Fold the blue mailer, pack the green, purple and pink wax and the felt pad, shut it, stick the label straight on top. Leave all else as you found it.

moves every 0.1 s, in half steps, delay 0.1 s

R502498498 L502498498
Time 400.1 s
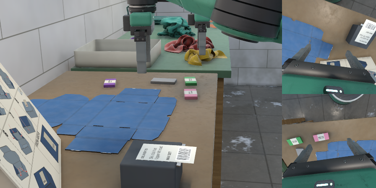C517 R548565576500600500490500401110e615523639 L501556482501600500489500401110e541513400

B503497501
B509488504
B518477508
B527466511
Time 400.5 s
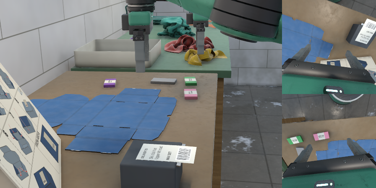C517 R546565577500600500490500400110e612523641 L499555483500600500490500400110e540513401

B533458513
B537453515
B538452516
B536454515
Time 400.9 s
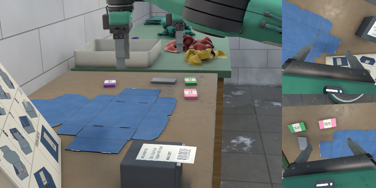C517 R529566593500600500494500400110e595523656 L486556497501600500494500400110e532513415

B531460513
B526468511
B518478508
B508489504
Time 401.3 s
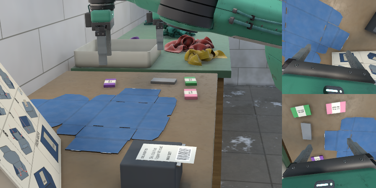C517 R515566605500600499498499400110e576523672 L475556508501600499498499400110e523513428

hold
hold
hold
hold
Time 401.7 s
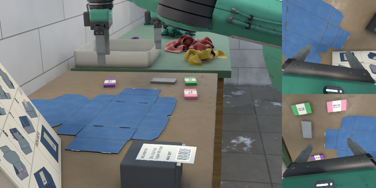C517 R513565605500600500499500400110e573523675 L474555508500600500498500400110e522513429

hold
hold
hold
R456522483498506500460 L476536496504506500460
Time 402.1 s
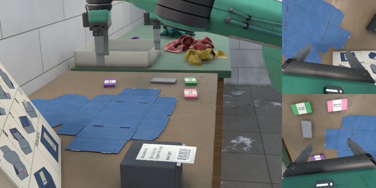C517 R513566606500600500498500400110e573523675 L474556509501600499498500400110e521513430

R408550469494514502460 L448576497506514500460
R384566461494516500460 L430598497506516498460
R385564460494516502467e417508449 L434594499506516500471e484554524
R390560463494518504500e421510445 L440588499508516502500e484552526
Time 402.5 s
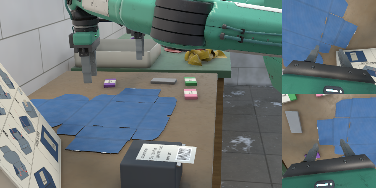C517 R494576600501600496489496401058e562524669 L462571509502600503489504401051e519522432

R396562463494518504500e423518443 L444588495508516502500e486556528
R412576467494514502500e435530449 L454596497506514502500e486560530
R432586475496510502500 L470596498504512500500e490558524
R464560488498506504500 L486560498
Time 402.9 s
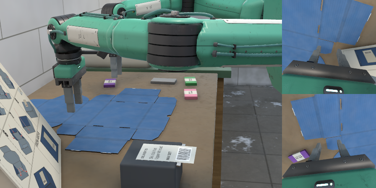C517 R474591594499600492478492403050e546528658 L451592509503600508479508403050e516533437

L498518498
hold
hold
R500498498500500500500
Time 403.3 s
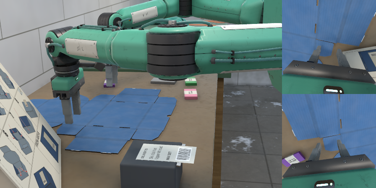C517 R471596593498600492477491403050e543531656 L450597509503600508477509403050e515538438

hold
R500518502 L500516500
R498554510 L498548498
R496568514 L496564496
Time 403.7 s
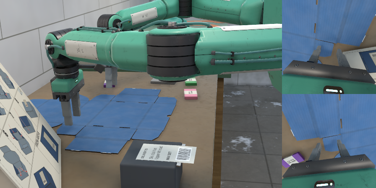C517 R470598593498600492477491403050e543531656 L450598509503600509477509403050e515538439

R498554508 L498550496
R502526500 L502524498
hold
L504508500500500500500
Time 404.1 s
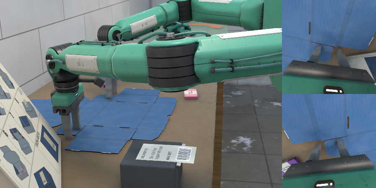C517 R470608595497600492477492403050e543536655 L449607508502600508477509403050e515544439

hold
hold
R500508480 L508506516
R496506464 L512506530
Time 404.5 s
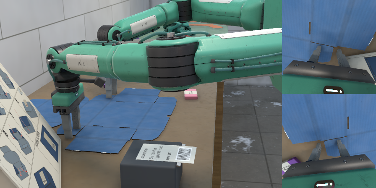C517 R470608595498600493477493403051e542536655 L449607508501600508477508403050e515544440

R496502462 L512502530
R498494478 L508496518e500496508
R500480484492500502500 L506482512508500498500
R500464482 L508464514
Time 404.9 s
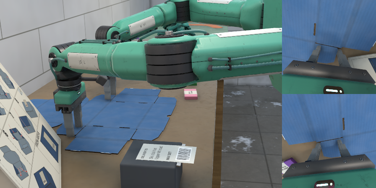C517 R469608592498600494476494403053e540536653 L450608511502600506477507403052e515543442

R500452478490498504500 L510452520512502498500
R500450472486498504500e502482500 L512452526514502498500
R496456468486500504500e498486496 L512458532514500496500
R496466468486500504500 L512468530514500496500
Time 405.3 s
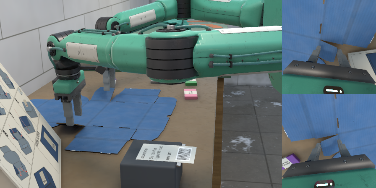C517 R468598589497599488476488404052e541533654 L450598513502599512477512403052e515540441

R502486490482498504500 L506488508518500494500
R508506516478498504500 L500508482520500494500
R510526528478500504500 L496528470522500494500
R508532526480500506500 L496534472522500496500e506534470
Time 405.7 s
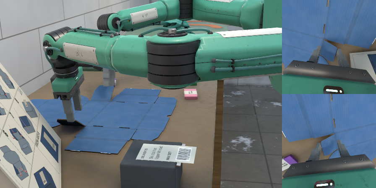C517 R468597589495598479477478405050e545534657 L451596514505598521477522405050e515541438

R506530508482500506500 L502530488518500496500
R500516488486500504500 L506516508514500496500
R494490466490500502500 L510494532510500498500
R489468448494500502500 L511468548508500500500
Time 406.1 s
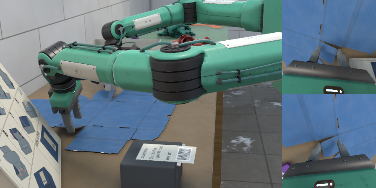C517 R469603592492594467478466409050e550539662 L450602512508594533478535409050e517547433

R487458430 L519458566
R485466420498500500500 L523466578
R483484418496500500500 L521484580502500498500
R485506422 L521506576504500498500e491506552
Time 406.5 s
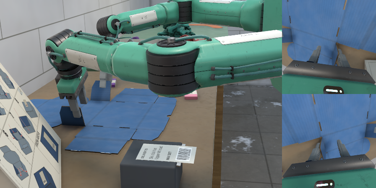C517 R466596579491593464478463410050e543537656 L453596524509593537478538410050e515546439

R489528436496500502500 L517528560506500500500e493516540
R493536456494500502500 L511536540506500500500
R496526478 L508528518
R500506494500500500500 L504508504500500500500
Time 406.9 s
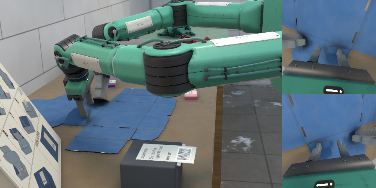C517 R463601565491592461478460411050e537540649 L456601538510591539479541411050e514548447

R506478512508500500500e498480496 L500478486494500502500e500502504
R510456530516500498500e500462500 L496454466486500504500e496464500
R515454554526500494500e504458502 L489454442474500506500e500442496
R525466568532500492500e508462506 L491464426468500508500e502444492
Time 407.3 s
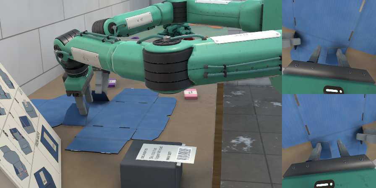C517 R464596569492594468478467408050e537537649 L455596534508594533478534408050e514546447

R555484553524500494500e522474522 L525484426476500506500
R586494527514500496500e536488538 L563494435488500504500
R604504511508500498500e539496541 L587504441492500502500
R604508507508500498500e540498539 L591510443492500502500
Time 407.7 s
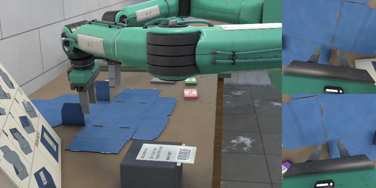C517 R477594579495598483477482404050e542531654 L463593519504598518477518404050e516537437

R602516507508500498500e538500534 L589516447494500500500
R602522507506500496500e534504528 L587520447494500500500
R602522507506500496500e536506530 L587522447494500500500
R602522507506500498500e534508526 L587522447494500500500
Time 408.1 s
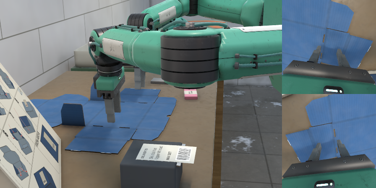C517 R498598581497599487477487404050e551530662 L481597508503599513477513404050e521537420

R600524505506500498500e532508524 L587526449494500500500
R590530505506500498500 L581532455494500500500
R558538503 L552540471
R524542500 L520542488
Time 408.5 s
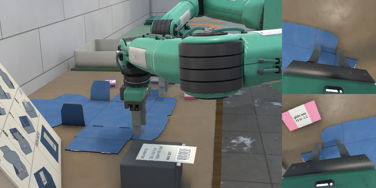C517 R516603582497600491476491403050e558532668 L497602499502600509477509403050e528538407

R506530500 L504530498
hold
hold
R496506486 L504506512
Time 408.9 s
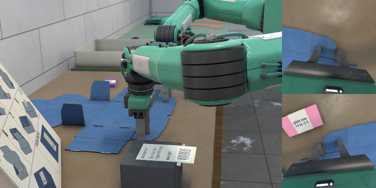C517 R519608582497600492476492403050e558534668 L499607497502600508477508403050e529540406

R492504474 L506506524502500500500
R492502474 L506502524
R496496486 L504496516
R496480490494498502500 L504482514
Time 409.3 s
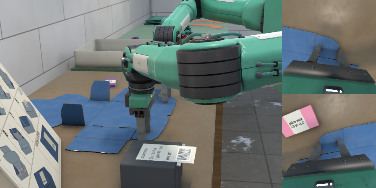C517 R519608579499600494476494403053e555534666 L500608499502600506477507403052e527540408

R496464486492498504500 L506466516510500498500
R498454480488500504500 L508454520512500498500
R496452474486500504507e506484502 L510452524514502498507e500486496
R494458470486498504500 L510458530514502498500e500486500
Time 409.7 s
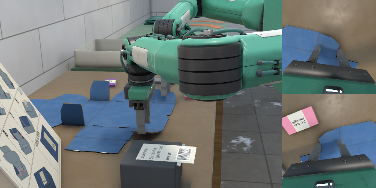C517 R518602579498600492476491403053e556533667 L500602500502600509477509403053e528538408

R494468470486498504500 L510468528516500496500
R500486492482500504500 L504486508518500494500
R506504518478500506500 L498508482522500494500
R510526530478500506500 L494528468522500494510
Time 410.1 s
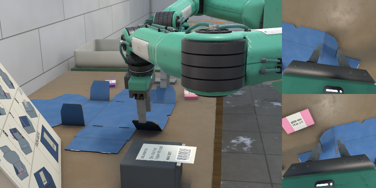C517 R517595576496599483477483404051e558531668 L501595503504598517477518404050e529536406

R508534526480500506500 L494534472520500496500
R504530508482500504500 L498530490518500496490
R498518488486500504500 L504518510514500498500
R492492466490500502500e478494488 L510492532510500498500
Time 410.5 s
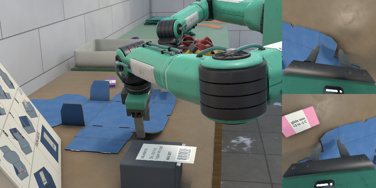C517 R519602580492594467478466408050e571537676 L500602499508594533478534409051e535544398

R489468450494500502500 L513470548506500498500
R485460432 L517460568
R485466424 L519466576e461482556
R483484420496500500500 L521484580504500500500e463492558
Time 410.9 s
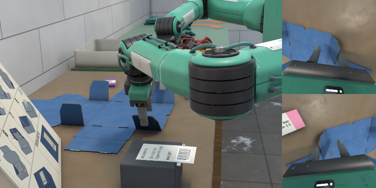C517 R516597569491593464478463410050e564535672 L502597510509593536478537410051e531544402

R485506422 L521506576506500500500e467504556
R489528436494500502500 L517528560506500498500e475520546
R493536456 L511536542e486530528
R496526478496500502500 L508526520504500500500e494522516
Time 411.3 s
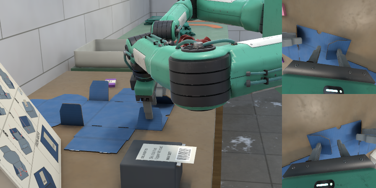C517 R513598556491592462478461410050e550535662 L505598524510592538479539411051e525544413

R502508494 L504508504502500502500
R506478514506500498500 L498478484494500502500
R510456532516500496500 L494456468484500504500
R513454554526500494500 L489454444476500506500
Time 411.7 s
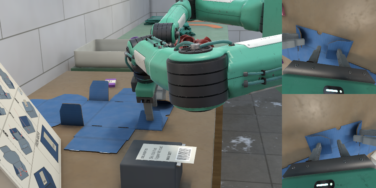C517 R512599555491593464478463410050e548535660 L505599524509593536478537410050e524545415

R511468570532500494500 L479468430470500508500
R477484568524500494500 L449484449476500506500
R437496559514500496500 L416494475486500504500e488484526
R421504563510500498500 L404504479490500502500e486492530
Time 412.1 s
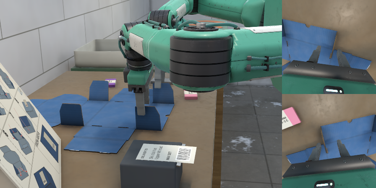C517 R512593567495598480477479405050e551529662 L500593514505598521477521405050e524536414

R433508571508500498500 L408508465492500502500e492498518
R459512583508500498500e526506522 L427514443494500502500
R481518594508500500500e538506528 L441520423494500504500
R493522598508500500500e546508533 L451522413492498504500
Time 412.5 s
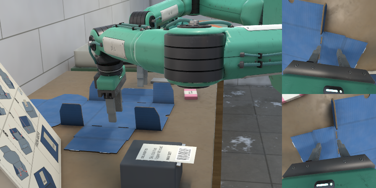C517 R498595582497599486477485404050e554530665 L480595506505599515477516404050e523535417

R499524598508500500500 L455524409492498502500
R499526596506500498500 L455526411494500502500
R499532588504500498500 L459532419496500502500
R501540556504500500500 L477540448496500502500
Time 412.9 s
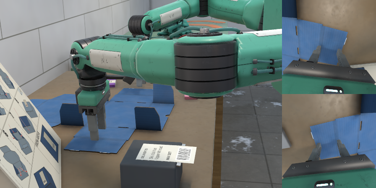C517 R497602606498600490477490403050e565533672 L469601486503599510477510403050e526538410

R502540522 L492542478
R502526502 L500528496e498508504
hold
hold
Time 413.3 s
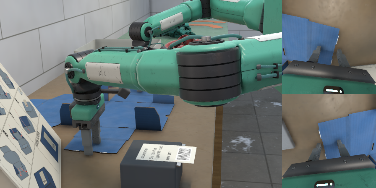C517 R497608611497600492477492403050e568536674 L467607481502600508477509403050e527541408

hold
R494506486 L502506514
R486504476 L502506528
R486502476 L502502528
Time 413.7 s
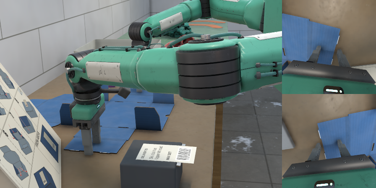C517 R497608610498600493477493403052e567535673 L467607482502600507477508403052e527541409

R492496486 L502496516504500500500
R494480490494498502500 L504482514506500500500
R498464488492498504500 L506466514508500498500
R500452482490498504500 L510452518512502498500
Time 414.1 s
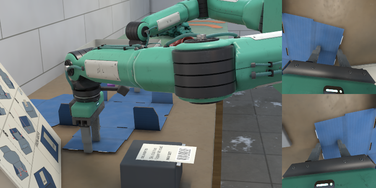C517 R495606609499600493477493403053e565535672 L466606484502600507478508403053e526540410

R500450474488500504500 L510450524514502498500
R496454468486500504500 L510456530514500498500
R496466470486498504500 L510466530514500496500
R500484490482498504500 L506486510516500496500e506506490
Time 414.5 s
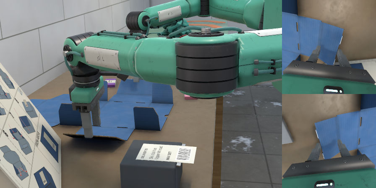C517 R494596606497599487477486404053e566533673 L467596487503599514478514404053e527538410

R506506514478500504500 L500508484520500494500e514518476
R508526526478500506500 L496528472522500494500
R508534524480500506500 L496534472522500496500
R504528508484500504500e522510510 L500530490516500496500
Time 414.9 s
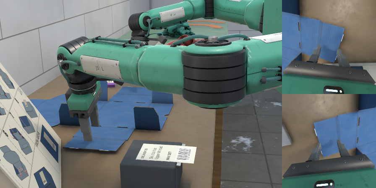C517 R495599609494596474478473406050e573536676 L466599484507596526478527406050e529541405

R500518486488500502500 L506518510512500498500
R494496466496500502500 L510496534
R493476456504500500490 L513478542496500502490
R493464456520500496500 L511466544480500504500
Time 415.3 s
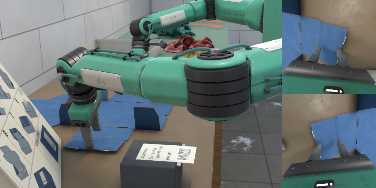C517 R494602606492594468479467408050e574537677 L467601488508594533479534408049e530545404

R494468464532500492460 L510468534470500508460
R496480478524500494460 L506478520476500506500
Le492484516
hold
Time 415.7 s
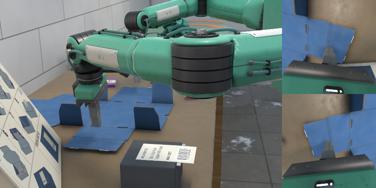C517 R493596599496598483478482404000e563532671 L468596494504598518478518404000e525538412

hold
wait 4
R502498498
hold
R504498496 L504498500
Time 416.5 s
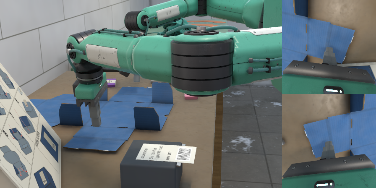C517 R493596600496598483478483404000e563532671 L468596494504598517478517404000e525538412

hold
hold
hold
R506500524504500500540 L496502474498500502540
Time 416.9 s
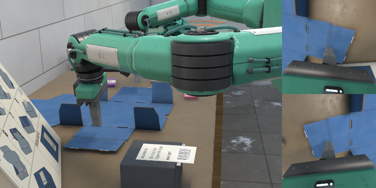C517 R493596599496598483478483404000e563532671 L469596494504598517478517404000e525538412

R509506548506500500540 L489508450496500502540
R511516556506500498540 L487516442494500502540
R509526548506500498530 L489526450494500502527
R506536530 L494536468496500500500e502512496
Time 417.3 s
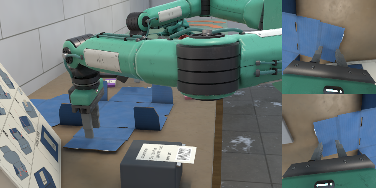C517 R495599609497599487478486404049e567533674 L466599484503599514477514404049e527538409

R504540512e494506496 L498542484e496512500
R502536502502500500500 L500536496
R500524496 L502526500
R498512484 L506512514
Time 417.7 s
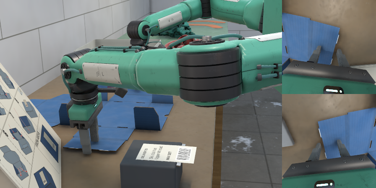C517 R495607611497599488477488403051e568535674 L466607482503599513478513403050e528541408

R496504474 L508506524
R496502474 L508502524500500500500
R498494484 L506496516
R498482488 L504482512
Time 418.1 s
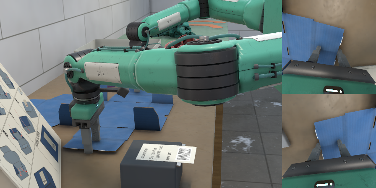C517 R495607609498600490477490403053e565535673 L466607484503599510478511403052e527541410

R500466486 L504468512
R500456480494498502500 L508458518506500500500
R498456476492498502500 L510458524508500498500
R496460472490500502500 L510460528510500498500
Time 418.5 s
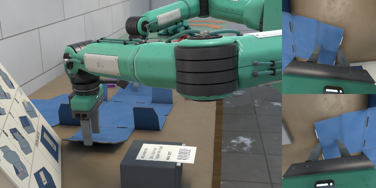C517 R494601607497599489477489403053e566534673 L466601485503599511478512403052e527539410

R494464468488500504500 L510464532512502498500
R494466462488498504500 L512466536514502496500
R494466462488498502500 L512466536512500496500e492492514
R494470462492500502500 L512472534e492486516
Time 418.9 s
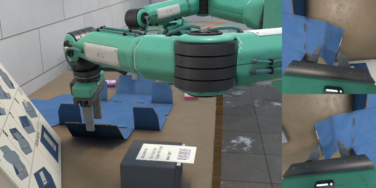C517 R493594602496598482478482404051e565532672 L468593491505598518478519404050e526538410

R496478468 L510478532e494492514
R498488478 L508488520
L504494508
hold
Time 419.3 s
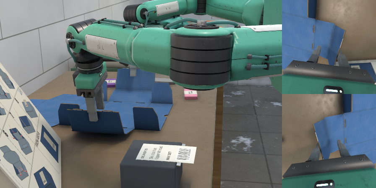C517 R492590597495598480478480405051e562531670 L469590496505598520478520405050e525535413

hold
R504502510492500502479 L496504484508500498480
R506506520486500504460 L492508470514500498460
R506506516490500502461 L494506476512500498464
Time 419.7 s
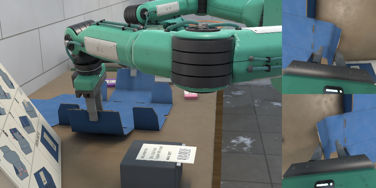C517 R492591598494597477478476406028e564531671 L468591494506597523478524405025e525536412

hold
R500500500500500500500
R500494498502500500500 L500496500498500502500
R500472484512500498500e472474482 L504472512488500504500
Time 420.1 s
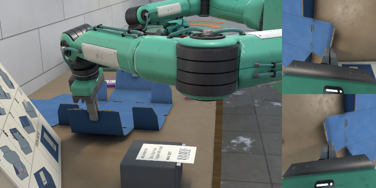C517 R492592599493596473478472406002e567533673 L468591493507596527478528407002e527539409

R496446466522500494500 L510446530478498506500
R491430442520498496500 L515430556480498504500
R485430422514498496500 L519432576486498504500e471450572
R481448404516498496500 L525448596486500504500e469450590
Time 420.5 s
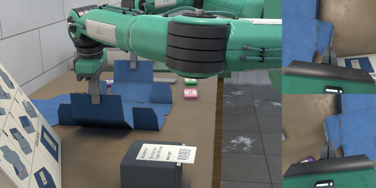C517 R490580591496599486477486404002e558526667 L469580500503599514477514404002e524531416

R479472396520498496500 L527470604482500504500
R483492408518498496500 L523494592484500504500
R487504432510498498500 L517510568490498502500
R494506462504498500500 L510514536
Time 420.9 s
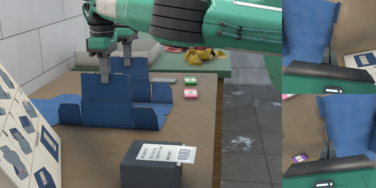C517 R486575575500600499476499403002e541517650 L474574518500600502476502403002e518521435

R500502492498498500500 L502510504502498500500
R512496538486498504500 L491506454514498496500
R521498580472498506500e581530595 L481506414526498494500e523532400
R525514602462498510500 L475524394536498490500e533552380
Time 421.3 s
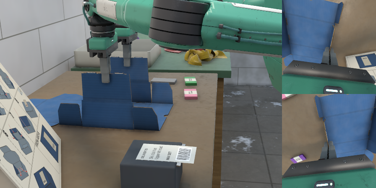C517 R487575576498600494476494403002e541518650 L473574517502600507476507403002e518523435

R523530596460498510538 L477538402540498490538
R515524564472500506500 L487530434530498492500
R508502532488500502500 L494504468
R506452514504500500500 L498452484496498500500
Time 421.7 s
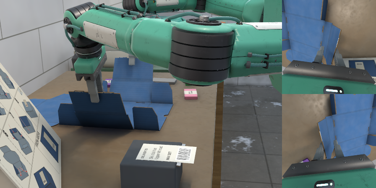C517 R490579592493596471478471407039e562528670 L469579500507595529478530407040e525533413

R502416512512500496500 L504416484488498506500
R472410500512498490500 L536408496492498520500e518442482
R440432485508498482500 L568432513498496536500
R418478465506496472500e393474409 L584482529501492556500
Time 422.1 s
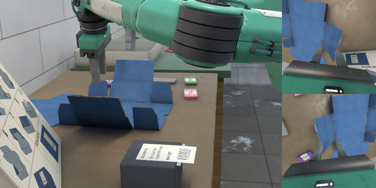C517 R487564594498597477477477405040e560523667 L474564499497597524477523405040e527525411

R411524453506496464497e383490388 L587526539503490570497
R417554455506496462500 L585550541503492574500
R424562461506496464500 L580558537503494570500e498510500
R442570475506496468500 L564566525503494564500e482532516
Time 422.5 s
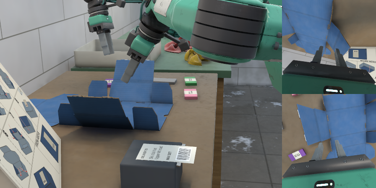C517 R469569585524595481476487404037e537520646 L491570506449583523474511404037e534522402

R462578488506496470500 L544574513503494562500e470564528
R472584498506496472500 L532580504503494558500e466592534
R474596502506498476500 L530590500503494552500
R476600504504498480500 L528596496503496544500e482618536
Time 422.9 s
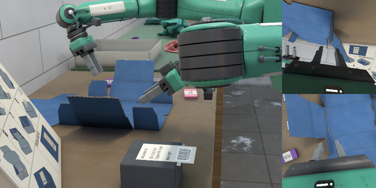C517 R459585583545588486477497403037e523529625 L500586509418553522476502403037e528533407

R488568504 L518564498502498528500e490574522
R498524502502500498500 L508520500
R504498504502500502500
hold
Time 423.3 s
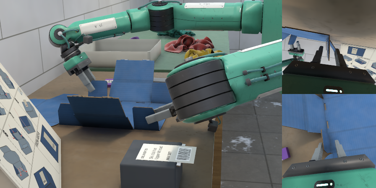C517 R457597583552585488477500403037e518539614 L503598508410539521477500403037e525550413

hold
hold
L498498500
R502498502 L498498500
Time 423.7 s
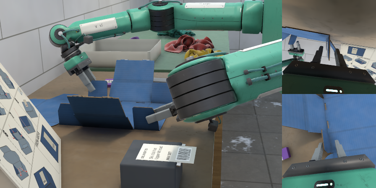C517 R457597584551585488477500403037e518539613 L503598508410539521477500403037e525549413

hold
hold
hold
R504498502500500500487 L502498500500502500487
R506498504500502500463 L500498502500502500463
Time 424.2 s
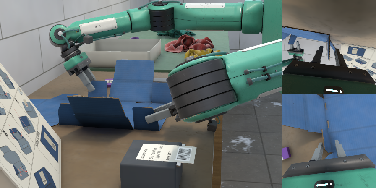C517 R456597584551585488477500403037e518539613 L502598508410539521477500403037e525549413

hold
hold
hold
R502498504502498502500 L500498496498498496500
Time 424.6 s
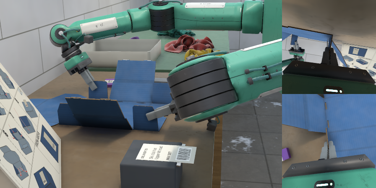C517 R457597584551585487476500403003e518539614 L502597509411539523475500403002e526549412

R508492500506498516500 L492492502492498476500
R514486494512498534500 L484484508487498452500e496434502
R520482492513498546500 L476480512485496440500
R526482492511498548500 L472480512485496438500
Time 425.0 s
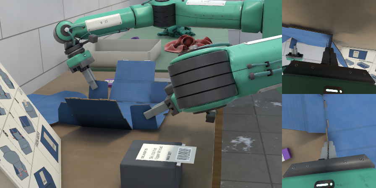C517 R458596583540591490475501403002e521534623 L501596510419555521475500403003e526542411

R528484492509498548500 L468482510485498436500e496438516
R530486492509496548500 L464486508487498436500e492452526
R532488490511496548500 L462490510487496438500
R532490490511496548500 L464496510485496438500
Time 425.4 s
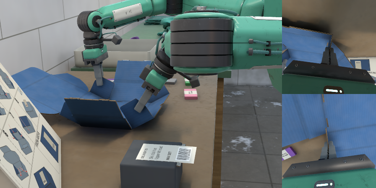C517 R462593582504600500475501403002e532525640 L495593511454588511475500403002e525529414

R532494490509496548500 L466502510485496438500
R532496490509496546500 L466506510485496440500
R534500490511496546500 L468512510487498440500
R534504488511498544500e514496514 L470516510487498444500
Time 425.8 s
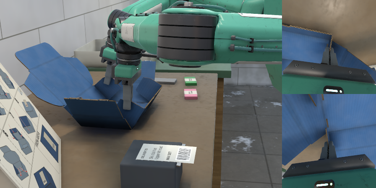C517 R468592581468594509475500403002e539521649 L487592513499600500476500403002e519529426

R532508488509498542500e508502510 L476516508489498454500
R532512490509496540500 L480516506490498464500
R530516490510496536500 L486512506494498478500
R528518490510498532500 L490508504
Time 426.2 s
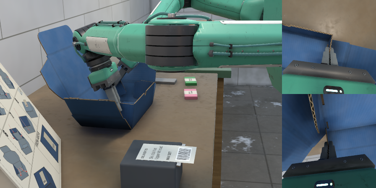C517 R474593580438577516475500403002e542521652 L482595515536593492476500403002e515535443

R522518490508498528500 L492504504500498500500
R516516490506498526500 L492504504
R508512492506498524500
R502506494506496522500
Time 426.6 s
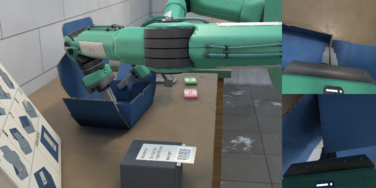C517 R478595579422559520475500403002e539527650 L480595515541591490476500403002e514537447

R500502496504496514500
hold
R500502496
hold
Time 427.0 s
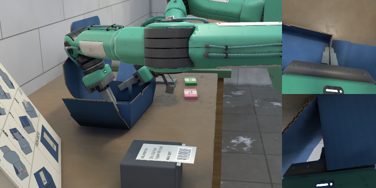C517 R479595578417552522475500403002e538529649 L480595515541591490476500403002e514537447

L498502502502498504523
hold
L500502502500500502500
hold
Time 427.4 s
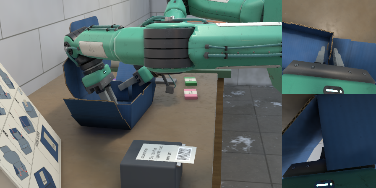C517 R479595578417552521476500403002e538529650 L479596516540591491477500403025e514537447

L504490500
L502452498e502474500
L500410496504498502500e504450494
L494388490514496506500
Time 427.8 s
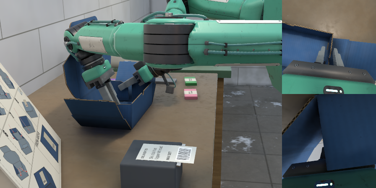C517 R479595578417551520476500403002e538529650 L479590516540591491476500403025e514535447

L484394476526496510475
L465422446536494514500
L449452421540492517500
L439476409542492517500e531516400
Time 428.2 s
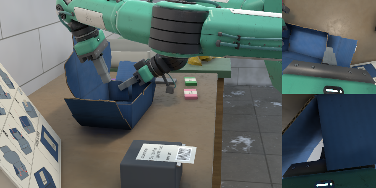C517 R479595578416551520476500403002e538529649 L474570508531594511479518404000e517526435

L435488409542492519500
L435496409542492519500
L437510415540492519500
L449546447540492518500
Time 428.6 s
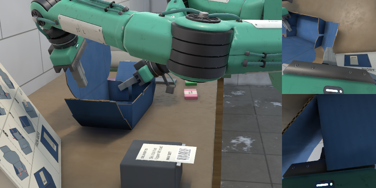C517 R479595578416551520477500403002e538529650 L460568489518589541481544412000e524532415

L464584484540492516500
L484602516532494512500e518580476
L496600538520496510500e508564496
L511580566510498506500e496550516
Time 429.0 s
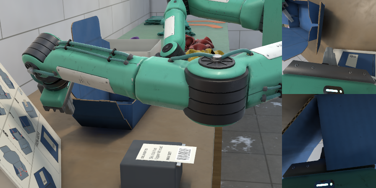C517 R479595578416551520477500403002e539529650 L453586487506577563479563425000e530547405

L521560580e488538528
L517530558e488518524
hold
L502498500
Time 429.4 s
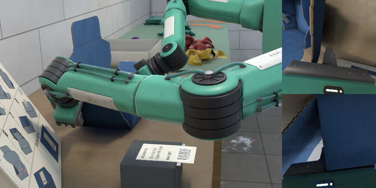C517 R479595578417551520477500403002e538529650 L456597499505576565478565427000e529555408

hold
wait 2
L504498502
hold
hold
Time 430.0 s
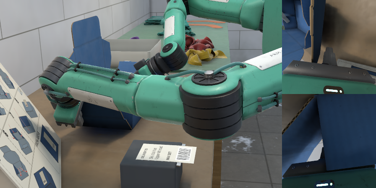C517 R479595578416551520477500403002e538529650 L456596499505576565478565427000e529555408

hold
L514486518504492506500
L526474538508484512514
L525464546512482514500
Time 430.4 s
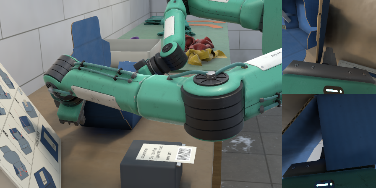C517 R479595578417551520477500403002e538529650 L457596501502575566479565427000e529555407

L519462548516484512524
L515468550516488510500e502500496
L515476554512490508511e496494504
L515486556502490510500
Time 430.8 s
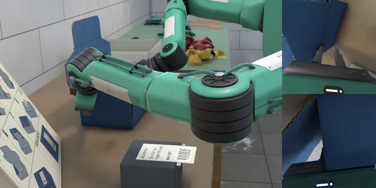C517 R479595578416551520477500403002e538529650 L462588512486567573482571432043e532555403

L515492554490492514503
L515496548478494516500
L513504540470494516503
L510514524464494518500
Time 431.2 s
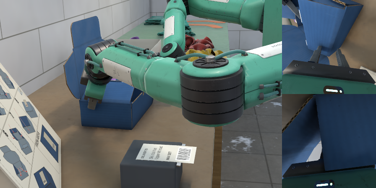C517 R479595578417551521475500403002e538529650 L464587521477570567480564426046e529549407

L506520512460496519495
L502524504460498517500
L502526500462498514487
L500530496466498512500e481470542
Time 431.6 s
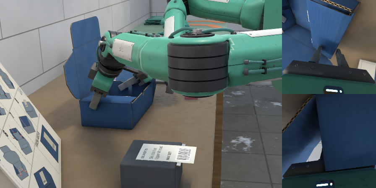C517 R479595578417551521475500403002e538529650 L465590523463583542476535410039e524539415

L502532496468500512488e483476540
L498528490470500510500
L500526490474500506490
L496520486476500504490
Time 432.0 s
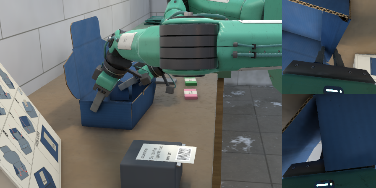C517 R479595578417551521475500403002e538529649 L464594522455586523474512404021e521533422

L496522486480500504490
L496542482486500502500
L494564480490500500500
L494576478488498498500
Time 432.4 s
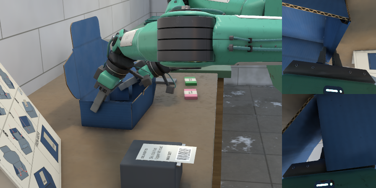C517 R479595578417551521476500403002e538529649 L464595521452586515473502404018e519531426

L494576476
hold
L494544476488496496490
L494544476488496496490
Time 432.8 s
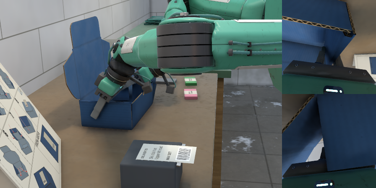C517 R479595578416551520476500403002e538529649 L464600522451586515472501404023e519534427

L494546476488498498490
L492552476486498498500
L492558474484496498500e492510522
L492558474
hold
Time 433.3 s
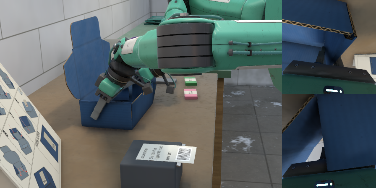C517 R479595578416551520476500403002e538529649 L464600522451586515472501404024e519534427

hold
hold
L492552472
L494556472
L494556472
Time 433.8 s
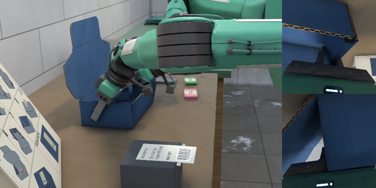C517 R479595578416551520476500403002e538529649 L464602522451586515472501404024e519534427

hold
L494546474484496496490
L494544476486496496495
hold
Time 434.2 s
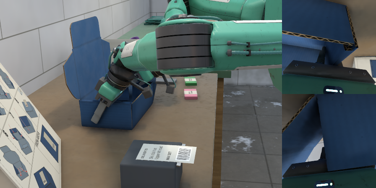C517 R479595578416551520476500403002e538529649 L464603521452586514472500404020e519534428

L492540476
hold
hold
L492516480492498500500
L492496484496498500490
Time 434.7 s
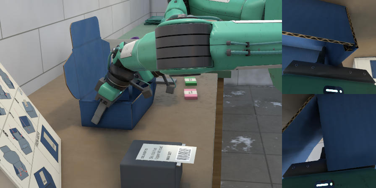C517 R479595578416551520476500403002e538529649 L465604521453587513472500404020e518535428

L492492486496498500500
L494494490496500502491
L498496494496500504493
L500496496498498504495
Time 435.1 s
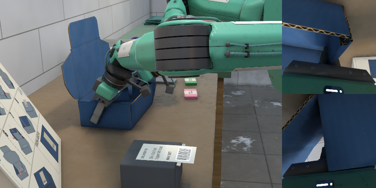C517 R478595578416551520476500403002e538529649 L464603519454588513472500404010e519534427

L500498496498498502495
L498500498500498502495
L498502498
L500510496498498502500
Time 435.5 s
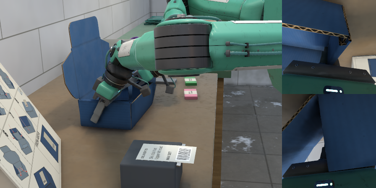C517 R478595578416551520476500403002e538529649 L464603519454588512472499404009e519534427

L500518496496498504500
L500524496492498504500
L500530494492498504500
L500532494
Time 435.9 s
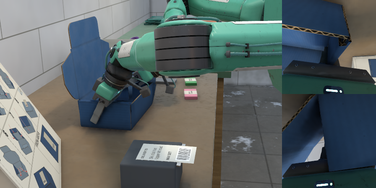C517 R478595578416551520476500403002e538529649 L464603519454588512472499404009e519534427

hold
hold
L500530494494498502507
hold
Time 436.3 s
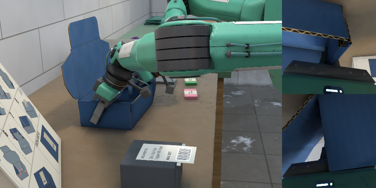C517 R478595578416551520476500403002e538529649 L464604519453588512472498404009e519535427

hold
L498530496494498504500
L498534496e496506512
Le496506512
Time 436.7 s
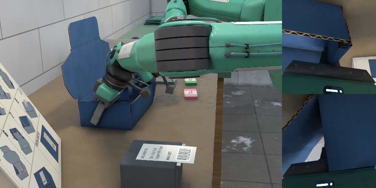C517 R478595578416551520476500403002e538529649 L464604519454588511472498404010e518535428

hold
hold
R502506500502500504523
hold
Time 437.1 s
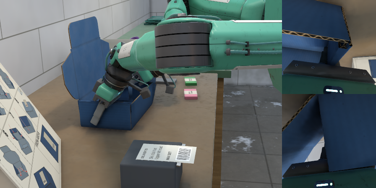C517 R478595578416551520476500403002e538529649 L464604519454588511472497404010e518534428

hold
hold
R506478500
R512430498e512458504
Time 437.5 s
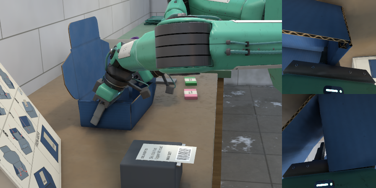C517 R478595578416550521476500403025e538529649 L464604519454588511472497404010e518534428

R518392508490496496475
R522386524472490478500
R527410556458486465500 L498526498498496504500
R531444586452484461500 L500514500504496502500
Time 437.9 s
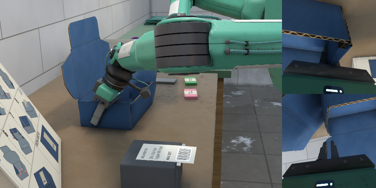C517 R482577580419557513479493403000e549519658 L464604519454588511472497404010e518534428

R535472606450484459500 L500506502506498502500
R535482616451484459500
R531504604449482459500
R517548576449482459500
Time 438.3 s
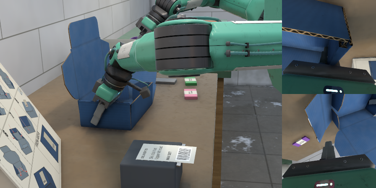C517 R489569601439577481484464408000e584527680 L464604519455588513472500404010e519534427

R499586538452484463500
R486606498462486469500e464510492
R479604460474490478500e434500483
R473584424486496488500e416496475
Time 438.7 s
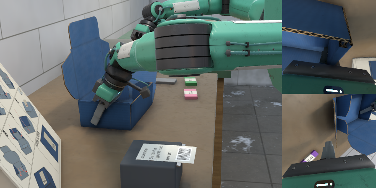C517 R490581612462578450481441422000e591534682 L464604519455588513473500404010e519534427

R479556422
R491526454 L500506500
hold
R502498498
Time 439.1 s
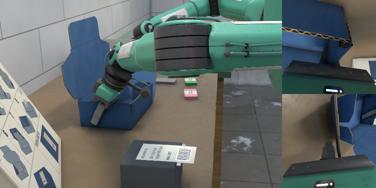C517 R485597598470576442479436426000e578533678 L464604519455588513473500404009e519534427

R502498498
hold
hold
R502498496
hold
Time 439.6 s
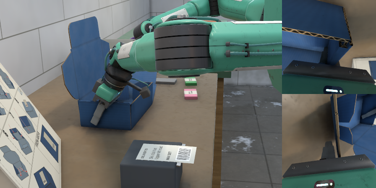C517 R485597598469576443479436426000e578533678 L464604519455588513472500404009e519534427

hold
hold
R496486474502506508500
R491474452500514516514
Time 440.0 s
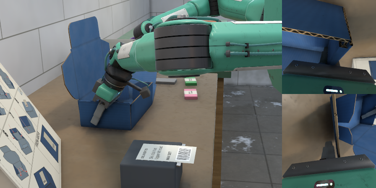C517 R485597598469576443479436426000e578533678 L464604519455588513472500404009e519534427

R487464442496516518500
R487462448492514518534
R487470448492512516500e476480488
R487478446496510514510
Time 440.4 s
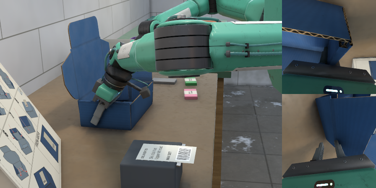C517 R482591588455570445479432430034e575531677 L464604519455588513472500404009e519534427

R487486442506510510500
R489492444516510506504
R491498450526508502500
R492506462534506498503
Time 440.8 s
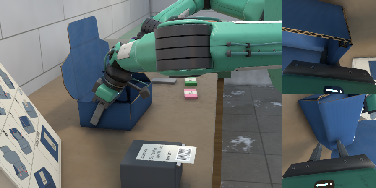C517 R479587576445569453479434428047e567525672 L464604519455588513472500404010e519534426

R494514478540504496500
R498520488544504495495e435460441
R500526492542504495500e437462437
R500528496538502492488
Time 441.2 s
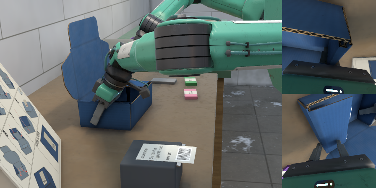C517 R478589573445581478475458413046e554518662 L464604519455588513473500404009e519534427

R502532500534502492500
R502534502532500492487 L502506504
R504538508530500490500
R504536506526498490490
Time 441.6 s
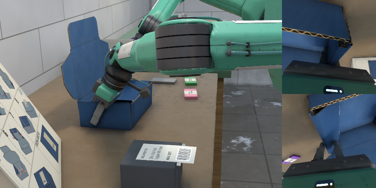C517 R479592574448585498472480406029e546511652 L464604519455588513473500404010e519534427

R504524510522500492490
R506522512518500492490
R506536512512500494491
R506554512508500494500e482534496
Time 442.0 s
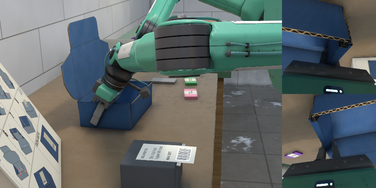C517 R479596576452587512472498404018e540509645 L464604519454588513473500404009e519534427

R506560514e482546498
R506554514504502492490e486542500
R506546514504502492490e490530500
R506542514506500492490
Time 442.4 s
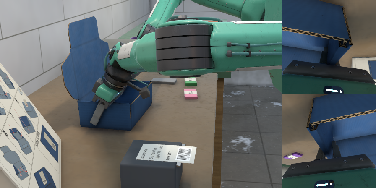C517 R479599575451586513472498404020e539513646 L464604519455588513473500404009e519534427

R506544516508500492500
R506550516510502490500
R508558518512502488500
R508558520
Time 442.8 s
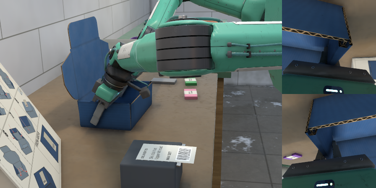C517 R479601575451586514472500404020e538515645 L464604519455588513473500404009e519534427

R506546518508500492491
L502506504502500504510
L502506504502500504509
hold
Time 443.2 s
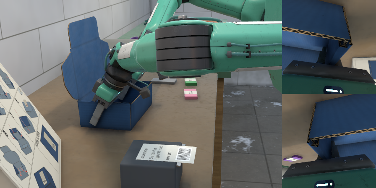C517 R479604576453587515472502404013e537516645 L464604519454588513473500404019e519534427

L502508502500500502500
R504532514
R504536514
R504540514
R502542514
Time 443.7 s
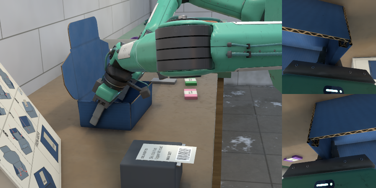C517 R479604576453587515472502404013e537516645 L464604519454588513473501404018e519534427

R502540514
hold
hold
R498516512504500498500
R496496508502500500500 L500508502
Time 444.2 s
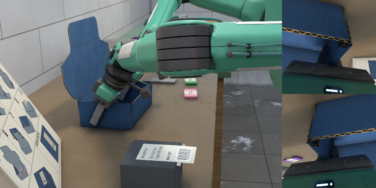C517 R480604576454587515472502404013e537516645 L464604519454588513473501404018e519535427

R496490506502498500500
R498492504504498502494
R502498502504500502495
R502498502502502502495
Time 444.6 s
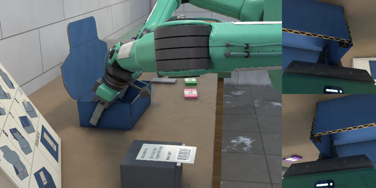C517 R479603577454588514473501404009e538516646 L463604519454588513473500404018e519534427

R502498502502502502495
hold
hold
R502510502504500500500
R502520502506500500500
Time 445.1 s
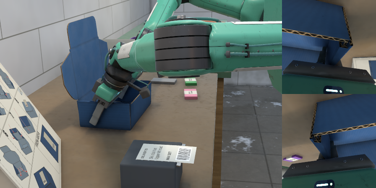C517 R479603577454588514473501404009e538516646 L463604519454588513473500404018e519534427

R502526504508500500500
R502532504
R502534504508502498500
R502532504508502498500
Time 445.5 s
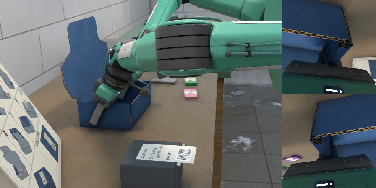C517 R479604577453587514473502404010e538516645 L464604519454588513473500404018e519534427

hold
hold
R502530504508502498507
hold
R502530504
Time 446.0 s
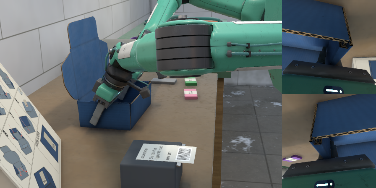C517 R479604577454588515474502404010e537517645 L464604519454588513473500404018e519535427

R500532504
R500534504
R500534504
hold
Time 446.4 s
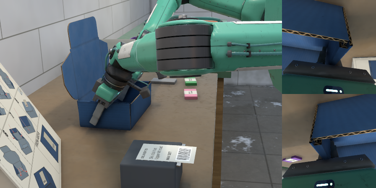C517 R479605577455588515474503404010e537517645 L464604519454588513473500404018e519535427

hold
hold
R496510504506502504520 L496498496496498502512
R492484504504500504500e502484498 L494484492494498502500
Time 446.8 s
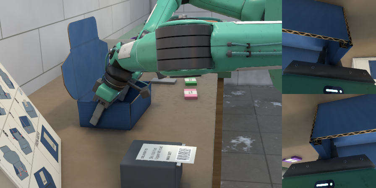C517 R479605577456588514474503404010e537517645 L464604519454588513473500404018e519535427

R490446504498500498500 L494448496496498494500
R496410500492502488500 L500414500500500482500
R504394498488502474500 L506398502496500470500
R508402504488504464540 L512404506491502462540
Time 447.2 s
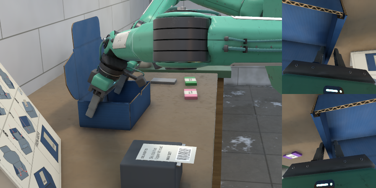C517 R477595577460591512474501404030e541512647 L462595519460591510474499403030e519529428

R527426540486526472540 L541434539488520472540e491464550
R549454579488550484527e557490555 L575468569490540486526e491476548
R559472605490564492500e571500567 L597484585492552494500e491486550
R551482613490566492500e573512567 L601486587492552494500
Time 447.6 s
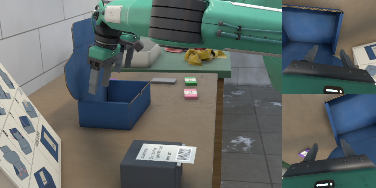C517 R483579585480598508456498410078e549507654 L470580526479598507460499408076e518521436

R533498614490566492500e567524561 L597490585492552494500
R513512616490566492500e553528547 L595494585492552494500
R483526608490566492500 L595500583492552494500
R457536595490566492500 L597500583492552494500
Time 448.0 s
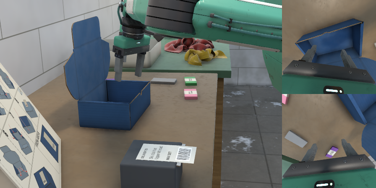C517 R490578610490599507419496441077e564511667 L491578544487599508428496431077e516519449

R433544577492566492500 L597502583492552494500
R417544565492562492500 L597504581492550494500
R409546559494548494500 L597510581492552494500e505510592
R415542553496532498500 L595520581492552494500e511510598
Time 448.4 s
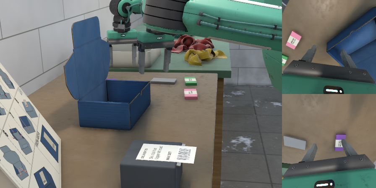C517 R477587628499600502401499486077e560516666 L511579563493600505407496463077e515520467

R448526531498516500500 L593534579492552494500
R482508510 L591544577494548494500
L589552573496534496500
L581552567498518498500
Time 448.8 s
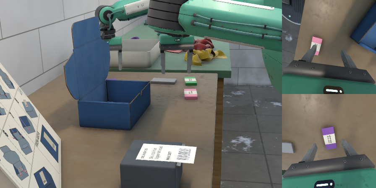C517 R466593636501600500400501501077e553520661 L528584578499600501400499496077e518524487

L549534543
R500498498 L518510514
L500500498502500500500
L500498496
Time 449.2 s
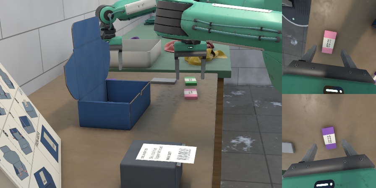C517 R466593636501600500400501501077e552519661 L541593590500600499400500508077e522528499

hold
hold
L502498496
R504496498
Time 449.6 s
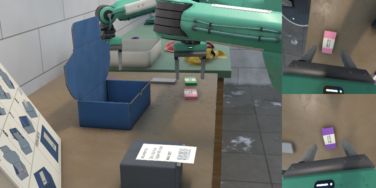C517 R465593636501600500400501501077e552519661 L541593589500600500400500508077e521529499

L502498496
R502496500
hold
R502498498
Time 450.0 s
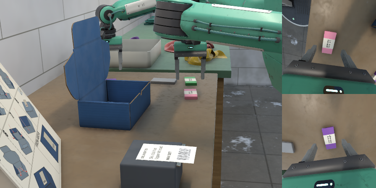C517 R466593636500600500400500501077e553519661 L541593589500600500400500508077e521528499

R504518500500498500495 L504518496500500500495
R504552506500492500500e492518498 L510552494e500522506
R504570508500490500495 L510570496500500500495
R504562504500494500495 L506560498
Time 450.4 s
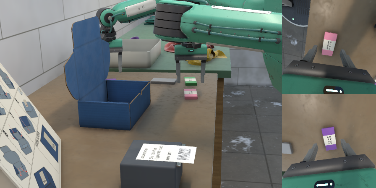C517 R466598637501600500400501498072e552521662 L542598589501600500400501508072e521531499

R502538500500498502495 L504540498500500500495
R502514498500500502495
R502500498500500500495 L502502498500500502495
R502496498500500500495
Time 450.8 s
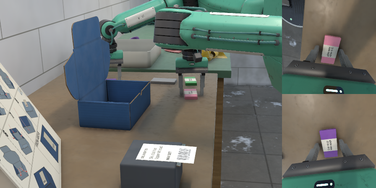C517 R466608637500600500400500495062e551525662 L542607589501600500400501508062e521535500

R502496498500500500495 L502498498500500500495
R502496498500500500495
R502498498500500500495 L502498498502500500495
R502498498502500500495
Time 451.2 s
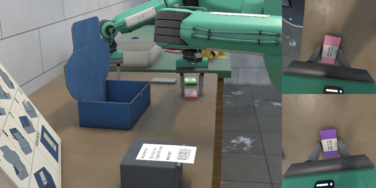C517 R466607637500600500400500495052e551525662 L542607589500600499400500508052e521535500

R502498498502500500495 L502498498500500500495
R502496498500500500495
R502496498500500500495 L502498498500500500495
hold
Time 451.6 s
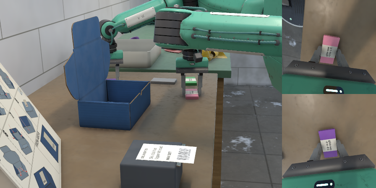C517 R466607637501600500400501495045e551525661 L542607588500600500400500508044e521535500

R504470496500500500495 L498472496
R510420494 L492426490500498500500
R520392486500484502500 L474400474500484500500e492448468
R534400474500454500500e526464510 L447410451500462500500e487448446
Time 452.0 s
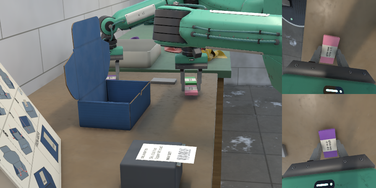C517 R466600637501600500400501495045e553522662 L541600588500600500400500508044e521532498

R544422465500432500500e526472510 L425428437500446500500e481460428
R549434461502424500500 L415438431500440500500e485464426
R557448457502424498500 L417448427500440500500
R567464449500426498500 L419458423500440500500
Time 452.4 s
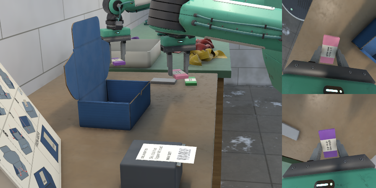C517 R475583630499600501411500454045e560516666 L527584576500600500404500474044e518522484

R573482445500426498500 L417472419500440500500
R573490443500424500500e524500514 L411486415500440500500
R575492441500432500500 L411496415500440500500
R581488435500448498500 L411500415500440500500e499498434
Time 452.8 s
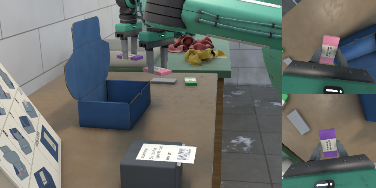C517 R489578620499600501449500414045e566515670 L509578560500600500425501434044e516519467

R569490449500466498500 L411500415500440500500e501498442
R536494474 L411498415500440500500e503498446
R510498492 L411498415498452502500
L409498415498470502500
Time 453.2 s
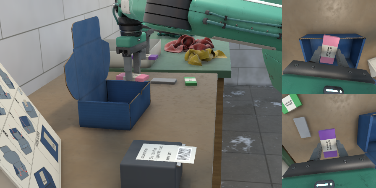C517 R501576610499600501474501403045e570515671 L490578542501600501460501408044e516518452

L431498433500486500500
R502498498500500500500 L468498466
L496498492500500502500
hold
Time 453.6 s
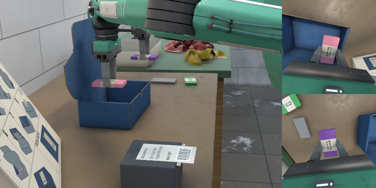C517 R501577609500600501474500404045e570515671 L475578529501600501474501403044e516520445

hold
hold
hold
R500496496
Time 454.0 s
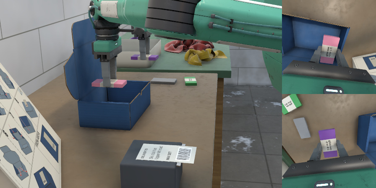C517 R501577610500600500474500404045e570515671 L475578529500600500474500403044e516520445

hold
hold
R502498496
hold
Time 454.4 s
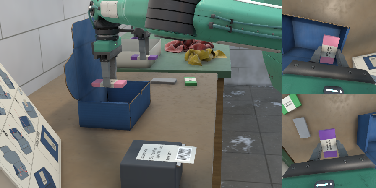C517 R501576609500600500474500404045e569515671 L475578529500600500474500403044e516520445

R502498498 L502504498
L500540498
L500578496e492538504
L500600496e490548508
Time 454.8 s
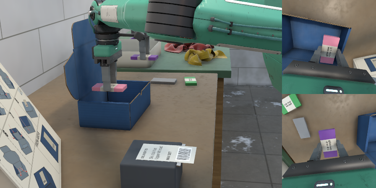C517 R501576609500600500474500404045e569515671 L475581529500600500474500403044e516521445

L502596498e492550506
L502582498
L502558498
L502530498
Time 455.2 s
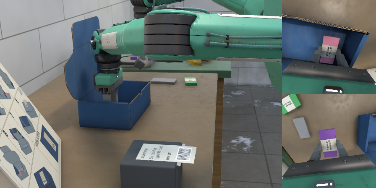C517 R501577609500600500474500404045e569515671 L475602529500600500474500403044e514531446

L502510498500498500510
L502498498
L502496498500500500500
hold
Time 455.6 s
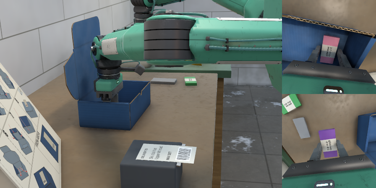C517 R501577609500600500474500404045e569515671 L475606529500600500475500403054e514534446

R498498490 L502488498
R485500452 L502442498
R471500408 L502394498500504500500e506448498
R463502384 L500378494500520500500e508438500
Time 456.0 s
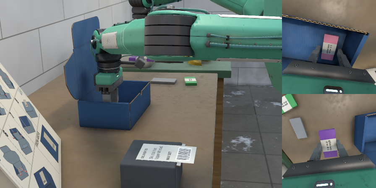C517 R498577603500600500474500404045e566514669 L475598529500600500474500403054e514532445

R462502383 L502392484500540500500e510450490
R461502385 L505424460500560500500e510474468
R461502385498498500500 L505454434500574500500e513492444
R461502383 L503478416500578500500e517502430
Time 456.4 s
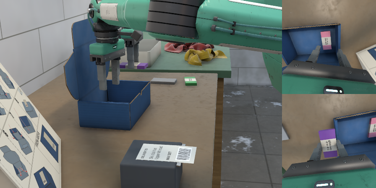C517 R490578579500600501474501404045e548508653 L476579524500600500443500418054e517521442

R465502392 L503486410500578500500e519506428
R479500432 L505488410498580500500e521510430
R494498476 L505488410498578500500e525508430
L507488404498566500500
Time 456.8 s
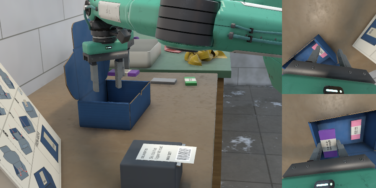C517 R483578561501600501474501403045e535507636 L476576505500600500407500462054e521521426

L507486404500548500500
L505492434500526500500
hold
R500500502
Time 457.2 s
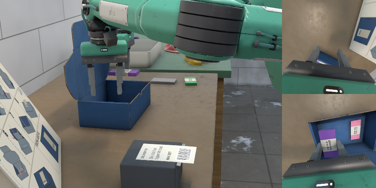C517 R484578561500600500474500403045e535507636 L477574488500600501400500491054e528523411

hold
hold
hold
R504496500
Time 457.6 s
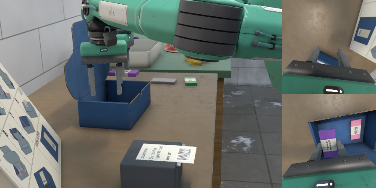C517 R483579561500600500474500403045e535507636 L476574489500600500400500491054e528523411

R504496502
hold
R502498502
hold
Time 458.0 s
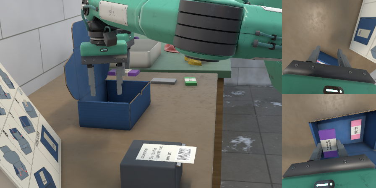C517 R484578561500600500474500403045e535507636 L476574489500600500400500491054e527523411

hold
R502540500
R502582500e482536494
R502604500e478544492
R502596500e480544492
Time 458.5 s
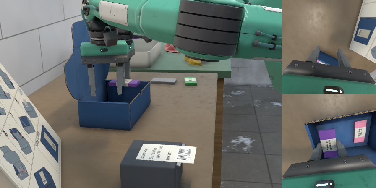C517 R483590562500600501474501403045e533510636 L476574489500600500400500491054e527523411

R504580498e482540492
R504560500e486532492
R502530500
R502510500500500502510
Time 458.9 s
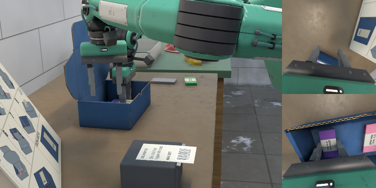C517 R484606562500600501475501403045e530518635 L476574489500600500400500491054e527523411

hold
R502496500
hold
R500488500
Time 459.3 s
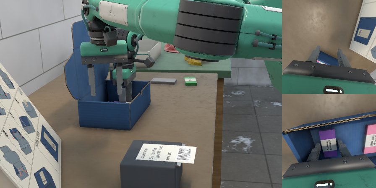C517 R484606561499600501475500403055e530519635 L477574489500600500400500491054e527523411

R502446500
R504400504
R514380514e530446518
R530390530500504498500
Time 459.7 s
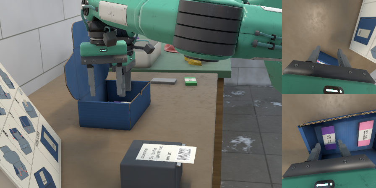C517 R484592562499600500474500403055e532514636 L476574489500600500400500491054e527523411

R551424557500526498500
R569458581500548500522
R581484595500558500500e583494587
R585492597500560500500e589502585
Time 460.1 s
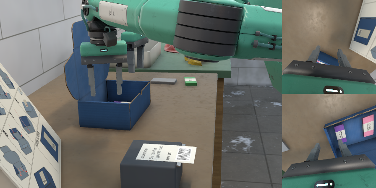C517 R495578575499600500453500412069e544506648 L476574489500600500400500491054e527523411

R585498597500560498500e593514581
R583500597502560498500
R583502595502560500500
R585504595502560500500
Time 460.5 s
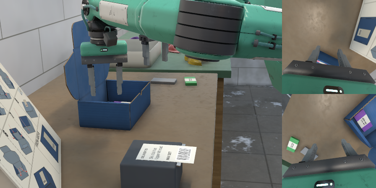C517 R511578593500600500424500435077e565509667 L477574489500600500400500491054e527523411

R585512595500560498500
R583520595500562498500
R579534591502562500500
R577546589502556500500
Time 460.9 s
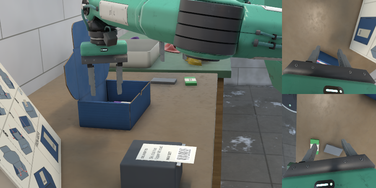C517 R528580613500600500403500474077e591524681 L477574489500600500400500491054e527523411

R577554587502538498500
R571554579500518498500
R545534549502506500500
R518512518
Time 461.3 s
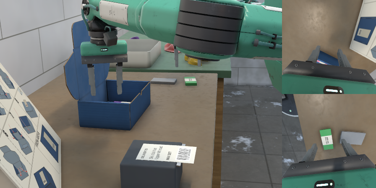C517 R545592632500600499400500503077e618546685 L477574489500600500400500491054e527523411

hold
L500500496
hold
R504498500
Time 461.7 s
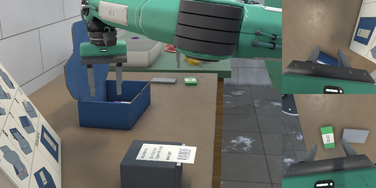C517 R545593633500600500400500503077e621549685 L476574489500600500400500491054e527523411

hold
L502498498
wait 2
R506534498500506500495
R510568498500510500500e510488500
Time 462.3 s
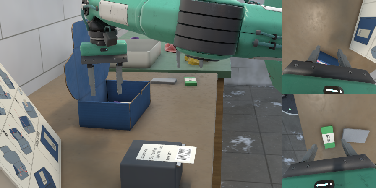C517 R546593633500600500400500503077e621549685 L476574489500600500400500491054e527523411

R510570498500508500495e508488500
R506550498500504500495
R502526498500502500495 L502498498
R502508498500500500495
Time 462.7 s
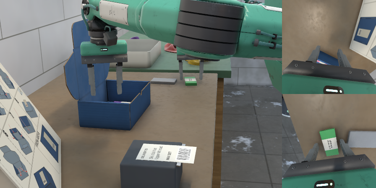C517 R547606633500600500400500509067e623548685 L477574489500600500400500491054e527523411

R500498498500500502495
R502496498500500500495
R502496500500500500495
R502498500500500500495
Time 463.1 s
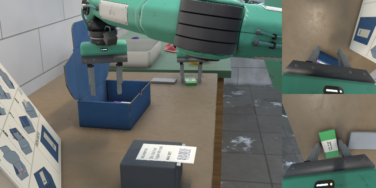C517 R547607633500600500400500509057e623548685 L477574489500600500400500491054e527523411

R502498498500500500495
R502498498500500500495
R502498498500500500495
R502498498500500500495
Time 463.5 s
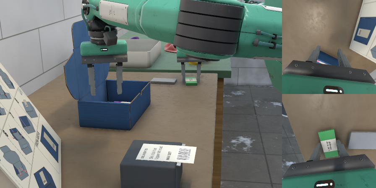C517 R547607633501600500400501509047e623548685 L477574489500600500400500491054e527523411

hold
R500490496500498500495
R494446490
R486402480500494500500
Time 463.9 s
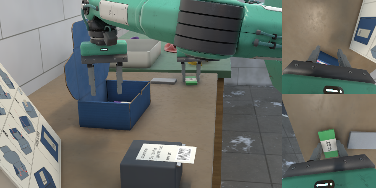C517 R547606633501600500400501508044e623548685 L477574489500600500400500491054e527523411

R467396452500476500504
R447416425500456500500
R433432409502448500500
R429442403500448500500e358408472
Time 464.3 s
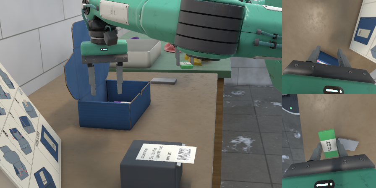C517 R540588624501600500400501491044e608539685 L477574489500600500400500491054e527523411

R427458399498448500500e363412458
R425470397498448502500e367422444
R423486395498448502500e369436432
R421494395500448502500e375450426
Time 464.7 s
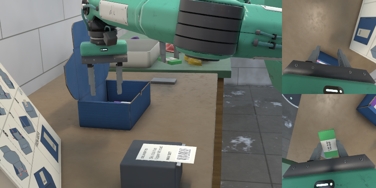C517 R522578600500600501413501450044e579521677 L477574489500600500400500491054e527523411

R421498395500446500500e379462416
R421500395498446500500e389474413
R421500395498448502500
R423500395498448502500
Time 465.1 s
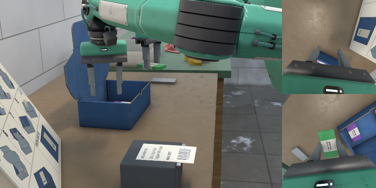C517 R507578581501600501435501424044e553511659 L476574489500600500400500491054e527523411

R421500397500448502500
R421500397500450502500e419502395
R421500397498466502500e427504391
R427500405498486502500e439508397
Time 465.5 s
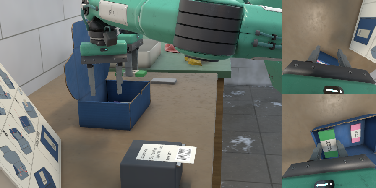C517 R488578556500600501471501404044e535511638 L476574489500600500400500491054e528523411

R453500441500496502500
R482498482
R498496504
hold
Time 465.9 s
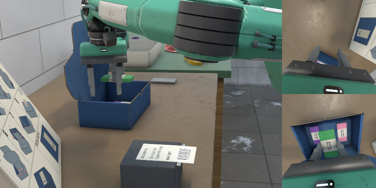C517 R480578545500600501475501403044e527511624 L476574489500600500400500491054e528523411

hold
hold
R498500502 L500500500
R498500504
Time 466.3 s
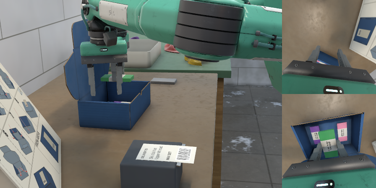C517 R480578546500600501475501403044e527511624 L476574489500600500400500491054e528523411

L500500502
hold
hold
hold
R502540500
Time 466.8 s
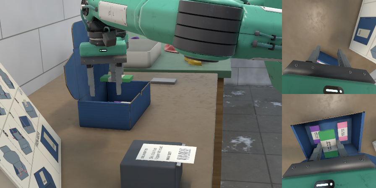C517 R479579546500600501475501403044e527512624 L476574489500600500400500491054e527523411

R502582500
R502604500
R502598500498500500500e486546494 L502498500
R504580500
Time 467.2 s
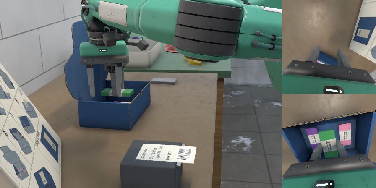C517 R479590546500600501475501403044e524519624 L476574489500600500400500491054e527523411

R502558500
R502530500
R502508502500500500510
hold
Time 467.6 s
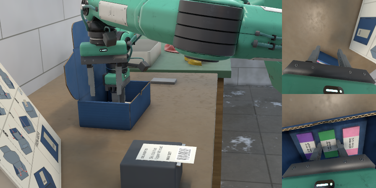C517 R479606546500600500475500403044e523525623 L476574489500600500400500491054e527523411

hold
R502498500
R502490500
R502444500
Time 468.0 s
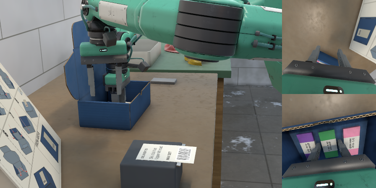C517 R479606546500600500475500403054e523525624 L476574489500600500400500491054e527523411

R502396504
R510376520
R521388542e534446538
R535426576
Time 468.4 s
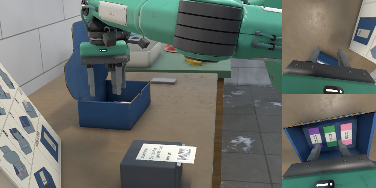C517 R480589548500600500475500403054e526517626 L476574489500600500400500491054e527523411

R547462605500502500533
R552486621
R552496623e575508597
R552500621
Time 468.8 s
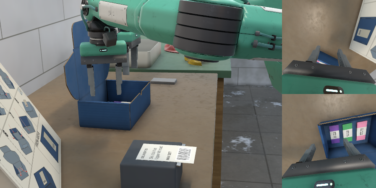C517 R489578567499600500474499403088e539513645 L476574489500600500400500491054e527523411

R554500619502502500500
R554500621
R552500621e597528575
R552508619e599534567
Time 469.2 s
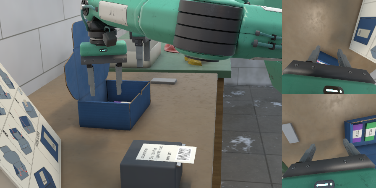C517 R501578596499600500473500404087e558517665 L476574489500600500400500491054e527523411

R552520619e601542559
R551534615502502498500e599546551
R549544611
R549554607
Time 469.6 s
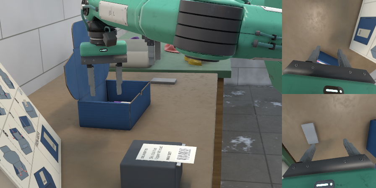C517 R512584621500600500473500404087e581526678 L476574489500600500400500491054e527523411

R545554599
R529534560
hold
hold
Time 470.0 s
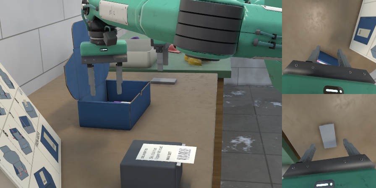C517 R519593637500600500472500404087e599536684 L476574489500600500400500491054e527523411

R500496496
hold
hold
R504496498
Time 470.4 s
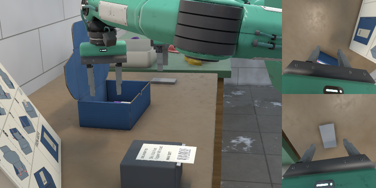C517 R519593637500600500472500404087e599536684 L476574489500600500400500491054e527523411

R504496496 L504496498
hold
hold
R502496498
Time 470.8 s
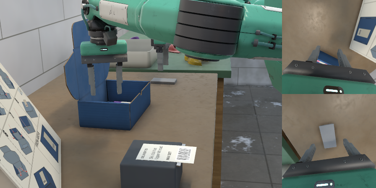C517 R520593637500600500472500404087e599536684 L476574489500600500400500491054e527523411

hold
R504514498500500502495
R508548498
R512568498500500500494
R508562498
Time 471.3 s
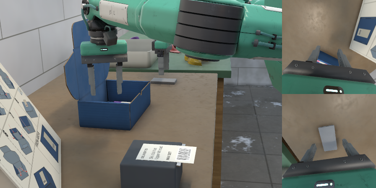C517 R520600637500600500472500404077e600537684 L477574489500600500400500491054e527523411

R502542498500500500495
hold
R502502498500500500495
hold
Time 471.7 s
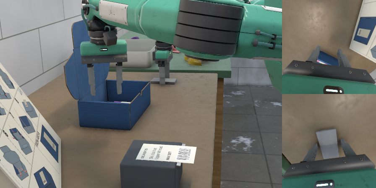C517 R521607637500600500472500404067e599538684 L476574489500600500400500491054e527523411

R502496498500500500495
hold
R500498498500500502495
R502498498
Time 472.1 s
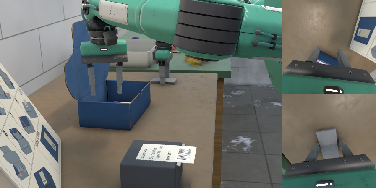C517 R521607637500600500472500404057e599538684 L476574489500600500400500491054e527523411

R502498498500500500495
hold
R502498498500500500495
hold
R500474494500502500495
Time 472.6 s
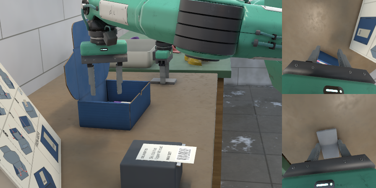C517 R521607637500600500472500404054e599538684 L476574489500600500400500491054e527523411

R496424486500504500500
R486394462502518500500e468468494
R473400428502542500500e430448483
R459420401500560500500
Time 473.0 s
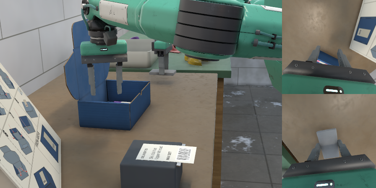C517 R519595633499600500467500406054e597535684 L477574489500600500400500491054e527523411

R453436387500566498500
R454450383498566500500
R454466379498566502500e389444439
R452480375498566502500e389448429
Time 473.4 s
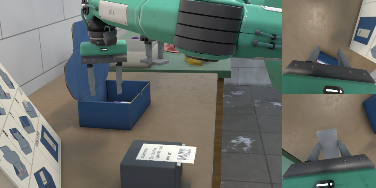C517 R511582614501600501433501426054e575523676 L476574489500600500400500491054e527523411

R450490373500566500500e389454419
R450498373500568500500e393462409 L502500498
R448498375498568502500e401470403
R450500375498566502500e409476399
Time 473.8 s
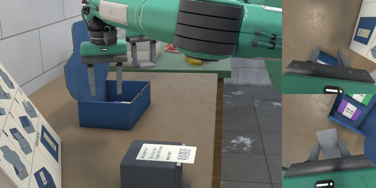C517 R499578585501600501404501472054e552512659 L476574489500600500400500491054e527523411

R450500375498566502500e415480391
R450500375500556502500e421484383
R448500375500536502500e429494383
R459500397498518502500e447502403
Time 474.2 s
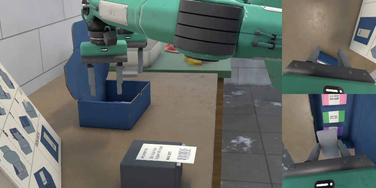C517 R487578559501600501402501518054e535507636 L477574489500600500400500491054e527523411

R479500448
hold
hold
R502498504500500500500
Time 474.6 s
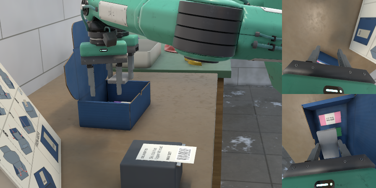C517 R481578545500600500403500526054e528507624 L476574489500600500400500491054e527523411

hold
hold
L500500500
L500500500
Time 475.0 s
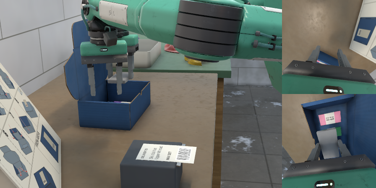C517 R481578545500600500403500526054e528507624 L476574489500600500400500491054e528523411

hold
hold
R502536500
R502576500
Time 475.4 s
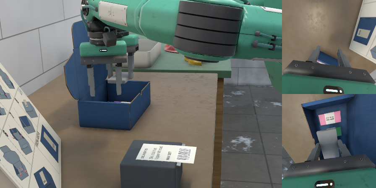C517 R481579545500600500403500526054e528507624 L476574489500600500400500491054e527523411

R502596502
R502588502
R502570500
R502550500e490524492
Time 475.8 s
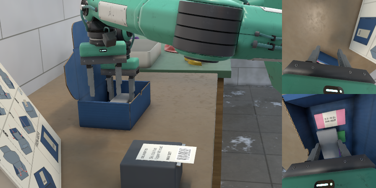C517 R481596546501600500403501525054e525516623 L476574489500600500400500491054e527523411

R502524500
R502506500500500500510
hold
hold
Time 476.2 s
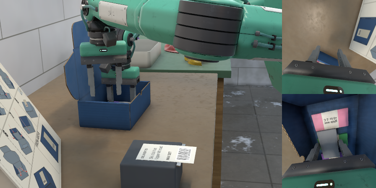C517 R481603545500600500403500525064e524519622 L476574489500600500400500491054e527523411

hold
R502490500 L504490506500502500500
R502444500 L508456536500508500500
R502396504 L511416570500514500500e479456560
R504372514498500502500 L513394588500518500500e477444578
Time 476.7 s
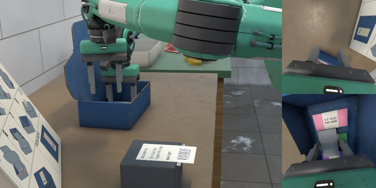C517 R481601545501600501403501525064e524517623 L476573490501600500400501492054e527521413

R508376528496500502495 L515392588500518498500e479446584
R513396556488500502500 L513396586500518498500e483450588
R517418584478500504495 L509396586500516500495
R521434604474500504500 L501402594500516500500
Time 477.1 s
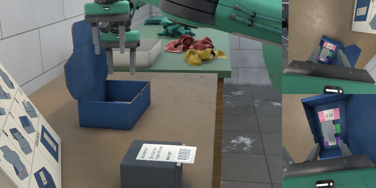C517 R483574551499600496403500525059e532506631 L479549510502600500400502506054e523509430

R523440608474500504495e585518613 L489410600500518500495
R523442608474502504500e589524603 L465430600500518500495
R517444602474502506495e585530589 L447448597500516500495
R499456578482500504500 L449466579500512500495
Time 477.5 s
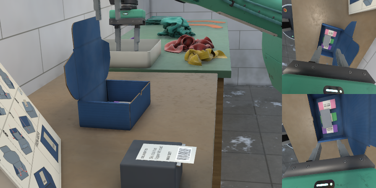C517 R487561574496597477403502526049e550510656 L475530530502600500402502519044e521501454

R483468552492500502495 L459476559500506500494
R474474536498500500500 L461480543
R468476534498500500497 L463486544500502502500
R440490527498500500500 L469522548
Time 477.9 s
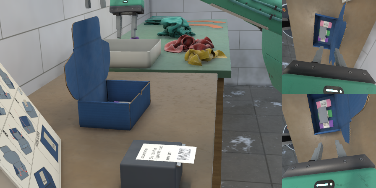C517 R485553588494594468403502526039e558513664 L465524546504600499403504525035e524499481

R412510513e449500459 L475564546
R426540491500500500500 L480590526
R464560476 L492586504
R494544478 L504552494
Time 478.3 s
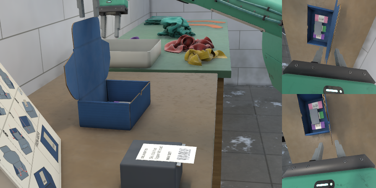C517 R470556592494594466403503525036e551514658 L459535556503600499403503526035e527507498

R504514488
L508498500
hold
hold
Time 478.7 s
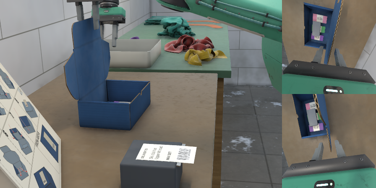C517 R469561589494594467403503526036e550516658 L459541555502600499403502525035e523509493

hold
R500498496 L504498494
R500498496 L506498492e502496500
hold
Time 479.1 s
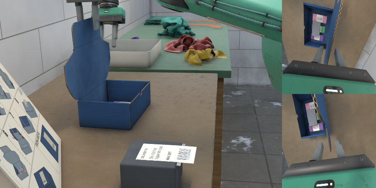C517 R469561589494594467403503526036e550516658 L459542555502600499403503525035e523510493

R502498496
hold
hold
R502498498500500500464 L504498496500500500464
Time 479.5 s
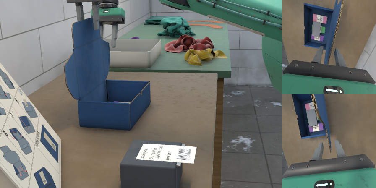C517 R468562589494594467403503526036e549516658 L459542555502600499403503525035e523509492

hold
hold
hold
L504498496502500504500
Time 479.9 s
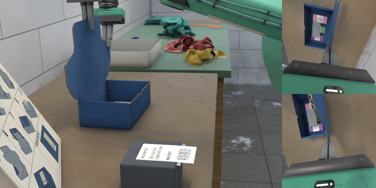C517 R468562589494594466403503526002e549516657 L459542554503600499403503526002e523509492

L508500496506500518500
L512502494508500530500
L514504494510498536500
L514506494511498546500
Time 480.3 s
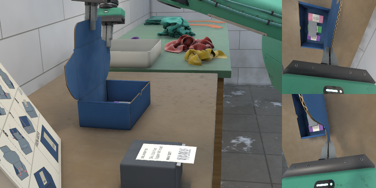C517 R468562589493594467403502526002e549516657 L461542554488599503404488526002e521506480

L516508494515500556500e499478398
L518510494517500566500
L518514494519500570500
L518516494519500572500
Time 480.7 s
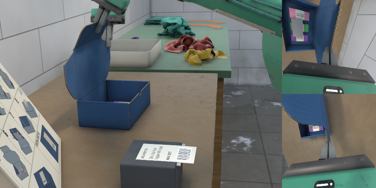C517 R468562589493594467403502526002e549516658 L464543553454588512415453523002e521501459

L516520494519498572500
L514522494519498572500
L510524496519500572500
L508524496519500572500
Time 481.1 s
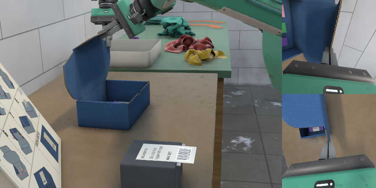C517 R468562589493594467403502526002e549516658 L467547552416550522452413513002e522500449

L506524498519500570500e476558532
L502522500517498566500e475562544
L500522500517498564500e477566550
L500516500513498550512
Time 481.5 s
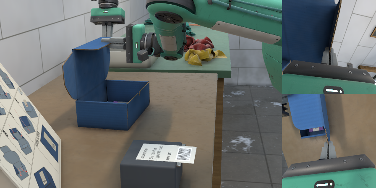C517 R468562589493594467404502526002e549516658 L468552552404492526508400498002e517511454

L502508500506498524500
hold
hold
L512496496498500494500
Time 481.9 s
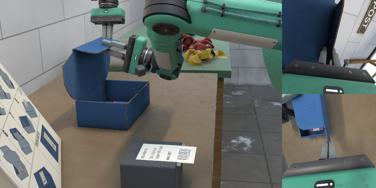C517 R468562589493594467403502526002e549516658 L468554552406475525524403494015e515518460

L530492490496500484500
L540486473494502466525
L541478449493506444500e525442406
L525474428491510432500e542428373
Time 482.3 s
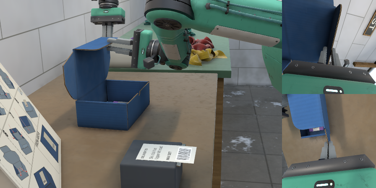C517 R468562589493594467403502526002e549516657 L474552548404493526506400497024e516515454

L505480420491512428500e554434363
L485490418493514428500e560448373
L475494418493512428500e559460391
L473494420493510428500e543494411
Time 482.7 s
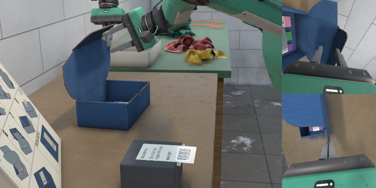C517 R468562588494594467403503526002e549516657 L474549532416543533456410505040e527501428

L473494422495510430500e521534428
L469498422495512428500e505546454
L463502428493514428500
L457502441493514428500
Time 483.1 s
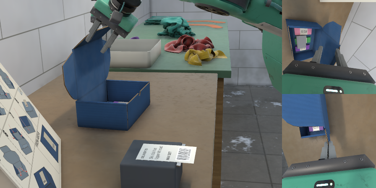C517 R468562588494594467403503526002e549516658 L467548515452580536418445513040e533504412

L448506465493512432500
L442510481493512436500
L438512493495510452500
L432512499496506468500
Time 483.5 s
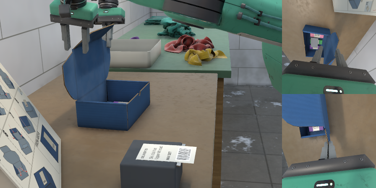C517 R468562588494594467403503526002e549516658 L455549509498594534403490524040e525511424

L442510501496502480500e467516612
L470506502498500490500
hold
hold
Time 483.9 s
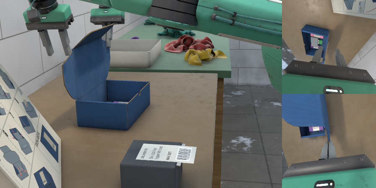C517 R468562589494594466403503526002e549516657 L445551509512594533403503526040e518514443

hold
hold
hold
R504496500 L502498502
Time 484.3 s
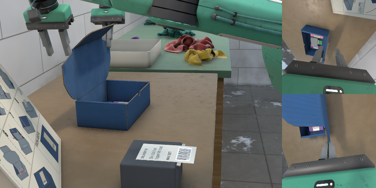C517 R468562589494594467403503526002e549516658 L445551509511594533403502525040e518514443

R504496502
L504498502
hold
hold
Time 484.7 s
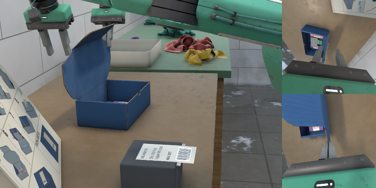C517 R469562589494594467403503526002e550516658 L445551510511594532403502525040e518514444

hold
L506518506500502500490
L512538514500504500500
L514550518500506500500
L512546514500504500470
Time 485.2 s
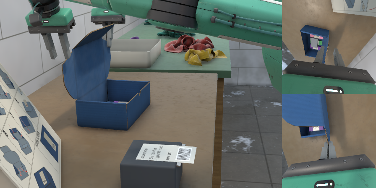C517 R469562589494594467403503526002e550516658 L446555511511594532404503527030e517516443

L508526508
hold
L504502500
R504498496500504502500 L504502500500496500500
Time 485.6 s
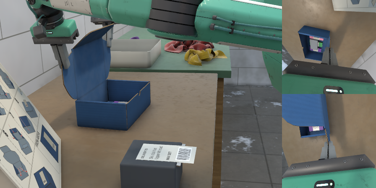C517 R469562589494594467403503526002e550516658 L447561513512594532404503529002e517519443

R512498494500532502500 L514502498500472502500e506490472
R522496488502562502500 L524502496500444502500e519480440
R532496482502578504500 L536502498502426506500e527474424
R534498476502580508500 L540502501504420508500e531466430
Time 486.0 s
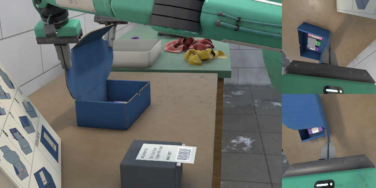C517 R471562588486594470412502547002e553514660 L449561513505594533400502509002e519517436

R532502474502582512500 L542504507506420510500e533458444
R532504470500582514500 L542504509508418512500e533452460
R530506466498580516500 L542506511512418512500e530446478
R528506464498580518500 L540508512514420514500
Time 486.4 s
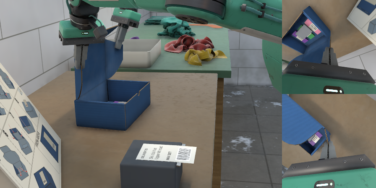C517 R478562583464592485453496588002e558508661 L458562514478592532412496452002e526507423

R522508462496580520500 L538508516516420514500
R518510462492580522500e455464439 L534510520520422512500
R514512464490576524500e451468435 L530510522524426514500
R514516468490566528500e451478435 L530512518524434518500
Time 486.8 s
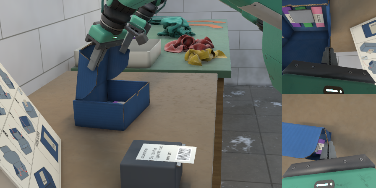C517 R482564577451587506503495600002e551499652 L465564517455587523448495415002e531495425

R522524478496542534500e461490450 L532520506522458526500
R530534486506520538500 L534532494518484536500
R532544490511506540500 L532542488513496542500
R530548492511504542500 L530546490511498544500
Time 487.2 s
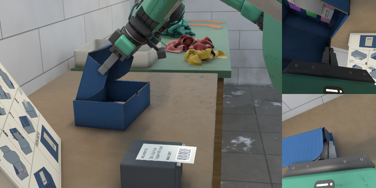C517 R485567571435572523539506592002e543496641 L471567520433573516482506402002e532491428

R526550496513500542500e443534439 L524546490511500544500
R522548498514498536500e445538439 L518542492507502540500
R514532500506498520500e468528464 L510526494504504524500
R508514502 L504510498500502508500
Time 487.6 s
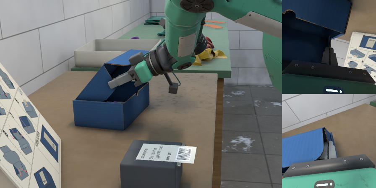C517 R491577569413540530535507593002e532501628 L477577518412541523479508403002e525506427

hold
L502498502500498498500
L502498500500498498512
R504504502498500498500 L510496498
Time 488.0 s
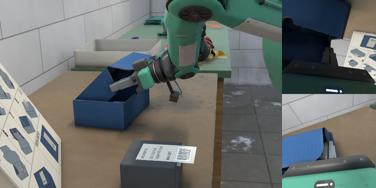C517 R492578569412536530535507593002e531502626 L477578517410537524477508403002e525508426

L522490494e504490498
L538482492e508484494
L542478485500502500500e514482482
L519478458492512494500e539472440
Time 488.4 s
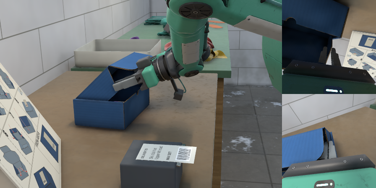C517 R492578569412536530535508594002e531503626 L480577517410538523478508403014e526506426

L489478434482524488500e565474395
L479468436472538480500e586474379
L487458454466548474540e589458407
L498450482472548476540e574428465
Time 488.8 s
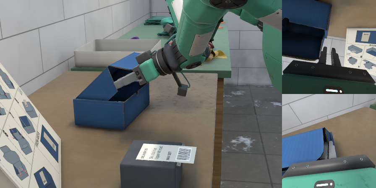C517 R492578569412536530535508594002e531503626 L482573507416546530467501406014e538500408

L506454502476540482540
L508462508476534484540
L506466508478530484533e549382581
L502468510484526488500e533418568
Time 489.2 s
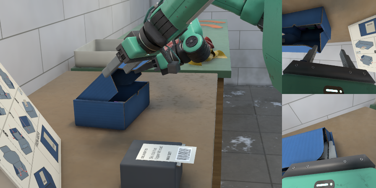C517 R492578569412536530535507593002e531503626 L482563504440567543435491424082e552481408

L502472514486522490500e508474526
L504478514484522488500e480528484
R500504500498500496500 L506482512484524486500e466556464
L508484524478532482500e448562483
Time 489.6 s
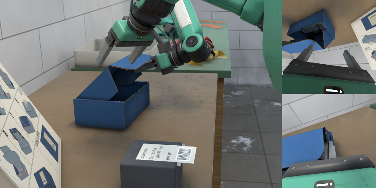C517 R492578569412536530535508593002e531503626 L482557506451575545424489436095e555473414

L509486546470544478500e432554523
L509490562464554474500e421540565
L509496568462558472500e421530595
L511500568462558472500e425526615
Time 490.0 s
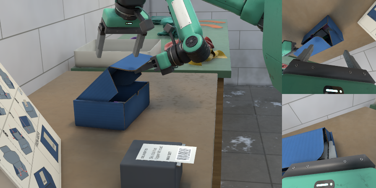C517 R492578569412536530535507593002e531503626 L483554512475588540408492461095e543483417

L511502566462558472500e432526631
L511500564464556472500e444526643
L509500564464556472500
L509514564468548478500
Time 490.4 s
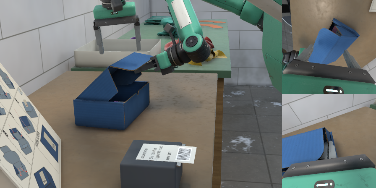C517 R492578569412536530535507593002e530503626 L485554528512598514401511508095e529488444

L507538562478532484500
L503556544488518492500e481544580
L498564518e485534540
L498548502
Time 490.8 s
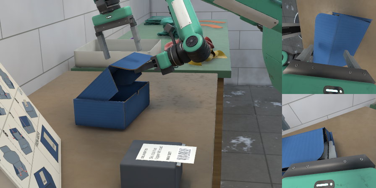C517 R492578569412536530535508593002e531503626 L486559540526596493408526529095e523497468

L500522496
hold
hold
R504502500498500496512
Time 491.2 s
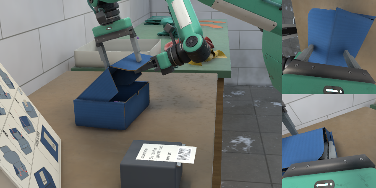C517 R492578569412536530535507594002e531503626 L485568541526596492409527531095e522499469

R512498498
R522492494
R536484488 L502498498
R542480491498500496500e504486494 L502500498500500502497
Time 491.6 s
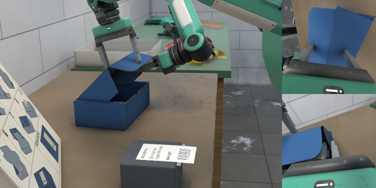C517 R494578569412538529535508594014e531502626 L485568542526596492409527530095e522499469

R524490522488494482500e547472563 L504502500502498506500
R501502562478486468500e604480645 L508506500504498512500
R487512586471482458500e646508688 L510510502504498516500
R473524588467478452500e658536676 L508512502506498518500
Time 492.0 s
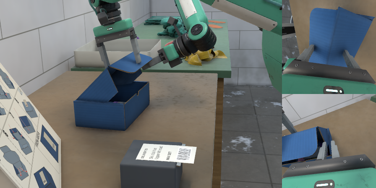C517 R499576573416550522531511594014e541498639 L485568541522597493407523530092e523498468

R457530575463476448540e636568638 L504510498506500516500
R433528549463476448540e581582589 L502508496504500510500
R414524529463476450540e518580538
R402518515463476449531e470574506
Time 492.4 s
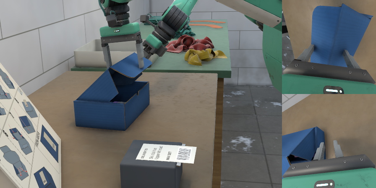C517 R490582589440580493523526594039e568510669 L487570542511599496405512530092e524495464

R400514507463476447500e434580481
R406516495463476450500e415568459
R414522483463476452500e401556437
R424524465465476454500
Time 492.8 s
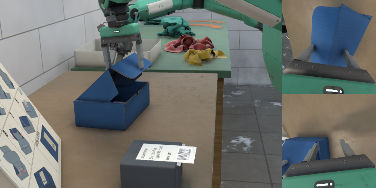C517 R469586592476590462521543588070e557525666 L486571542511599496405511530092e524495464

R445530433465476452500
R463536406469480458500
R477540392482490478500
R493532400 L502500498502500506492
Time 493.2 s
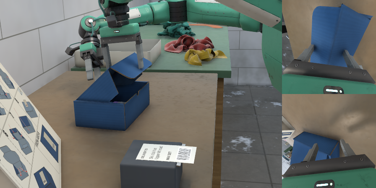C517 R456593580514578440524556579070e534537646 L486571542511599496405512530092e524495464

R519516424 L498506500506500516500
R533502452 L494510500508500524490
R522498478 L492514502508500526500
L490514504508500526490
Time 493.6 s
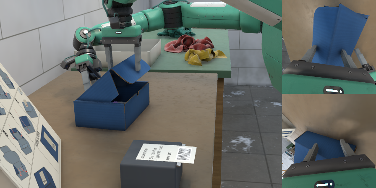C517 R457598564517577438525558578070e530540640 L486572542504600499405504530077e525492461

R502500498 L488512502508500526500
L488512502510500526490e512480496
L488510502510500530500
L492510500508500528500
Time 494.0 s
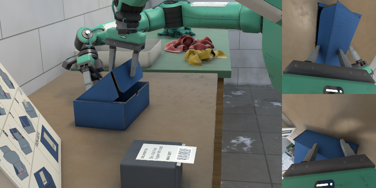C517 R458598563516577438525558578070e530540640 L484575542485599504406484530058e527488459

hold
L498502498502500506500
hold
hold
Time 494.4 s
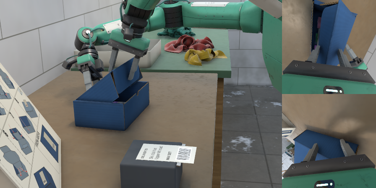C517 R458598563516577438525558578070e530540640 L482576543471595509409470529056e530485459

hold
L504512498504500514500
L508524496508500526503
L512530494510500530500e512484512
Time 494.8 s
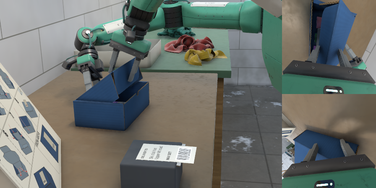C517 R458598563516577438525558578070e530540640 L483578543465593511411463528056e530484459

L516530494508500522516e498502502
L526524490498500492500
L532514486488500464500
L528512488485500454500
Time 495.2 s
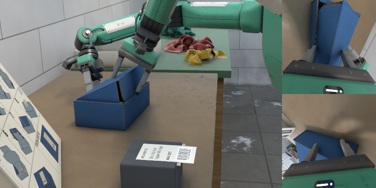C517 R458598563516577438525558578070e530540640 L486583541460591512413458527076e531483460

L522514492487500456500
L514518496489500460500
L508520496490500464500
L506520496492500472500e478544518
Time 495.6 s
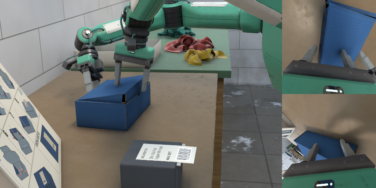C517 R458598563516577438525558578070e530540640 L490585540486599504406485530075e525492458

L504518498494500482500
R502496498 L504512498496500490500
hold
hold
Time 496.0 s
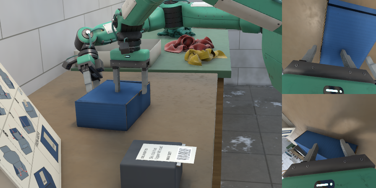C517 R458598563516577438525558578070e530540640 L490589540500600500405500530075e522498460

hold
R490488502 L502458482502502504500
R482474506500498500500 L499420460508504512500e527454442
R490438512504492504500e492468486 L493422424516506530500e543438399
R506410522508480510500 L491452398523508544461e554446367
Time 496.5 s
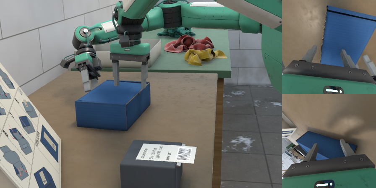C517 R456596564517577438524558578070e529539638 L490581537496600502405495531075e525493454

R515418540516460518500 L492466384527510552500e566460351
R521448556522444526460 L491468386529512552500e574478351
R521468568526434530460 L491468386527512552500
R521476574526432532460 L491466386527510552500
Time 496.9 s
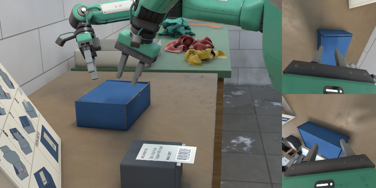C517 R458582570521583448502552585070e530529639 L488574517466592519414461533037e539483424

R521484576526434532460 L495466390527510552500
R521490574524436530476 L495466390527510550500
R519492574524436530500 L495464388525510550500
R517490574524436530500 L495464388525510552500
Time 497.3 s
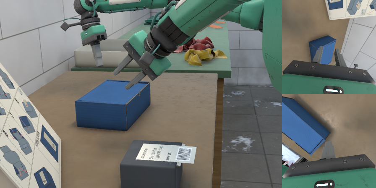C517 R462577586518595475450531581000e535523644 L486567494438567540438426527036e558497389

R517484574522446526500e538480538 L497464396525508550500
R519478572516460520500e540482538 L499466404523508544500
R517480564512470514500e534488532 L499470408520506538500
R510488538506484506500 L501478414512504524500
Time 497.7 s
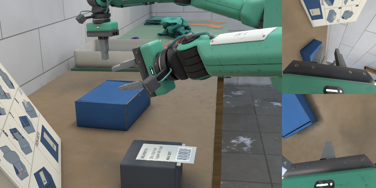C517 R466574603503600497415504553000e544519653 L485558469422528556473404511036e583527366

R504496512 L501482420506502512500
R500498500500500500500 L501480428502502508500
L501486456502500504500
R502498500
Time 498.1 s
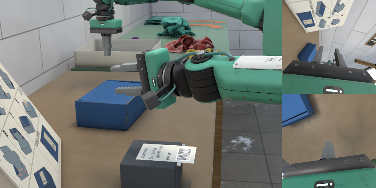C517 R467573608500600500411500546000e546518655 L485555454421515559485401506036e600536361

hold
L502496500
hold
hold
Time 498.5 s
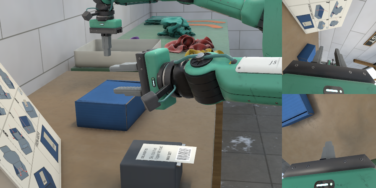C517 R467573608500600500411500546000e546518655 L485554451421514559486401505036e602537361

hold
hold
R502498502
hold
hold
R502500502
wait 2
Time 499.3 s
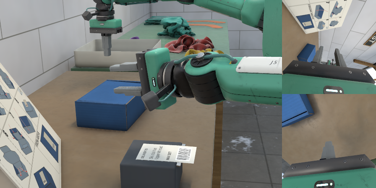C517 R467573608500600500411500546000e546518655 L485554451421514559486401505036e602537361

B496499504
B484498514
B468496528
L514492498500500502500 B455493539
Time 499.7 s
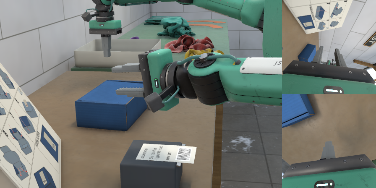C517 R467574607501600500411501546000e547518655 L486554450420514559486401505036e607537361

B449492545
B450492544
B458493538
B473495525
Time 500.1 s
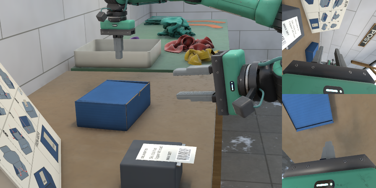C517 R480572588500600500406500534000e551518647 L520554435413513548486401503036e647537362

B489498511
hold
hold
hold
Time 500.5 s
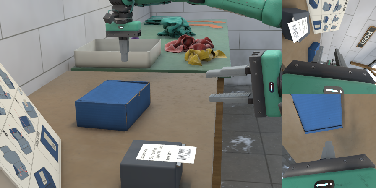C517 R483573583500600500404500529000e552518643 L530554431411514544486401503036e661537364

hold
hold
hold
hold
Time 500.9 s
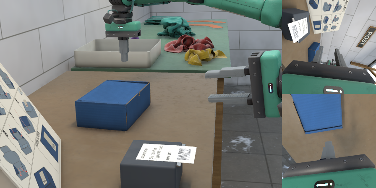C517 R484573583500600500404500529000e553518644 L531554431411514544486401502036e662537364

hold
hold
L504500501
L502512500
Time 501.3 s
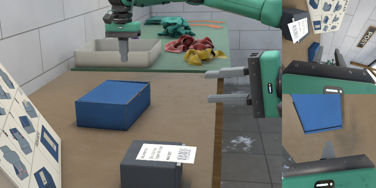C517 R483573583500600500404500529000e553518644 L530554431411514544486401503036e661537364

L502528500
L502536500
L502536500
L502536500
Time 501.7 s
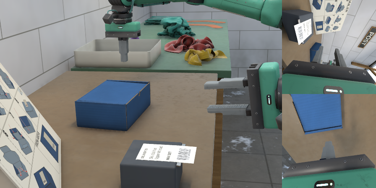C517 R483573583500600500404500529000e553518644 L530559431411514544486401503036e661539364

L502540500
L502548502e488516500
L502556502e485514501
L502558502
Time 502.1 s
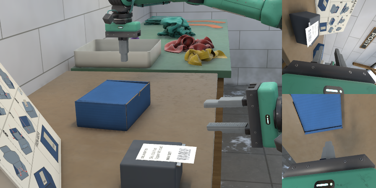C517 R483573583500600500404500529000e553518644 L530569431411514544486401503036e660543364

L502572500
L502592502498502500500
L502580502
L502540502
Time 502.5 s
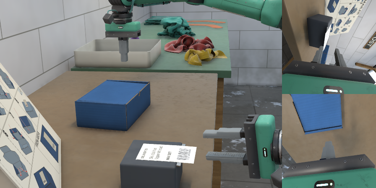C517 R483573583500600500404500529000e553518644 L530584431411514544486401503036e656547364

hold
hold
L502498500500500500500
hold
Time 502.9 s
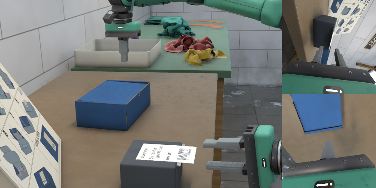C517 R483573583500600500404500529000e553518644 L530589431411514544486401503036e655549364

L502498500
hold
hold
L485498505
L468498508
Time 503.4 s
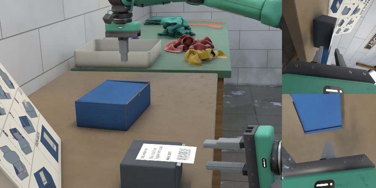C517 R483573583500600500404500529000e553518644 L530589431411514544486401503036e655549364

L459498510
L464498507500500500464
L478496506
hold
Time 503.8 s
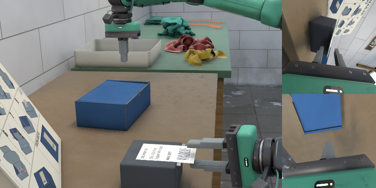C517 R483573583500600500404500529000e553518644 L522589433412514545486401503033e648552365

hold
L504502501500500500500
L510492500501500506500
L519474498503500515500
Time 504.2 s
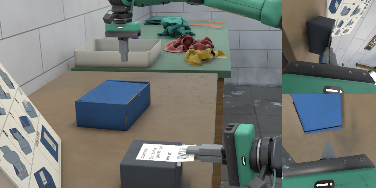C517 R483573583500600500404500529000e553518644 L521588433411512545487401502000e647552365

L529440496505500525500
L526418503506500532500
L503436547504502521500
L477466593
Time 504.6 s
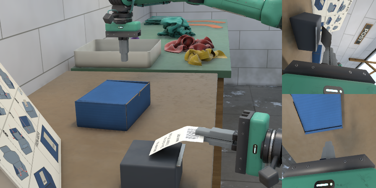C517 R484573583500600500404500529000e553518644 L526576433411495544505400499000e652551365

L466482618500504502500
L466484620500504502500
L466484618e387516526
L466486618500502500500e379506535
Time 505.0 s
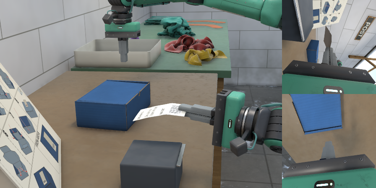C517 R483573583500600500404500529000e553518644 L518572457412493547507400498000e636558367

L464488617500504500500e379506543
L463492615500504500500e381508554
L461494614500504500500e383510564
L461496615e388510571
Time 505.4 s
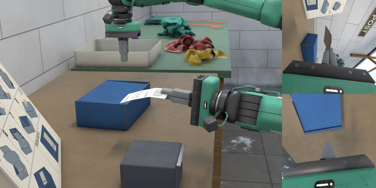C517 R483573583500600500404500529000e553518644 L510571482413493549507400498000e610559376

L459498614500504500500e395510577
L459502614e402512582
L459506612500504500500e411514588
L459510612e418516594
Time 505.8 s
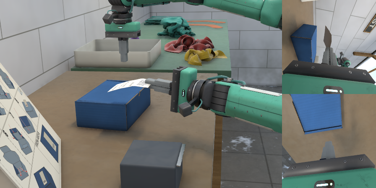C517 R483573583500600500404500529000e553518644 L501571506414493551507400498000e588561392

L459512612500502500500e425518597
L460516610500504500500e435522599
L458518610e443522603
L461516600e451516600
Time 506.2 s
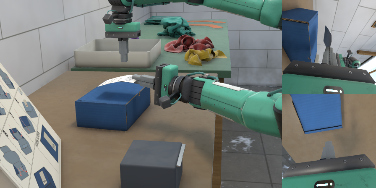C517 R483573583500600500404500529000e553518644 L491574530416493553507400498000e572565412

L479510563e473512566
L494502519
hold
hold
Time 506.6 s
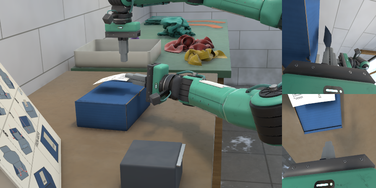C517 R483573583500600500404500529000e553518644 L487576542416493553507400498000e566567426

hold
hold
R487504463 L504512501496500489500
R472508427500500502500 L504524503494500478500
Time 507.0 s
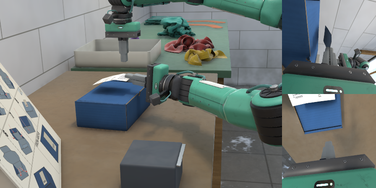C517 R483573583500600500404500529000e553518644 L487577542416494553506400499000e566567426

R464510407502500502500 L504528503493498474500
R463510409 L504528503493498474500
R465510411501500504500 L505514505495500483500
R468514416 L504504503
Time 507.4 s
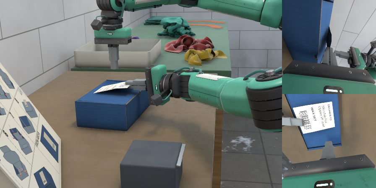C517 R475576564500600501404499529000e544518629 L487583542416512552488401504000e563560427

R472530425
R478546438499500504500
R487554465 L502498498
R496550489 L502496498500500500513
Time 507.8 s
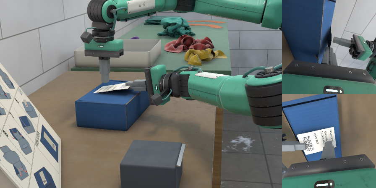C517 R468584549497600501404497529000e537522614 L487584543416514553486401504000e563559427

R502530500
hold
L502500500
L506498499
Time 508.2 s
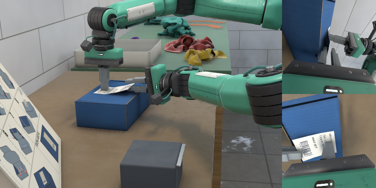C517 R468588549496600501405496529000e537525613 L487583542416514553486401504013e563559427

L524492493
L542484482500500500527e509490473
L529474455e515474456
R502504500e499498494 L508466432
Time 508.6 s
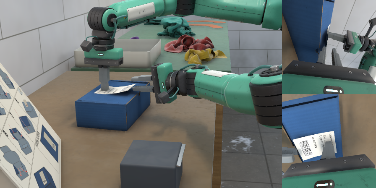C517 R468588549496600501405496529000e537525613 L493581540416514553486401504029e564558424

R504492501 L494462419
R511480498 L492460417
R546476487 L494458417
R578482477500500500526 L498456418
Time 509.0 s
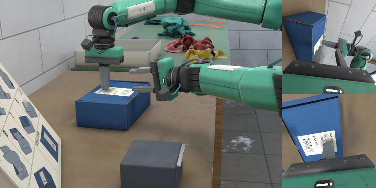C517 R469586548497600501405497530000e537523613 L492574523416514553486401504040e570551411

R569496481 L498458418e543464439
R537512489 L497462426e538466451
R513522496 L493478452e524480470
R504522499 L497492483
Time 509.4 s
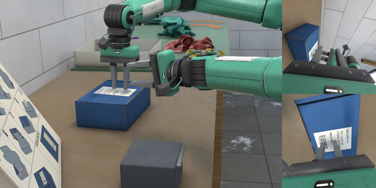C517 R481587545497600501404496529026e539521618 L491566507416514552486401504040e579543398

R504514501500500500500
R504500501
R504474501
R503442505500500500514
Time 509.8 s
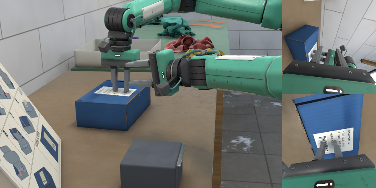C517 R481588545497600501405497530026e539522618 L490566506416514553486401504040e580542397

R508414522
R511412545
R510434573e527472550
R506460593e531484561
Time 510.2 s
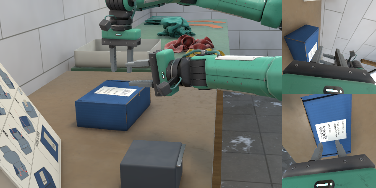C517 R482572551496600501405496530040e542516622 L491565506416514553486401504040e580542397

R503476605
R503480607
R503482605
R503484596 L502498498
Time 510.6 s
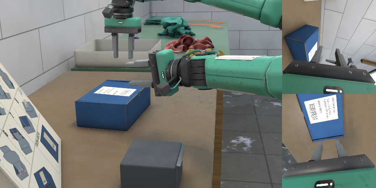C517 R483567573497600500405497530040e549515637 L490566506416514553486401504040e580542397

R502490560
R502494521
hold
hold
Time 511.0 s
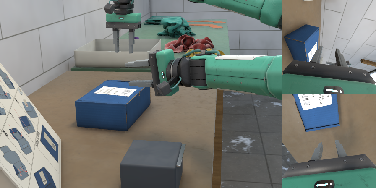C517 R483566584497600500405497529040e554516645 L490566507416514553486401504040e580542397

hold
hold
hold
R503498496
hold
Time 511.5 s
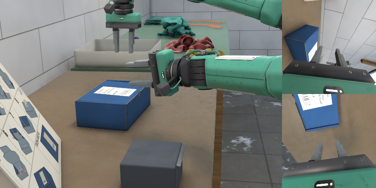C517 R483566584497600501405497530040e554516645 L490566506416514553486401504040e580542397

hold
hold
hold
hold
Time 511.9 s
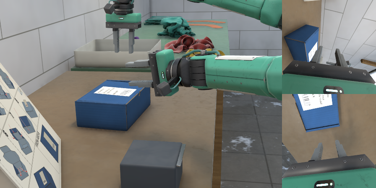C517 R483566583497600501405497530040e554516645 L490566506416514553486401504040e580542397

hold
hold
hold
hold
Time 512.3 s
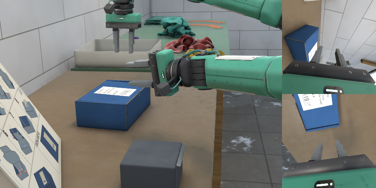C517 R483566583497600501405497530040e554516645 L490566506416514553486401504040e580542397

done
